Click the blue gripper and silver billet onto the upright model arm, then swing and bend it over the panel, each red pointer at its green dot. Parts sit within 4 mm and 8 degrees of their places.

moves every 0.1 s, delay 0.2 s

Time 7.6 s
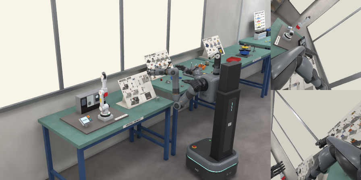C522 R617757999425496434440462571096t517487622i529606624m506607625r482607621e751793999 L538730971445500583582485555096t517513622i529394624m506393625r482393621e604816944

hold
R500498500 L500498500
R500494500e500495500 L500495500e500495500
R500489500e500489500 L500489500e501489499
R500484500e500483499 L500484499e502484499
R501480499e500480500 L500479499e500480500
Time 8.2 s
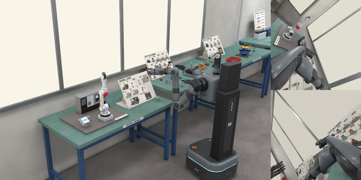C522 R617755999425495434440463571096t517487622i529606624m506607625r482607621e751793999 L538728971445500583582485555096t517513622i529394624m506393625r482393621e604815944

R501475500e500477501 L500475500e497476502
R500473500e500475502 L500473500e495474503
R500476500e500477501 L500476500e498477501
R500478500e500478500 L500477500e499478501
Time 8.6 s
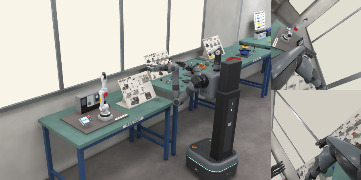C522 R617746999425496434440462571096t517487622i529606624m506607625r482607621e751784999 L538719971445500583582485555096t517513622i529394624m506393625r482393621e603806944

R500478500e500479500 L501478500e500478501
R500479500e500479500 L501480500e501480499
R500480500e500480500 L500480500e501480499
R500479500e500479500 L500479500e500479500
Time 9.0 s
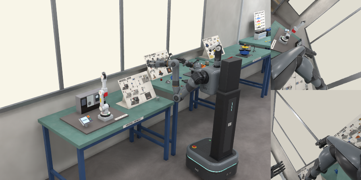C522 R617736999425496434440462571096t517487622i529606624m506607625r482607621e751774999 L538709971445500583582485555096t517513622i529394624m506393625r482393621e602796945

R500480500e500480500 L500479500e501479500
R500479500e500479500 L500479500e501479500
R500479500e500479500 L500479499e500479500
R500478499e500479500 L500479499e500479500
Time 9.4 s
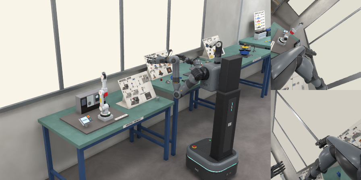C522 R617727999425496434440462571096t517487622i529606624m506607625r482607621e751765999 L538700971445500583582485555096t517513622i529394624m506393625r482393621e602787945

R500479499e500480500 L500479500e500480500
R500480500e500480500 L500480500e501480499
R500479500e500479500 L500479500e500479500
R500480500e500479500 L500479500e501479500
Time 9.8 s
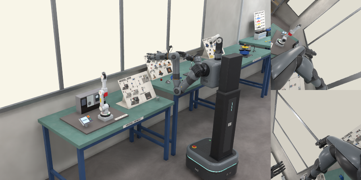C522 R617718999425496434440462571096t517487622i529606624m506607625r482607621e750756999 L538691971445500583582485555096t517513622i529394624m506393625r482393621e602778945

R500480500e500479500 L500479500e501480500
R500480500e500480499 L501480500e501480499
R501482500e500481499 L501483500e504482497
R501487500e501485498 L500488500e506487496
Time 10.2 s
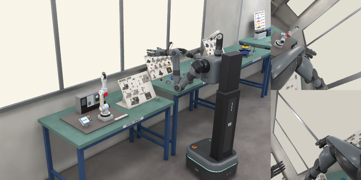C522 R617709999425496434440462571096t517487622i529606624m506607625r482607621e751747999 L538682971445500583582485555096t517513622i529394624m506393625r482393621e603769945

R500493500e500491499 L500493500e503492498
hold
hold
hold
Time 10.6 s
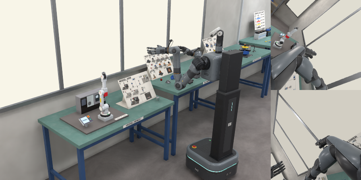C522 R617704999425496434440462571096t517487622i529606624m506607625r482607621e751741999 L538677971445500583582485555096t517513622i529394624m506393625r482393621e604763944

B500500497
L500499499 B500500492
B500500485
B500500479
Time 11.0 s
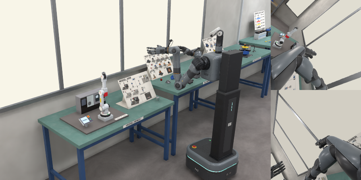C522 R617704999425496434440463571096t517487622i529606624m506607625r482607621e751741999 L538677971445500583582485555096t517513622i529394624m506393625r482393621e604763944

R501500501 L501499501 B500500473
L501499501 B500500467
B500500462
R501499500 B500500457
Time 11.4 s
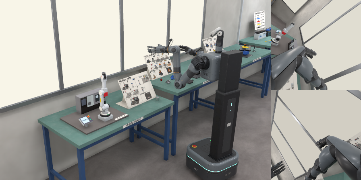C522 R625704999421496439445462575096t517487622i529606624m506607625r482607621e757741999 L541677982451500587586485549096t517513622i529394623m506393625r482393621e605763949

L501500501 B500500452
R501500500 B500500446
B500500442
B500500438
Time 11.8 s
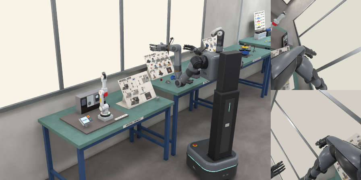C522 R641704999413496451456463581096t517487622i529606624m506607625r482607621e770740999 L548677999463500593592485537096t517513622i529394623m506393625r482393621e607763961

B500500433
B500500429
R501499500 B500500426
B500500423
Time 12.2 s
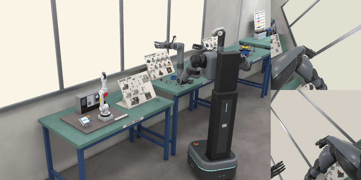C522 R662704999406496466470463588096t517487622i529606624m506607625r482607621e786740999 L561677999479500598597485521096t517513622i529394623m506393625r482393621e613763977

L501499500 B500500419
B500500417
B500500415
L500500500 B500500415
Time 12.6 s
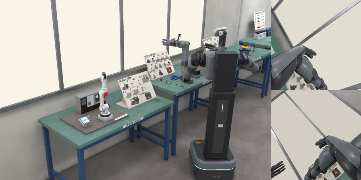C522 R698704999401496491493463592096t517487622i529606623m506607625r482607621e802740994 L589677999504500600599485496096t517513622i529394623m506393625r482393621e625763995

B500500413
B500500412
B500500412
B500500412
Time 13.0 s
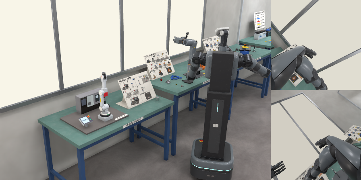C522 R728704999401496513514463592096t517487622i529606624m506607625r482607621e813740966 L619677999526500596595485474096t517513622i529394623m506393625r482393621e642763999

B500500414
B500500415
B500500416
B500500419
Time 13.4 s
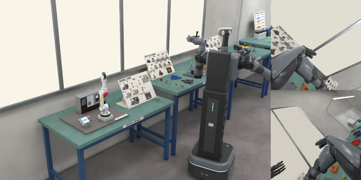C522 R761704999408496538537463585096t517487622i529606624m506607625r482607621e817740935 L658677999550500587586485450096t517513622i529394623m506393625r482393621e663763999

B500500421
B500500423
B500500427
B500500431
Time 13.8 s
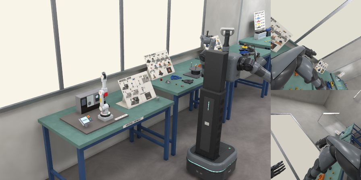C522 R791704999421496561558463572096t517487622i529606624m506607625r482607621e813740906 L702677999572500570569485429096t517513622i529394623m506393625r482393621e685763999

B500500435
B500500439
L499500500 B500500445
B500500449
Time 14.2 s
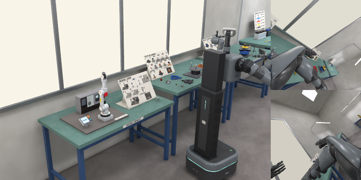C522 R809704999435496576572462559096t517487622i529606623m506607625r482607621e804740882 L735677999584500554553485417096t517513622i529394623m506393625r482393621e704763999

R499500501 B500500454
L499500500 B500500459
B500500465
B500500471
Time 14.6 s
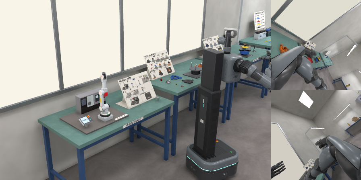C522 R818704998446495584579462549096t517487622i529606623m506607625r482607621e795740866 L755677999591500542542485410096t517513622i529394623m506393625r482393621e718763999

L499500500 B500500478
B500500483
R499500501 L498500501 B500500489
hold
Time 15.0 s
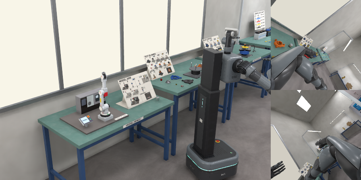C522 R824704986454495589583462541096t517487622i529606624m506607625r482607621e788740858 L769677999594500533533485407096t517513622i529394623m506393625r482393621e726763999

B498500500
B493500503
R499499500 B487500506
B481500509
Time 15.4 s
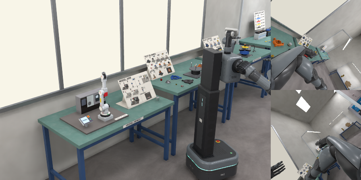C522 R824705984456496590584463540096t517487622i529606624m506607625r482607621e786741856 L771678999595500532531485406096t517513622i529394623m506393625r482393621e728763999

B475500511
R498499500 B469500513
B464499515
B458499517
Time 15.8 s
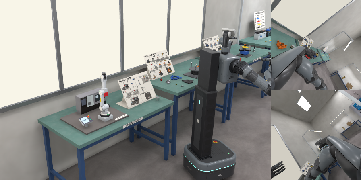C522 R814704984454496588583463542096t517487622i529606624m506607625r482607621e780741855 L759678999594500534534485407096t517513622i529394623m506393625r482393621e719763999

B454499517
B449499518
B445499521
L499499500 B441499523
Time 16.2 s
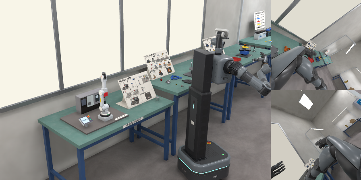C522 R794704984449496586581463546096t517487622i529606623m506607625r482607621e768741853 L734678999592500539538485409096t517513622i529394623m506393625r482393621e698763999

R498499500 L498499500 B438499524
B434498526
B431498527
B429498526
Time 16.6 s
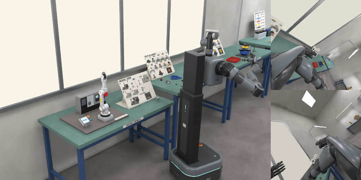C522 R767704981443496582577463551096t517487622i529606623m506607625r482607621e750741849 L700677999589500545545485412096t517513622i529394623m506393625r482393621e670763999

B427498526
B427498528
B426498528
B426498528
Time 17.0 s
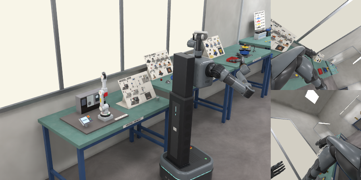C522 R734704975436496577573462558096t517487622i529606623m506607625r482607621e729741843 L660677999585500552552485416096t517513622i529394623m506393625r482393621e636763993

B426498528
B427498528
B428498527
B429498527
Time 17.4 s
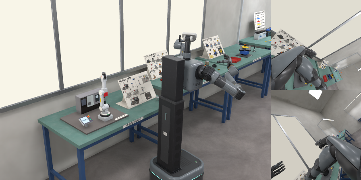C522 R700704966430496571567462564096t517487622i529606623m506607625r482607621e707741834 L620677999580500560559485421096t517513622i529394623m506393625r482393621e601763976

B431498526
B434498525
B437498524
B441498522
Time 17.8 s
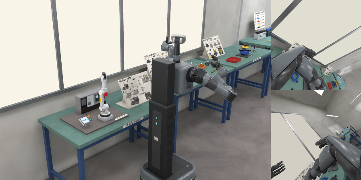C522 R673704957425496566563462568096t517487622i529606623m506607625r482607621e687741824 L587677999576500565565485425096t517513622i529394623m506393625r482393621e570763957

B445499520
B449499518
R502500500 L502500500 B454499517
B459499516
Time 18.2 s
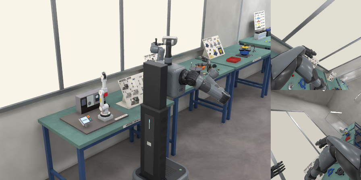C522 R645704944420496560557462573096t517487622i529606624m506607625r482607621e671741814 L554677999571500571570485430096t517513622i529394623m506393625r482393621e544763938

B464499513
R501501501 B469499511
B474499509
B481500506
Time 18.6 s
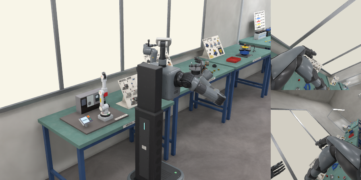C522 R630704937418496557554462575096t517487622i529606623m506607625r482607621e660741806 L537677995567500574573485433096t517513622i529394623m506393625r482393621e528763924

B487500504
B493500503
B499500505
B506500512
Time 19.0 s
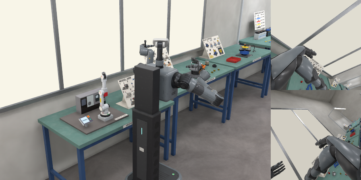C522 R622704931417496555553462576096t517487622i529606624m506607625r482607621e654741802 L528677987566500575574485435096t517513622i529394623m506393625r482393621e520763917

B514500525
R500501502 L500501502 B521501538
B528501550
L498502503 B534502559
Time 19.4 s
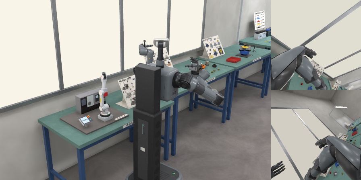C522 R620704937415495552550462578096t517487622i529606624m506607625r482607621e656741807 L524677989563500578577485438096t517513622i529394623m506393625r482393621e519763918

B539502566
R499500501 B544503573
B547503577
L499500501 B549504581
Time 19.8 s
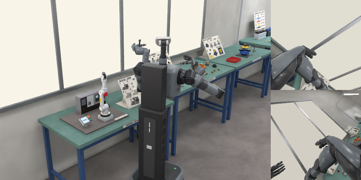C522 R609704962407495536535462586096t517487622i529606623m506607625r482607621e666741837 L504677997549500587586485452096t517513622i529394623m506393625r482393621e512763926

B549504581
B549504580
B547504576
B544504571
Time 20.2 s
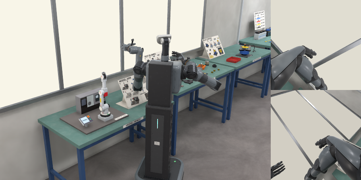C522 R586704993401495514514463592096t517487622i529606623m506607625r482607621e671741884 L477677999527500596595485473096t517513622i529394623m506393625r482393621e502763935

B540503563
B535503553
L501499499 B528502543
R501499498 B521502532
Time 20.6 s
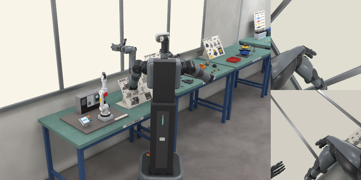C522 R561705999400496493495463593096t517487622i529606623m506607625r482607621e666741927 L452677999507500600599485493096t517513622i529394623m506393625r482393621e490763940

L501499498 B514501520
B507501509
R503499498 L502499499
R502499498
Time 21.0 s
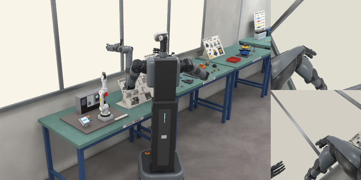C522 R549705999401496484487463592096t517487622i529606623m506607625r482607621e661741948 L441678999498500600599485502096t517513622i529394623m506393625r482393621e484763943

hold
hold
hold
B500500500
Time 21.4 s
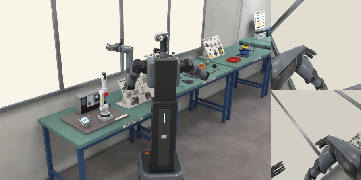C522 R550704999401496484487462592096t517487622i529606623m506607625r482607621e661741949 L442677999498500600599485502096t517513622i529394623m506393625r482393621e484763943

Lr500505501
Lr502527499
Lr505559479
Lr504559453
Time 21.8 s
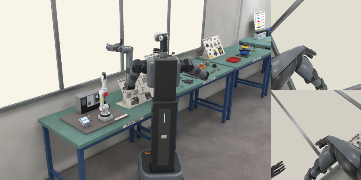C522 R549704999401496484487462592096t517487622i529606623m506607625r482607621e661741949 L442677999498500600599485502096t517513622i529394623m506393625r482396622e484763943

Lr502536449
hold
hold
Lr500500496
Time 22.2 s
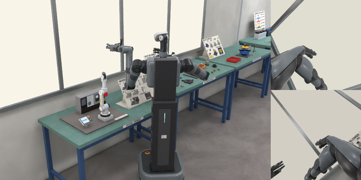C522 R549704999401496484487463592096t517487622i529606623m506607625r482607621e661741949 L442677999498500600599485502096t517513622i529394623m506393625r487460574e484763943

hold
Rr500495501
Rr502473499
Rr505441478
Rr504441453
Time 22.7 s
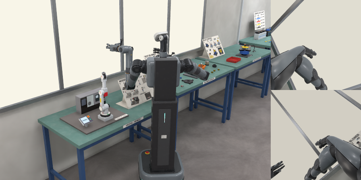C522 R549704999401496484487462592096t517487622i529606624m506607625r482607621e661741949 L442677999498500600599485502096t517513622i529394623m506393625r487460567e484763943

Rr502464448
hold
Rr500499490
Rr500500497
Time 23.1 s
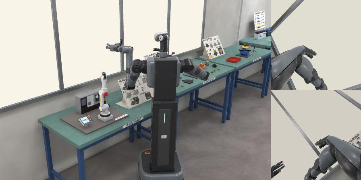C522 R549704999401496484487462592096t517487622i529606624m506607625r487540580e661741949 L442677999498500600599485502096t517513622i529394623m506393625r487460567e484763943

R500501499501499500500t500504501i500496501m500496500 L502498504499499501500t500496501i500504501m500504500
R500503497503497500500m500495500 L507495515497498502500t500495501m500505500
R499506494505496500500t500504501i500496501m500495500 L514491528495497503500i500504501m500505500
R498509492508494500500t500504501i500497500m500499500 L521487539493494506500t500496501m500501500
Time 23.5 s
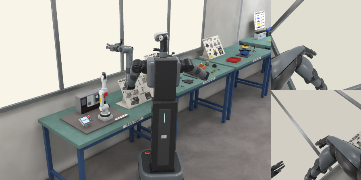C522 R549704999401496484487462592096t517488622i529605624m506606625r487540567e661740949 L442677999497501600599486503096t517512622i529395624m506394625r487460567e484763943

R499511491509492500500t500508502i500497501m500499501r500500499 L526486544491492510500t500492502i500504501m500502500r500500499e491478523
R499511491510491499500t500503501i500499500m500499500r500501500 L529486542491491512500t500498501i500502500m500501500r500499500e491477522
R499511490510491499500t500503501i500499500 L528487536491490513500t500495501i500502500m500503500r500500499e494478520
R499511489510491500500t500506501i500497501m500496500r500500499 L527489530491490514500t500492501i500503501m500504501r500500497e496479517
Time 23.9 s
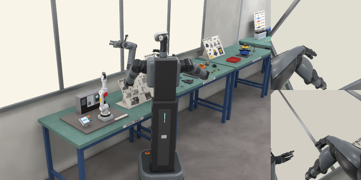C522 R549708999403498475479453586091t517494624i528600625m506602625r487540567e661739950 L450672999488511599599495513091t517506624i529399625m506398625r487460567e481755952

R500511489510491500500t500512501i500494501m500494500r500500497 L525491526492491514500t500502499i500500499m500501500r500500501
R500511488510492499500t500512501 L523494522493491514500i500499500r500500501
R500511489510492499500t500493498i500502499m500501500r500500501 L522495519493491515500i500498499r500500502
R500511489510491499500 L521496517493491515500
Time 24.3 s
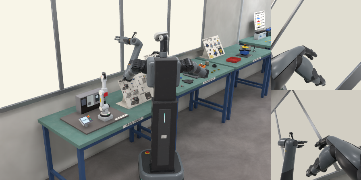C522 R549713999407503463468440574079t517502625i528597626m506598625r487540565e661737952 L461668999470519593595518527081t517499625i528403626m506402625r487460565e479746960

R501511488510491499500 L520497515493491515500
R501510488511492499500 L519498514493490515500
R500511488510492499500 L518499512493490515500
R500511488510491500500 L517500510493491515500
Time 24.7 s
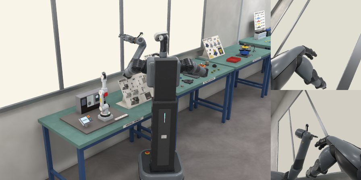C522 R549718999412510453459431560086t517496624i528598625m506599625r487540566e659735955 L469666999452520585583541537089t517506623i528401625m506400625r487460567e479740964

R500511488510491500500 L515501509493491515500
R500511488510491499500 L515501509493490515500e497489505
R501511488510491499500 L515502508493490515500
R501511489510491499500 L514503507494490514500
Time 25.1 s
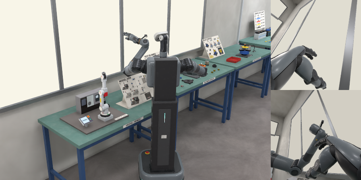C522 R549723999419519445453423543087t517495623i528599625m506599625r487540566e657734957 L475666999435516574565563543089t517506623i528401625m506400625r487460567e479736967

R500511488510491499500 L513504507494490514500
R500510488510492499500 L512504506493490515500
R500510489510492499500 L512505505493490515500
R500511489510491499500 L511506505494490514500
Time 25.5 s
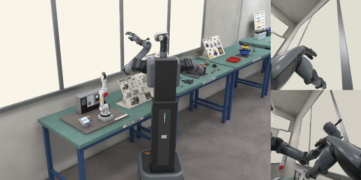C522 R550728999427529438448418524087t517495623i528599625m506599625r487540566e655733960 L481666999421507561542579545089t517506623i528401625m506400625r487460567e479732969

R500511489510491499500 L511506505494489514500
R500511489510491499500 L511507505494489515500
R500511489509491500500 L510507504494489515500
R500511490509491500500 L509508503494489514500
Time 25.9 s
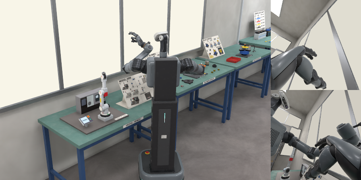C522 R550733994435539435445417505087t517495623i528599625m506599625r487540566e652732963 L486668999412495547517590541089t517506623i528401625m506400625r487460567e479729970

R499510490510490499500 L509508503494489514500
R499510490510490499500 L509509503494489514500
R500510490509491499500 L508510502494488514500
R500511490509491499500 L508510502494488514500
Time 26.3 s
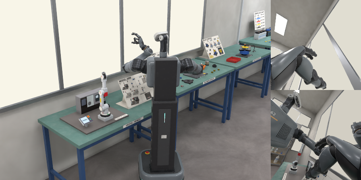C522 R551738990443547433445417489087t517495623i528599625m506599625r487540566e649731966 L489671999408481535494594535089t517506623i528401625m506400625r487460567e479728971

R499511491509491499500 L508510502495488514500
R499510491509491500500 L507511502495488514500
R500511491509490500500 L506512502495488514500
R500510492510490499500 L506512502496488514500
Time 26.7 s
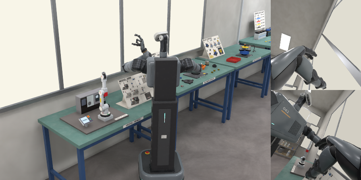C522 R551744985454558433447421467087t517495623i528599625m506599625r487540566e646730969 L493675999409462518466592521089t517506623i528401625m506400625r487460567e478727971

R499510492509491499500 L507513501496488514500
R500510492509491499500 L506513501496488514500
R500511492509490500500 L506514501496488514500
R500510493509490500500 L506514501496487514500
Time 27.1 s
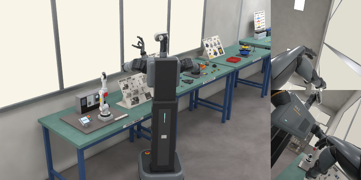C522 R551749981464568436453427450087t517495623i528599625m506599625r487540566e642728971 L496679999417444505445583506089t517506623i528401625m506400625r487460567e476727970

R499511493509490499500 L505515501497487514500
R500511493509490499500 L505516501497488514500
R500510493508490499500 L505516501497488515500
R501510494508490499500 L505516500498488515500
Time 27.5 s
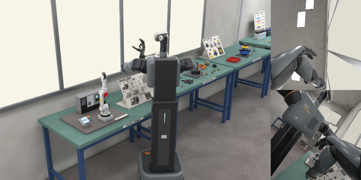C522 R551754978473576441461435434087t517495623i528599625m506599625r487540566e639726974 L499685999431428494429570489089t517506623i528401625m506400625r487460567e475727969

R500510494508490500500 L505517500498488515500
R500510494508490500500 L504518501498488515500
R501510495508490499500 L503519501498488515500
R501510495509490499500 L504519500499488515500
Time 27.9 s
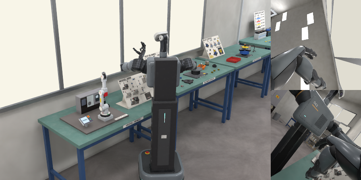C522 R551759976482583448472445422087t517495623i528599625m506599625r487540566e635725976 L502692999450414486419552473089t517506623i528401625m506400625r487460567e472726968

R500509496507491500500 L503517499500490512500
L502509500500495507500
R501501500501499500500 L501502500
R501500500
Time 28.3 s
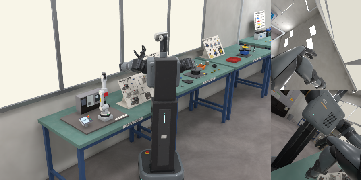C522 R552763974489589455482454413087t517495623i528599625m506599625r487540566e632723977 L504699999470406481416535459089t517506623i528401625m506400625r487460567e470726967

hold
hold
R500504498503495500500 L501509500500495506500
R501509496507491499500 L503518500500490513500
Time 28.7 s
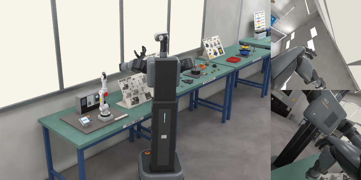C522 R552764974490589457484455412087t517495623i528599625m506599625r487540566e632723978 L505700999474405481416532456089t517506623i528401625m506400625r487460567e469726967

R501511496508490499500 L502522500500489516500
R501510496508489500500 L501522500500489516500
R501509497507489500500 L502523499500489516500
R502510497507489499500 L502523499500489516500
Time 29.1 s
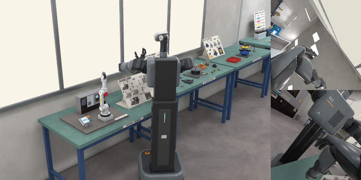C522 R553767973494593463493462408087t517495623i528599625m506599625r487540566e630722979 L506706999491403479417519447089t517506623i528401625m506400625r487460567e467726966

R502510497508489499500 L502524499501490516500
R501510497508489500500 L501524500502490517500
R501510498507490499500 L501524500502491517500
R502510499507490499500 L501524499502491517500
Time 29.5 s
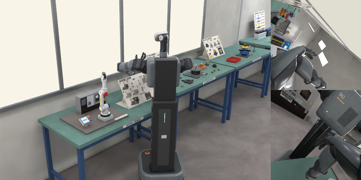C522 R553772972500596473509473404087t517495623i528599625m506599625r487540566e626720980 L508716999517404480425500434089t517506623i528401625m506400625r487460567e464725964

R502509499507489499500 L500525499502491517500
R502509498507488499500 L499525499502491517500e493493498
R502509499506488499500 L499526499502492517500
R502510499506489499500 L499526500502492518500
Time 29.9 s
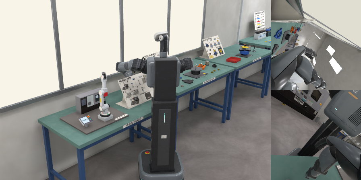C522 R554776972505599484524483404087t517495623i528599625m506599625r487540566e623718981 L509727999544412482437485424089t517506623i528401625m506400625r487460567e461724963

R502510500507489499500 L499526500503492518500
R502509500507489499500 L498525499503492518500
R502508500506489499500 L498525499503493518500
R502509500506488499500 L497525500504493518500
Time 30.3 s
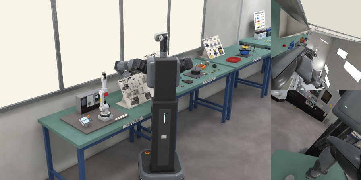C522 R555781972508600495540492409087t517495623i528599625m506599625r487540566e619716982 L509739999567427486453473416089t517506623i528401625m506400625r487460567e459721962

R502509500506488499500 L497526500504493518500
R502508501506489499500 L496526500503493518500
R502508501506489498500 L496525501503494518500
R502508500506488498500 L496525501504494518500
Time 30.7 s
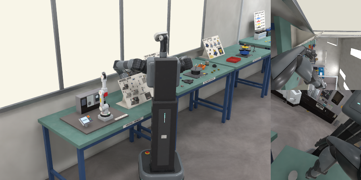C522 R556785972509599506555499417087t517495623i528599625m506599625r487540566e616715983 L508751999585448492471467410089t517506623i528401625m506400625r487460567e456719960

R502508501506488498500 L496524502504494518500
R501508501505488498500 L496525502504494519500
R501508501505489498500 L496523502504495518500
R502508501505489498500 L495524502504495518500
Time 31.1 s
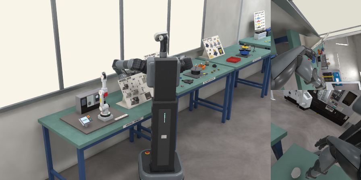C522 R557788973510598516569505428087t517495623i528599625m506599625r487540566e612713983 L507763999596473499489466406089t517506623i528401625m506400625r487460567e454717959

R501507501505488498500 L495522504503494519500
R501507501506488498500 L496522503503494519500e499490502
R501507501506488498500 L496521504503495518500e502490504
R501507502505489497500 L496521504503495519500
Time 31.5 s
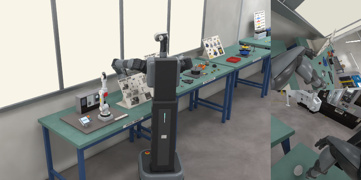C522 R558792974509596525581507441087t517495623i528599625m506599625r487540566e608712983 L505774999600500507506471405089t517506623i528401625m506400625r487460567e452714959

R500507501505489497500 L496520504503495519500
R500506501505488497500 L496519504502495519500
R500506501505488497500 L496518504502495519500
R500506501505489497500 L497517504502495519500
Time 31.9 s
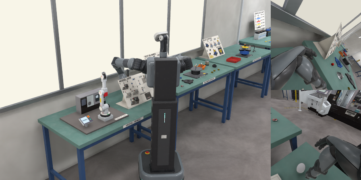C522 R558795975508594534590508457087t517495623i528599625m506599625r487540566e603711983 L503784999595526515521478405089t517506623i528401625m506400625r487460567e453711960

R499506501506489497500 L497517503500495519500
R499506501506488497500 L497516503500495519500
R499506501505488496500 L497515501499495519500
R498505501505489496500 L498515499498495519500
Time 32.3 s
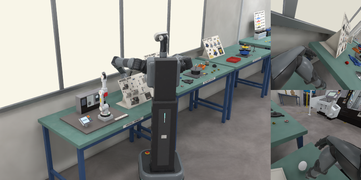C522 R557798976505590543596507474087t517495623i528599625m506599625r487540566e598710982 L501793999583551523534487407089t517506623i528401625m506400625r487460567e453709960

R497505501506490497500 L498512499497496519500
R498505500506490497500 L497512497497496518500e505496505
R498504500505491497500 L498509497497496516500e504499504
R498502500504493498500 L498507496497497512500
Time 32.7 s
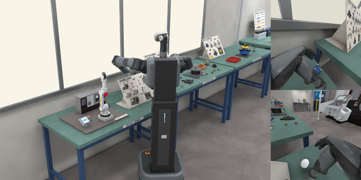C522 R556800977502586551600503491087t517495623i528599625m506599625r487540566e592710981 L499800999564572527543495410089t517506623i528401625m506400625r487460567e454707962

R499501500502496499500 L499502499499499506500
hold
R500500500
hold
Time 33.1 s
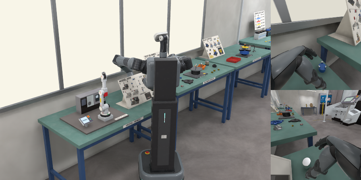C522 R556801977499583556600500502087t517495623i528599625m506599625r487540566e588710980 L497803999549583527547500412089t517506623i528401625m506400625r487460567e456707963

R500501501t500504500i500498500m500498500 L500501501t500496500i500503500m500503500
R499507504t500506500i500495500m500496500 L499504506500499500500t500494500i499506500m500505500
R498514507t500506500m500496500 L499509512501498500500t500494500m500505500
R497519511t500506500i500496500m500496500 L503515513t500495500i499505500m500505500
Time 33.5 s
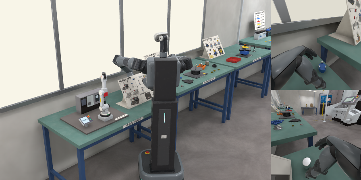C522 R556801977499583556600500502086t517496623i528598625m506599625r487540566e588710980 L497803999549583527547500412087t517505623i528402625m506401625r487460567e456707963

R498522513t500506500i500496500m500495500 L507519511t500494500i499505500m500505500
R499522513t500506500i500496500 L510520509t500494500i499506500m500505500
R500519512t500506500i500496500m500495500 L511518507t500494500i499505500m500505500
R500514510t500505500i500496500m500495500 L509514505501499501500t500495500i499505500m500505500
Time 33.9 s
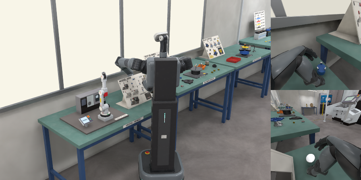C522 R555810982499583556600500501071t517504623i528591625m506592625r487540566e587715979 L499810999549583528549501413071t517496623i528410625m506408625r487460567e461712966

R500510507t500505500i500496500m500495500 L505510503t500495500i499505500m500505500
R500505503t500505500i500496500m500495500 L502504502t500495500i500505500m500505500
Ri500496500m500495500 L501501500t500496500i500505500m500505500
Rt500504500i500495500m500495500 Lt500496500i500505500m500505500
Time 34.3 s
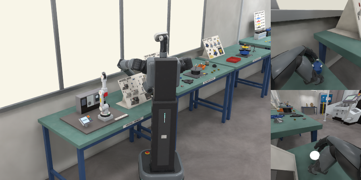C522 R554816986499583556600500501060t517510623i527587625m506587625r487540566e586718977 L502816999548583529549502413059t517490623i527416625m506414624r487460567e466719968

Rt499503500i500495500m500495500 Lt500496500i500505500m500505500
Rt499503500i500495500m500495500 Lt500496500i500505500m500505500
Rt500503500i500495500m500494500 Lt500496500i500505500m500505500
Rt500503500i500495500m500494500 Lt499496500i500505500m500505500
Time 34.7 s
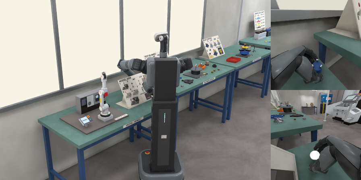C522 R555816986499583556600500501049t517515623i527581625m506581625r487540566e586719977 L502816999548583529549502413048t517485623i526422625m506419624r487460567e466719968

Rt500504500i500495500m500494500 Lt499496500i500505500m500505500
Ri499495500m500494500 Lt500496500i500505500m500505500
Rt500504500i499495500m500494500 Lt500496500i500505500m500505500
Rt500504500i499494500m500494500 Lt500496500i500505500m500505500
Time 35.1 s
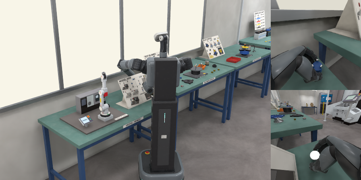C522 R555816986499583556600500501039t517518623i526575625m506573625r487540566e586719977 L502816999548583529549502413038t517481624i526428625m506425624r487460567e466719968

Rt500504500i499494500m500494500 Lt500501500i500501500m500505500
Rt500499500i499494500m500499500 Lm500505500
Rt500501500i500499500m500498499 Li500499500m500505500
Rt501513497i500495498m500493497r500500499 Lm500505500
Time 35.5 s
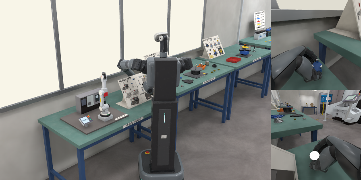C522 R555816986499583556600500501031t517520624i525569625m506568626r487540566e586719977 L502816999548583529549502413033t517480624i526431625m506431624r487460567e466719968

Rt502526494i499490497m500488496r500500497 Lt500493499i500504499m500502499
R500498500t503533490i499485496m500485494 L501498500t501480496i499510498m500506497r500500498
R500488500i499485496m500485494r500500497 L500489500t503469491i499515496m500511495r500500497
R501476503t503531490i499484495m500483493r500500497 L497478502t502476494i499511497m500510496
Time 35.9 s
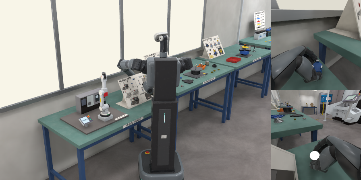C522 R555816986499583556600500501029t517522623i525567625m506567625r487540565e586719977 L502816999548583529549502413031t517480623i525432625m506433624r487460567e466719968

R504467514499496500500 L487471508502498502500t502479495r500500497
R509462526498492500500r500500497 L477467514505497505500r500500497
R512460533498489500500 L474464517506496506500
R512460534497488499500r500501497 L478461517506496506500i499510497r500500497e492478497
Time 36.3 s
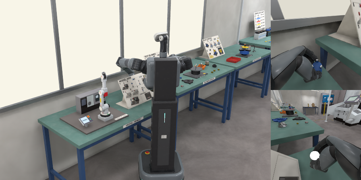C522 R556805990497584555600500506028t516522624i525567625m506567625r487540561e589711980 L498806999545583532551505414028t516478623i525433624m506433624r487460563e464714968

R512460533497488499500 L488457514505497505500
R513459533498489499500 L498453511505498504500
R514458532498489499500r500501498 L509453507503500503500t503480495r500499498
R513458531498489500500 L517454503501502503500
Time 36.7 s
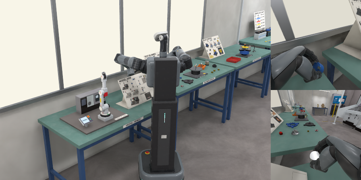C522 R560788999488586550597500523028t516522624i525567625m506567625r487541558e601692983 L490788999537584541555516418028t516477623i525433624m506434624r487460560e460704966

R513458531498489500500 L523457499500503502500t503478494i499511497r500499498
R514458530498488500500 L527459496499503501500t502480495i499510498m500509497r500499498
R514457529498488500500 L530461493498505501500
R515456529499488500500 L531462492497506501500t502478494i499510497m500510496r500499499
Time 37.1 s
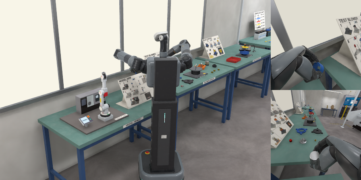C522 R566770999480587545592501539028t516522624i525567625m506567625r487542556e615675980 L498769999535584541552519417028t517477623i525433624m506434624r487458558e458693965

R515456529499488500500 L531462491496506500500t503475493i499512496m500511496
R515457528499488501500 L530462491495507500500t503472491i499514495m500513495
R516456527499488501500 L529461490495508500500t503471491
R517456526500488500500 L528460491496508500500
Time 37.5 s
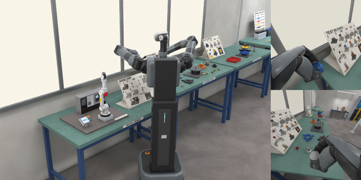C522 R571751999472588538583502556028t516522624i525567625m506567625r487542556e631664972 L512752999538586534545516412028t517477623i525433624m506434624r486457556e460683964

R517456525500488501500 L526459492496509499500
R517456524500488501500 L525458493496509499500t503474492i499512497m500512495
R518456524500488501500 L522456496496509499500t503472491i499513496m500513495
R518456524501487501500 L520455497497510498500t503474492i499512496m500512495e503493499
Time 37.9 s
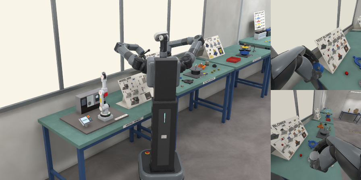C522 R578732999464588532572504570028t516522624i525567625m506567625r487542556e645660963 L524735999541588524534510406027t516477623i525434624m506434624r486457556e460677962

R519456524501487501500 L518454497497510497500t503473491i499513496m500513495
R519456522501487502500 L517452498498510497500t503476493i499511497m500512496
R519456521502487502500 L515453498498510497500t503479494i499510497m500510496
R520456522502486502500 L514453498498511496500t502480495i499509498
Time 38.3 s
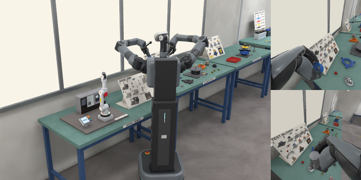C522 R586713999458587526557504582028t516522624i525567625m506567625r487542556e654661957 L533715999547587514521505402027t516477623i525433624m506433624r486457556e462673962

R520457521503486502500 L515454496498512496500
R519459520503487502500 L516456493498512496500
R516465516503489502500 L515464492499510497500i499510497
R512474511503492502500 L513475492499508498500
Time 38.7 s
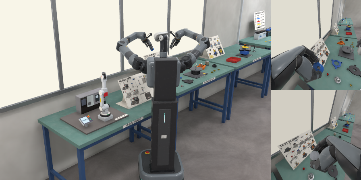C522 R594693999451585520540502592028t516522624i525567625m506567625r487542556e658664955 L539695999552585503504501400028t517477623i525433624m506433624r486457556e465673964

R506486505502495501500 L507487495
R502495502 L503495498m500509497
hold
Rt504532489m500484494r500501500
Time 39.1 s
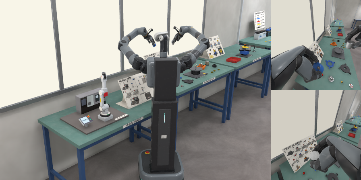C522 R598684999447583517530500595028t516522624i525567625m506567625r486542556e658666957 L544686999554584497495500400028t517478623i525433624m506433624r486457556e468672965

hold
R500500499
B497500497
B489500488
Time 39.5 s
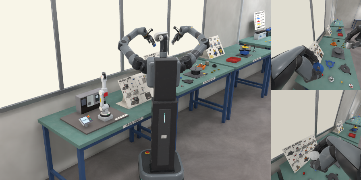C522 R598684999447583517530500595028t517523623i525567625m506567625r486543556e658666957 L544686999554584497495500400028t516477623i525433624m506433624r486457556e468672965

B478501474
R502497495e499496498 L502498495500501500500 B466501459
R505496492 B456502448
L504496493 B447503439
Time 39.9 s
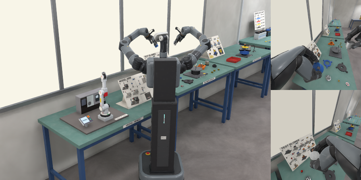C522 R606685999448583519535500594028t517523623i525567625m506567625r486543556e660666949 L552687999554584494490500401028t516477623i525433624m506433624r486457556e471672964

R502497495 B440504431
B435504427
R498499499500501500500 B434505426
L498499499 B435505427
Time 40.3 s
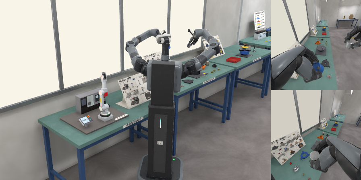C522 R638684999452583529552500586028t517523623i525567625m506567625r486543556e668665907 L584686999552584483470500405028t516477623i525433624m506433624r486457556e485672956

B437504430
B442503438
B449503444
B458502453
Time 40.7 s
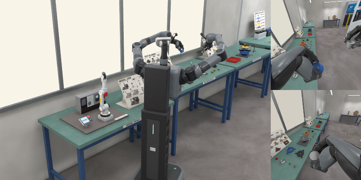C522 R663684971460583539570500572028t517523623i525567625m506567625r486543556e668665854 L611686990547584473450500413028t516477623i525433624m506433624r486457556e500672943

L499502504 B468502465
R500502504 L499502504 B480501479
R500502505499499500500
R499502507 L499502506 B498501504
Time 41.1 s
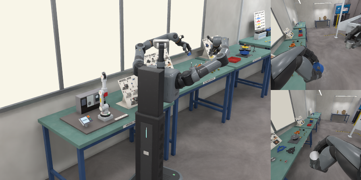C522 R672683939466583544579500562028t517523623i525567625m506567625r486543556e661665819 L623685964543584467439500421028t516477623i525433624m506433624r486457556e508672932

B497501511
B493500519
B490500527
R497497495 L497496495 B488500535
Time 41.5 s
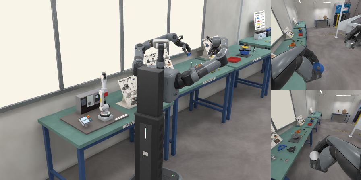C522 R669685942464583542577501564028t517523623i525567625m506567625r486543556e660665818 L620687967544584467441499420028t516477623i525433624m506433624r486457556e507672929

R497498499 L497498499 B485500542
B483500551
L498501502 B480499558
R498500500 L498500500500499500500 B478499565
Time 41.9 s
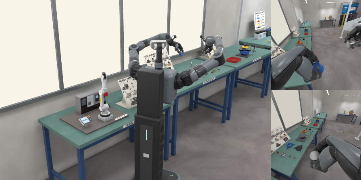C522 R652684949460583539570500571028t517523623i525567625m506567625r486543556e656665825 L601686968547584472449500414028t516477623i525433624m506433624r486457556e493672922

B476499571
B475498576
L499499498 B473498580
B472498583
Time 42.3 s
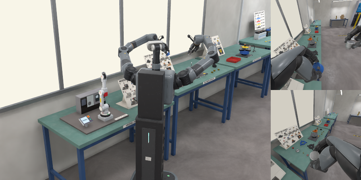C522 R620684960454583531556500583028t517523623i525567625m506567625r486543556e648665838 L566686969551584482467500406028t516477623i525433624m506433624r486457556e471672904

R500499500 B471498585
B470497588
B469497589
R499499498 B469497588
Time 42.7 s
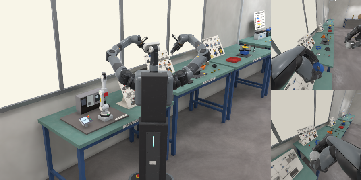C522 R579684964448583519534500594028t517523623i525567625m506567625r486543556e635665852 L524686960554584494490500401028t516477623i525433624m506433624r486457556e447672875

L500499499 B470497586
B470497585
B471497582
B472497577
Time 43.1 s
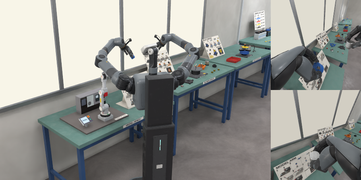C522 R533684957445583505509500600028t517523623i525567625m506567625r486543556e617665863 L481686940554584509516500401028t516477623i525433624m506433624r486457556e429672838

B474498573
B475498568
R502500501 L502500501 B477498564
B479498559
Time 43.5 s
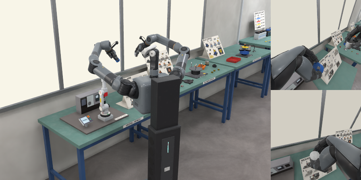C522 R495684942445583492486500599028t517523623i525567625m506567625r486543556e598665870 L449686912551584521538500408028t516477623i525433624m506433624r486457556e422672800

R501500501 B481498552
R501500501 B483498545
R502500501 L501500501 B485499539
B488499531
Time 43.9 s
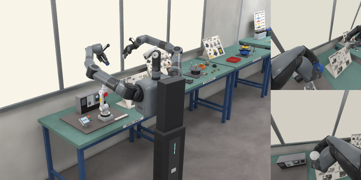C522 R473684926447583484471500596028t517523623i525567625m506567625r486543556e583665871 L432686890547584528552500415028t516477623i525433624m506433624r486457556e422672771

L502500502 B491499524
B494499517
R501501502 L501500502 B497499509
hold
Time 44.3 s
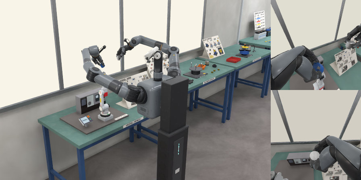C522 R459684914449583478461500592028t517523623i525567625m506567625r486543556e575665871 L422686874543584533561500421028t516477623i525433624m506433624r486457556e425672755

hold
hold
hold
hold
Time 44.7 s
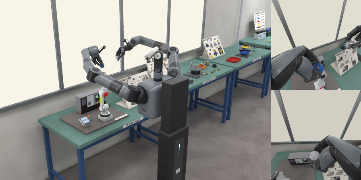C522 R459684914449583478460500592028t517523623i525567625m506567625r486543556e574665870 L422686873543584533561500421028t516477623i525433624m506433624r486457556e425672753

L501500501498501503500 B500500500
L503502504496501507500
L505502507494502511500
L506503508492503513500
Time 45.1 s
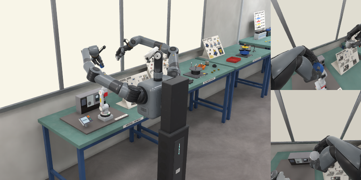C522 R458684913449583478460500592028t517523623i525567625m506567625r486543556e574665870 L422686873541586531561500421028t516477623i525433624m506433624r486457556e426672754

L506503508491503514500t503478494m500510496
L505503507491503515500t503480495
L505503507491503515500t503478494
L505504507491503514500
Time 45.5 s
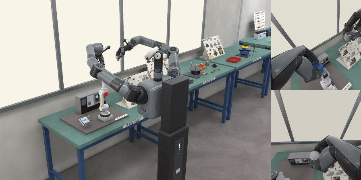C522 R459684913449583478460500592028t517523623i525567625m506567625r486543556e574665870 L424688876525595519558501418028t517477623i525433624m506433624r486457556e431667761

L506506508492503514500
L506509508492503513500t502480495
L504510505495502509500
L501509501
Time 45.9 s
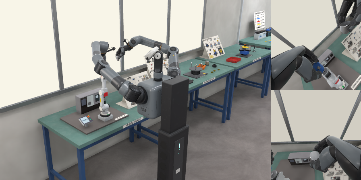C522 R459684913449583478460500592028t517523623i525567625m506567625r486543556e574665870 L426690879505600505554502416028t517477623i525433624m506433624r486457556e437664769

L499506499
hold
hold
hold
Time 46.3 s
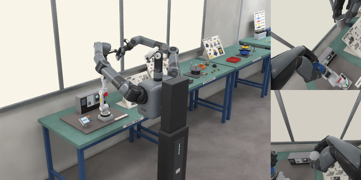C522 R459684913449583478460500592028t517523623i525567625m506567625r486543556e574665870 L426694880499600502553502415028t517477623i525433624m506433624r486457556e439663771

hold
hold
L501502499500497499500
L501505500501494499500
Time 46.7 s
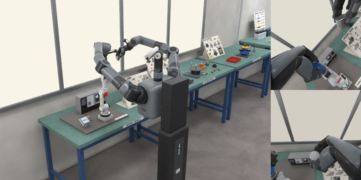C522 R459684913449583478460500592028t517523623i525567625m506567625r486543556e574665870 L426694880499600502553502415028t517477623i525433624m506433624r486457556e439664771

L501509500501495499500
L501512500
L500513500
L500513499
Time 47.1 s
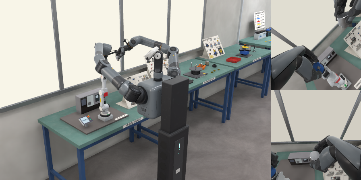C522 R459684913449583478460500592028t517523623i525567625m506567625r486543556e574665870 L426697880501600503558502418028t517477623i525433624m506433624r486457556e439664771

L501513499
L501515499t501478494
L500518500t502475493i499512497m500511496
L500519500t503473491i499514496m500513495
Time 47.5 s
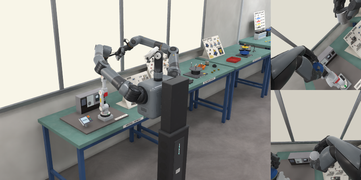C522 R459684913449583478460500592028t517523623i525567625m506567625r486543556e574665870 L426700880501600505558504419028t517477623i525433624m506433623r486457556e438664770

Lt503472491
hold
L500512501m500514496
L499506501
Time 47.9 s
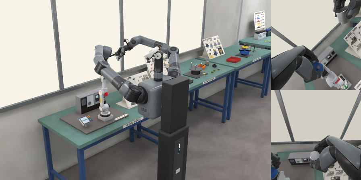C522 R459684913449583478460500592028t517523623i525567625m506567625r486543556e574665870 L426700880500600506558504419027t517476623i525432624m506432623r486457556e438665770

L499500501
L499495501
L500494500
L501495500t503474492i499513496m500513495
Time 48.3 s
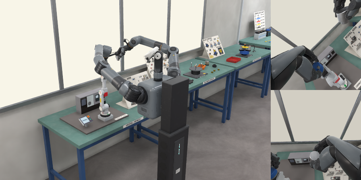C522 R459684913449583478460500592028t517523623i525567625m506567625r486543556e574665870 L426700880501600503558502419027t517476623i525433624m506433624r486457556e438665771

Lt503471491i499514496m500514495
hold
Lt502478494i499511497m500511496
L501497499t501493498i500504499m500504498
L501498499t500501500i500499500m500499500
L501499499t500501500
Lt500501500i500498500m500498500
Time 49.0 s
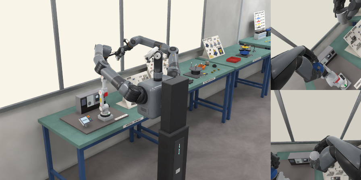C522 R458684914449583478460500592028t517523623i525567625m506567625r486543556e574665870 L426699880501600503558502418028t517477623i525432624m506432624r486457556e438665771

Lt500501500i500498500m500498500
R499500499 L501499500t500505500i501494500m500494500r500501502
R494501493 L500489500t500510500i501489500m500489500r500501505
R487501485 L498478498t500513500i501485500m500485500r500503506
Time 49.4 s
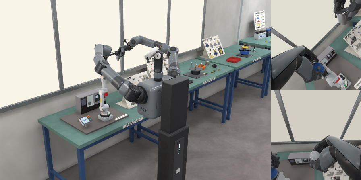C522 R459684913449583478460500592028t517523623i525567625m506567625r486543556e574665870 L426699880501600504558502418033t517479623i526430625m506430625r486457556e438665771

R480501476 L490469492503497498500i501489500r500502506
R475501470 L481467485506493495500r500501505
R472501467499500499500 L473474480508490493500r500500504e490492476
R470502467 L470484477510489492500
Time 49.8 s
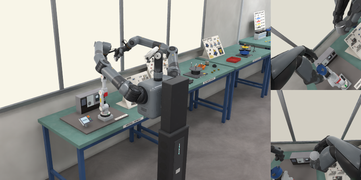C522 R454685908449583478460500592028t517523623i525567625m506567625r486543556e571664870 L425691879502600505559503419059t517491623i527416625m506416625r487460562e439662770

R471502469 L470490477511488492500
R472502469 L472492477510488492500
R474502469e478490491 L475495477510488492500
R475502470499500500500 L478500476510488492500
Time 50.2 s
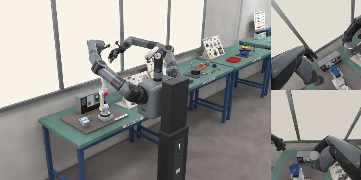C522 R441686894450584477460502592028t517523623i525567625m506567625r486543556e562661868 L413682870511597521572507431063t516493623i527414625m506414625r487460566e433661758

R479501475t505532489 L482506474510488492500
R485501483 L485510473511489492500
R493500492 L488514473510489491500
L491517473510489491500
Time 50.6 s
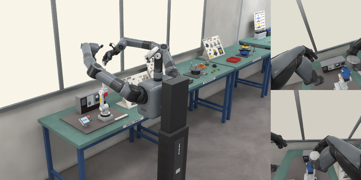C522 R432687882451583476460503592028t517523623i525567625m506567625r486543556e553658865 L405681862516592536582507444063t516493623i527414625m506414625r487460566e428662743

L493519473510488492500
L493519473510489492500
L494515478508491493500
L495511485505494495500
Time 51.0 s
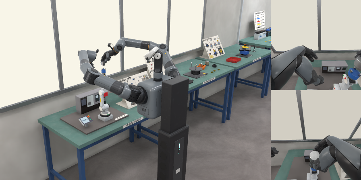C522 R429687879451583476460503592028t518523624i525567625m506567625r486543556e551658864 L399689849520581555592504461063t516493623i527414625m506414625r487460566e425666726

L498505493502497498500
hold
L501500501
R501500500
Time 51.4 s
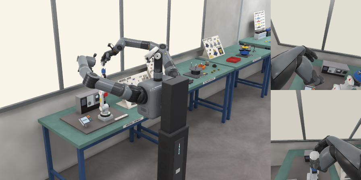C522 R429687879451583476460503592028t518523624i525567625m506567625r486543556e551658864 L397693842520574564596500471063t516493623i527414625m506414625r487460566e425669717

hold
R500504500
R500508501501500501500
R500511501
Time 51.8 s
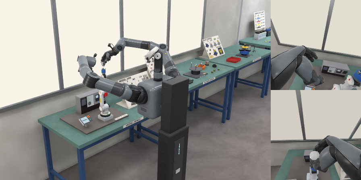C522 R429687879450583476460503592028t518523624i525567625m506567625r486543556e552658864 L397693843519574564596500471063t516493623i527414625m506414625r487460566e425669718

R500513501501500500500
R500513500501500500500
R500512499t502532489m500485495
R500511499
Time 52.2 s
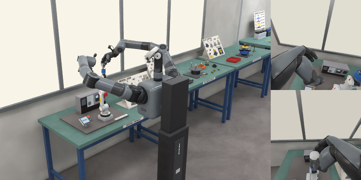C522 R429691880450583477460501592028t518523624i525567625m506567625r486543556e552659865 L397693843519574564596500471063t516493623i527414625m506414625r487460566e425669718

R500511500
R501513500
R501517500
R499519500
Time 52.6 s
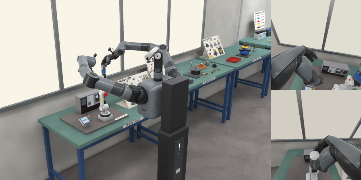C522 R429695879449583477460500592028t517523624i525567625m506567625r486543556e552660865 L397693842519574564596500471063t516493623i527414625m506414625r487460566e425669718

R499520500t503531490m500483493
hold
R499519501
R499513501
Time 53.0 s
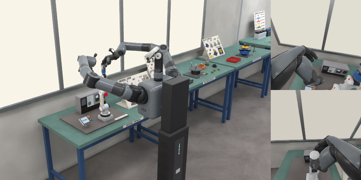C522 R429695879447582478460499592028t518523623i525568625m506567625r486543556e553660866 L398693842519574564596500471063t516493623i527414625m506414625r487460566e425669718

R498507501
R498501501
R499496501
R499496500
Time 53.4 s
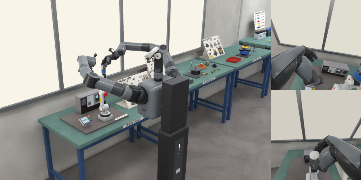C522 R429695879448583478460499592028t519523623i525568625m506567625r486543556e553660866 L398693842519574564596500471063t516493623i527414625m506414625r487460566e425669718

R500496500
hold
hold
R501498499t502524493i499488497m500488495
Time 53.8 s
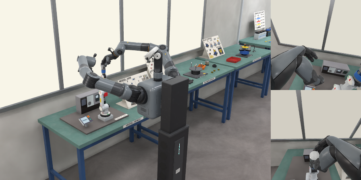C522 R429695880450584477460501592028t518522624i525567625m506567625r486543556e552660865 L397694843520574564596500471063t516493623i527414625m506414625r487460566e425669718

R501499499t501509498i500496499m500496498
Rt500499500i500501500m500501500
R501500500t500499500i500501500m500501500
Rt500499500i500502500m500502500
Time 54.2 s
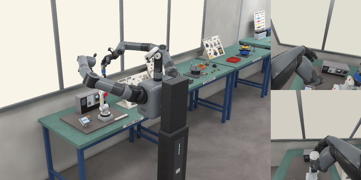C522 R429695880450583477460501592029t517522624i525568625m506567625r486543556e552660865 L397693843520574564596500471063t516493623i527414625m506414625r487460566e425669718

R502499500t500498500i500502500m500502500
R506490502t500496500i501505500m500506500r500499502
R512482504500501500500t500492500i501510500m500511500r500499505e510492497
R515480504500506501500t500488500i501515500m500515500r500499505
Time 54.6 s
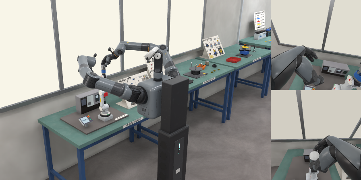C522 R429695880450583477460501592034t517519624i526570625m506569625r486543556e552660865 L397693843520574564596500471063t516493623i527414625m506414625r487460566e425669718

R516483500500512502500m500512500r500499505
R512494495501516503500r500499505
R506503493501517503500t500498500r500499504
R502510492501517503500r500499503
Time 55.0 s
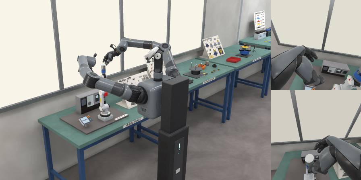C522 R435687881446582482468500595059t517509624i527584625m506584625r487542562e557655863 L397693843520574564596500471063t516493623i527414625m506414625r487460566e425669718

R502511492501518503500
R502511491501518504500
R503511491501518504500
R503511491501517503500
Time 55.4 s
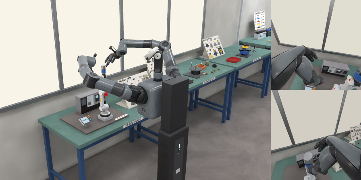C522 R436689879440580495490498600063t517507624i527586625m506586625r487540566e556650859 L397693842520574564596500471063t516493623i527414625m506414625r487460566e425669718

R502511491501517503500
R502511491501518503500
R501511491501518504500
R501511491501517504500e477496484
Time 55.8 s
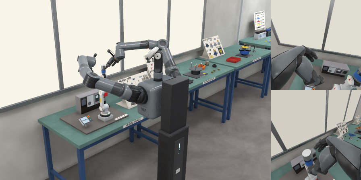C522 R437695875437576514520498598063t517507624i527586625m506586625r487540566e549646854 L397693842519574564596500471063t516493623i527414625m506414625r487460566e425669718

R502511491501517503500
R502511491501518503500
R501512492501518503500
R498515494501517503500
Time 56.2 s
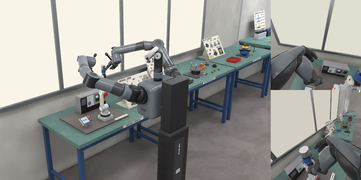C522 R438700872439572532545498589063t517507624i527586625m506586625r487540566e540645847 L397693843519574564596500471063t516493623i527414625m506414625r487460566e425669718

R495518498501516503500
R489524506500512503500
R483528515500507502500
R483525517
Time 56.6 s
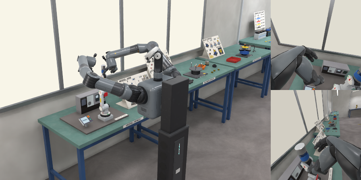C522 R438706870446569548566500575063t517507624i527586625m506586625r487540566e528649842 L397693842519574564596500471063t516493623i527414625m506414625r487460566e425669718

R487519514
R492512510
R495507506
R497503502
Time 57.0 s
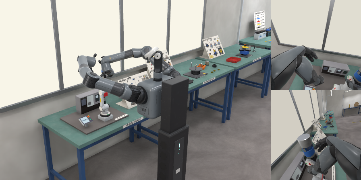C522 R431716877448569551571501570063t517507624i527586625m506586625r487540566e520658842 L397694843519574564596500471063t516493623i527414625m506414625r487460566e425669718

hold
hold
hold
Rt500502500i500498500m500497500 Lt500496500i500503500m500503500
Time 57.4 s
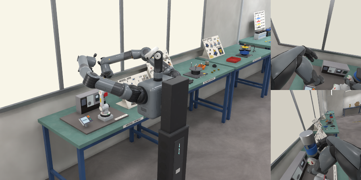C522 R429718878448568551571501571063t517507624i527586625m506586625r487540566e518660842 L397693842519574564596500471063t516493623i527414625m506414625r487460566e425669718

Rt500504500i500496500m500495500 Lt500494500i500505500m500505500
Ri500496500m500495500 Lm500505500
Rt500504500i500495500m500495500 Lt500495500i500505500m500505500
Rt500504500i500495500m500495500 Lt500496500i500505500m500505500
Rt500504500i500495500m500494500 Lt500496500i500505500m500505500
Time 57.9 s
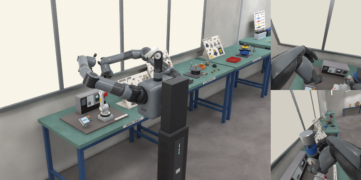C522 R429718878448568551571501571056t517510624i527582625m506582625r487540566e518660842 L397693842519574564596500471053t516488623i527418625m506418625r487460566e425669718

Rt500504500i500495500m500494500 Lt500496500i500505500m500505500
Rt500504500i500495500m500494500 Lt500496500i500505500m500505500
Rt500504500i499495500m500494500 Lt500496500i500505500m500505500
Rt500504500i499494500m500494500 Lt500496500i500505500m500505500
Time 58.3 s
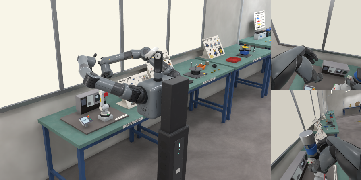C522 R429718878448568551571501571044t517514624i526576625m506575625r487540566e518660842 L397693842519574564596500471042t517483623i526425625m506424625r487460566e425669718

R500500500t500505500i499494500m500499500 Lt500496500i500505500m500505500
Rt500501500i500499500m500498499 Lt500496500i500505500m500505500
Rt501513498i500495499m500493497r500500499 Lt500496500i500505500m500505500
Rt502524494i499489497m500487495r500500497 Lt500496500i500505500m500505500
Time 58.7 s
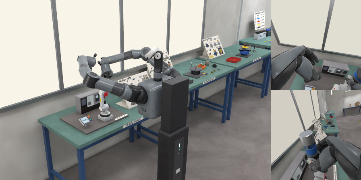C522 R430718879448568551571501571039t517516624i526572625m506572626r487540566e518660842 L397693843519574564596500471033t517479623i526430625m506430625r487460566e425669718

Rt503532491i499484496m500483494 Lt500496500i500505500m500505500
Rr500500497 Lt500496500i500505500m500505500
Rt503532491i499483496m500482494r500500497 Lt500496500i500505500m500505500
Lt500496500i500505500m500505500
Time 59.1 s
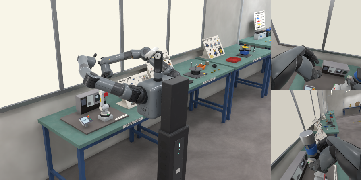C522 R429718878448568551571501571036t517519624i526571625m506571625r487540563e518660842 L397693843520574564596500471021t517474624i525437625m506437625r487460566e425669718

Rr500500497 Lt500495500i500505500m500505500
Lt500495500i499505500m500505500
Rr500501497 Lt500495500i499506500m500506500
Lt500495500i499505500m500505500
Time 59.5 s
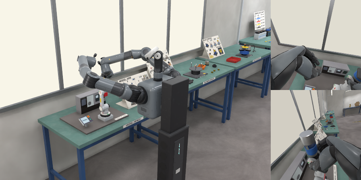C522 R429718879448568551571501571036t517518624i526571625m506571625r487540560e518660842 L397693843519574564596500471010t517469624i524443625m506443625r487460566e425669718

Lt500495500
Rr500501499 Lt500495500
L500501500t500495500
R500500500 L502507499501500499500t500495500
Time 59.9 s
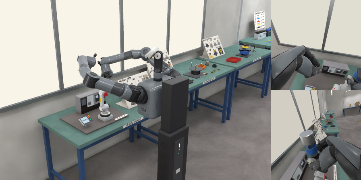C522 R429718879448568551571501571036t517518624i526571625m506571625r487541558e518660842 L397693843519574564596500471000t517463624i524448625m506448625r487460566e425669718

L505516498501500498500t501493498i500504498m500504498
L507525497502500497500t502483493i499510496m500508495r500499498e500502495
L509531497502500496500i499509496r500500497
L510533497503500496500t501489496i499507498m500504498r500500497
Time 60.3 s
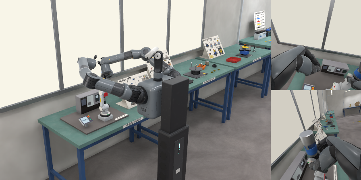C522 R429718879448568551571501571036t517518624i526571625m506571625r487542557e518660842 L398698842521573565596499471000t517459624i524448625m506450624r487460566e425669717

L509535497503499496500t500499499i500502499m500500501r500500497
L509534497502499496500t500500499r500500497
R501501500500499500500 L510534497502500496500m500499500r500500497
R501501501500495500500 L510533497502500496500m500500499r500499498
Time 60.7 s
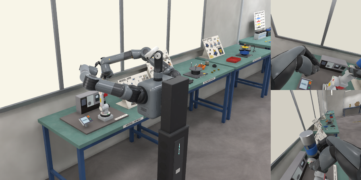C522 R429718879448568551571501571036t517518624i526571625m506571625r487542557e518659842 L402712841524569568596495471000t516459623i524448625m506451624r487460562e424672715

R501501501500491500500 L509534496502500496500i500501500
R501500501500486500500 L510534497503500496500r500499500
R501500502500482500500 L510534498503500496500r500500501e498505503
R501500502500480500500 L510534497502500496500i500502499
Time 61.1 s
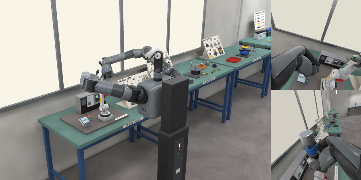C522 R430718879443568546564501577036t518518624i526571625m506570625r487542557e521658844 L406727840528566570595490471000t516460622i524448625m506450623r487459560e423675714

R501500502500480500500 L509532497502499496500t501497500
R501500502500480500500 L509533498502499496500i500503499
R501500502500480500500 L509532499503500496500
R501500502499480500500e524496513 L509531501502500496500
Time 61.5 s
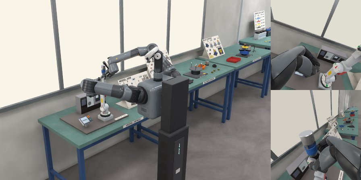C522 R430718879432568528539501592036t518518624i526571625m506570625r487542557e531654850 L410742840532561573595486471000t517460623i524448625m506450623r487459561e422678716

R501500502499481500500 L508529503502499497500m500501500
R500500502500481500500 L508526506502499498500
R500500502500480500500 L508525508502500498500
R500500502500480500500 L506521512501500498500
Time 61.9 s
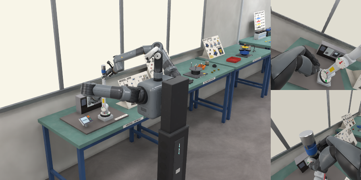C522 R430718879427568507511501599036t518518624i526571625m506570625r487542557e541652855 L414755841534557575594482470000t517460623i524448625m506450624r487459561e419685719

R500501502500480500500 L505519514
R500501502500480500500 L505516515i500502499
R500501501499481499500 L505513516
R499501501499481499500 L504511518501499500500e499510519
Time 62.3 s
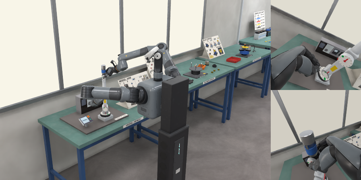C522 R429718879427567486481500598036t518518624i526571625m506571625r487542557e550655862 L417764846536555575593480470000t517460623i524448625m506450624r487459561e417693725

R499501501500480500500e508511509 L503511518e499509520
R499501501500480501500t501532490i499483495r500501499e515539523 L504511517e500511519
R498501501500480500500 L504510516e500511518
R500501503499480500500 L503508514e501508515
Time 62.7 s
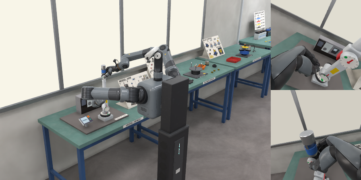C522 R429717880435568467454500589036t517519624i526571625m506571625r487542557e556660867 L418769854536555576593480470000t517460623i524448625m506450624r487459561e417698733

R500501502499480500500 L502505510e500505510
R500501501499484500500 L501503504e501504505
R499501500499489501500 Le499500501
R500501500500494501500
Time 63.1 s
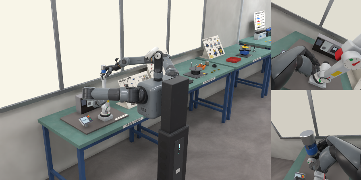C522 R429717880446568450432500573036t516519623i526571625m506571625r486543556e560682876 L419773860535555576594480471000t517460623i524448625m506450624r487459561e417701739

hold
hold
R496500494500501499500
R490501487500502499500
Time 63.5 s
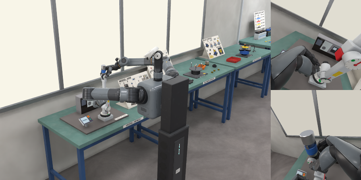C522 R429717880449568446427499568036t517518624i526571625m506571625r486543556e559688877 L419773859535555576594480471000t517460623i524448625m506450624r487459561e417701740

R483502480501502498500 L499500500
R478503475501502498500 L499500500499501500500
R475505472502501498500
R474507472502500498500 L498500499500500500500
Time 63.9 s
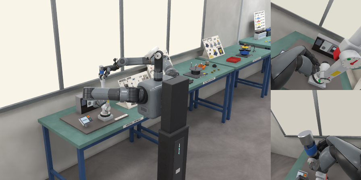C522 R424717876449569449429500570036t516518623i526570625m506571625r486543556e556685876 L419773860536555575593480470000t517460623i524448625m506450624r487459561e417701740

R475509474502500498500
R477510475502500498500e473490487
R478511477502500498500t504533490m500484495
R478513478502500498500
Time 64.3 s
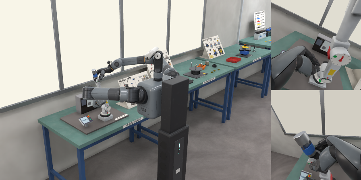C522 R414720865451572451429500570036t516518623i526570625m506570624r486543556e544681872 L419773860536555575593480470000t517460623i524448625m506450624r487459561e417701740

R479514479501501498500
R481514481501501498500
R484513485502500498500 L501500501
R488511488502500498500
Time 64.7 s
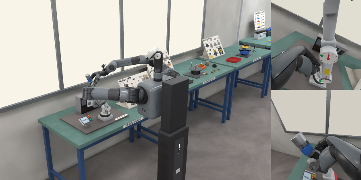C522 R405726855454576453429501571036t516518623i526570625m506570624r486543556e533678866 L419773859536555575593480470000t517460623i524448625m506450624r487459561e417701740

R490512489502500498500
R488515488502500498500 Lt501493498i500505499m500503499r500500501
R486520486502500497500 Lt503482493i499511496m500508496
R486524486503500496500 L500498500t505472486i499517492m500513492r500499499
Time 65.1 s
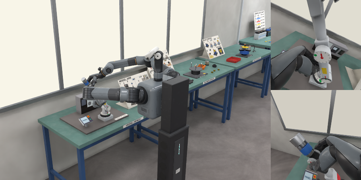C522 R400729851456579456429500571036t516518623i526570625m506570624r486543556e526678861 L419773859535556575594480471000t516459623i524448625m506450624r487459561e417701740

R488526488503500496500 L498498490r500500497
R490526491503500496500 L495498478r500500497
R493528492504501496500 L491497465r500499497
R494530493504501496500 L487494457499499500500r500499498
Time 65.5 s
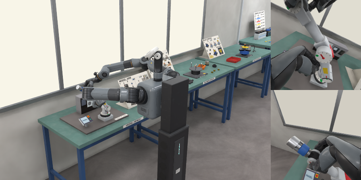C522 R394739845461583460429501570036t517518624i526570625m506570624r486543556e518681855 L418772856536555575593480470000t516456622i524449625m506452623r487458559e417700738

R495530495503500496500 L482489456497498500500
R496530497503500496500 L479484460496497501500
R498524500 L476477466494496501500
R500517501501501499500m500485496 L474473470493495501500t503482491i499512495m500507496r500499498
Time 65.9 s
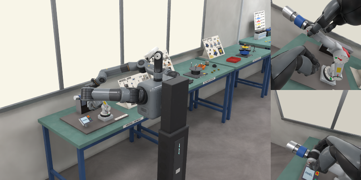C522 R391751842467588466429501570036t517518624i526570625m506570624r486543556e511686849 L411769838533557575594480473000t516456622i524449625m506452623r486458557e417695723

R501508501 L472469473493494502500t502489495i499508497m500504498
R501502500500500500500 L472468473492494502500t501498498i500503499m500499500r500499498
L472468473492494501500t500502500i500501500m500498501
L471468475492494501500m500498501r500501502
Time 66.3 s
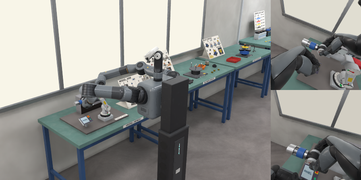C522 R391757842468589468429500571036t517518624i526570625m506570624r486543556e509690846 L400757825526565572597480483000t516457622i524448625m506452623r486457555e422683711

L469469480492494502500r500501504
L466471487493494502500i500501499r500502504
L465480506495495501500r500501503e495495514
L466489524r500501502e488495532
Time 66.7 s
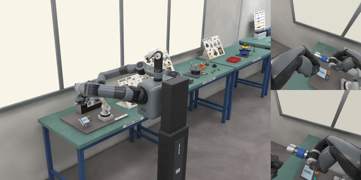C522 R391757842469590468429500571036t517518624i526570625m506570624r486543556e509690846 L387744814518573566598481495000t516459622i524448625m506450624r487458558e427679701

L471500533499499501500r500500502
L477507531
L487511519r500500501
L496510506m500501500
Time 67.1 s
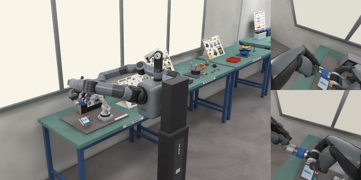C522 R391757842468589468429500571036t517518624i526570625m506570624r486543556e509690846 L373740823515575564598481499000t516459622i524448625m506450624r487459561e423677711

L501506500i500502500
L501502500500500500500
L501501501
Li500502499
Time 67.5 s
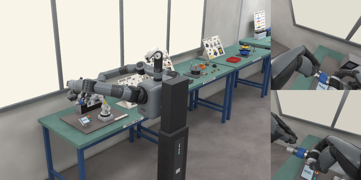C522 R391757842469590468429500571036t517518624i526570625m506570624r486543556e509690846 L371743826515575564598482499000t516459622i524448625m506450624r487459561e421679717

hold
L500501500t500498500
L500507499
R500500501 L499514498501500500500
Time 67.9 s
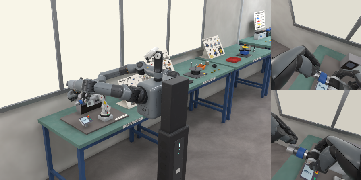C522 R391757842469589468429500571036t517518624i526570625m506570624r486543556e509690846 L371744826515575564598481499000t516459622i524448625m506450624r487459561e421679717

L498522496502502500500
R499500502 L497529496503504499500
L499533498504505499500
Rt504533490m500486496 L501532501505505499500
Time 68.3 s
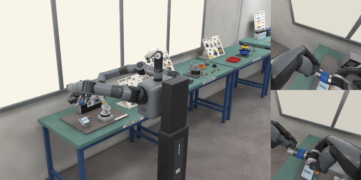C522 R391757842469589468429500571036t517518624i526570625m506570624r486543556e509690846 L370751825516574565598482497000t516459623i524448625m506450624r487459561e421681718

L505530504504504499500
L508530506504504499500
L511528510504505499500
L513526512504505498500
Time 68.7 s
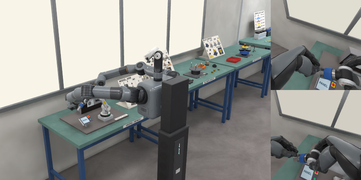C522 R390757842469590468429500571036t517518624i526570625m506570624r486543556e509691846 L371763826521571567598481490000t516459623i524448625m506450624r487459561e419689719

L515521515505505498500
L518519516504505498500
L515513514503504499500i500503499
L511507511503503499500
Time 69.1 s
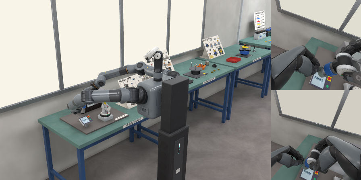C522 R390757842469590468429500571036t517518624i526570625m506570624r486543556e509691846 L377775832529566569596479480000t516459623i524448625m506450624r487459561e417699721

hold
L503501502t501494498i500505498m500503498
Lt501490496i499507497m500505497r500500498
Lt503482492i499511496m500509495
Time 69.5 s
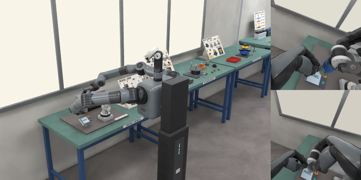C522 R390757842469590468429500571036t517518624i526570625m506570624r486543556e509691846 L380778835532564570595479476000t516459623i524448625m506450624r487459561e417706722

Rt503525494i499487497m500489498 L500500500t504478490i499512495m500510494
Rt501509499i500496499m500496500 L493500494t503490495i500502498m500500498r500500501
Rt500499500i500501500m500501500 L486498486t501515501i501486502m500486501r500501505
R500500500t500499500i500501500 L482491475t500529502i502475502m500469502r500501507
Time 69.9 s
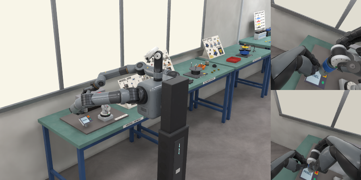C522 R390757842468589468429500571036t517518624i526570625m506570625r486543556e509691846 L380778835532564570595479476000t516456622i524449625m506451623r487459559e417706722

Rt500499500i500502500m500502500 L483483468t500530502i502475501
Rt500499500i500502500m500502500 L490474467t500521500i501485499m500481500r500500503
Rt500496500i501506500m500506500r500499502 L498468469t500510500i501491499
Rt500492500i501511500m500511500r500499505 L502465471t500504500
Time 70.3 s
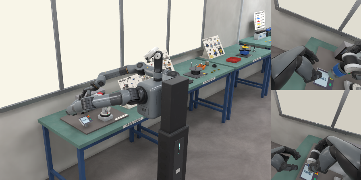C522 R390757842468589468429500571041t517515624i526572625m506572625r486543556e509691846 L374773824532564570595479476042t516482623i526425626m506423625r487460566e419708713

R501499501t500489500i501515500m500515500r500499505 L503466472
R502494502t500492500r500499505 L502472478i500499499
R505487504t500496500r500499505 L502482485t500499500i500500499
R508480507r500499505 L501491493
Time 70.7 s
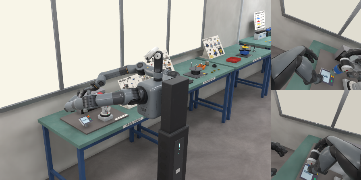C522 R391757842468589468429501571063t517506624i527586625m506585625r487542561e509691847 L374759811531564570595479476054t516489623i527419625m506419625r487460567e424699700

R511475509
R515471506t500501500 L500500500
R520469502e518469510
R525470496e521465508
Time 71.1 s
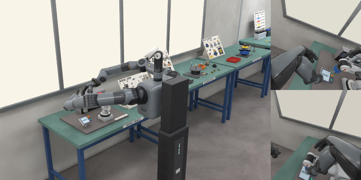C522 R394748845468589468429500571068t517504624i527589625m506589625r487541566e512685850 L375755808532564570595479476053t516488623i527419625m506419625r487460567e426696696

R528472492e523466507
R523478492e519475505
R516485495e513483502
R508493498
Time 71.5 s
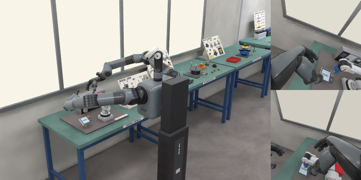C522 R405735843468589468429500571068t517505624i527589625m506589625r487541566e521670854 L375755808532564570595479476053t516488623i527419625m506419625r487460567e426696696

hold
L500500500
hold
hold
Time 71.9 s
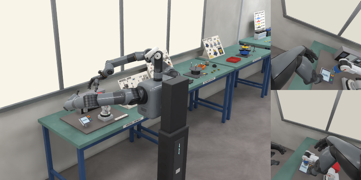C522 R408732842468589468429500571068t517505624i527589625m506589625r487541566e525666854 L375756808532564570595479476053t516488623i527419625m506419625r487460567e426696696

hold
hold
hold
hold
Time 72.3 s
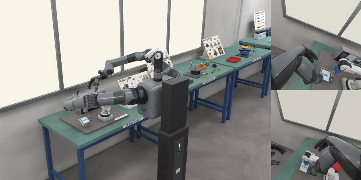C522 R408732843468589468429500571068t517505624i527589625m506589625r487541566e525666854 L375755808532564570595479476053t516488623i527419625m506419625r487460567e426696696

hold
hold
hold
hold
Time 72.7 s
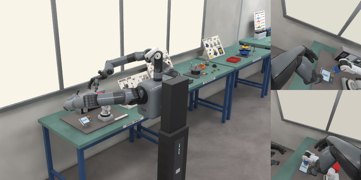C522 R408733843468589468429500571068t517505624i527589625m506589625r487541566e525666854 L375755808532564570595479476053t516488623i527419625m506419625r487460567e426696696

done
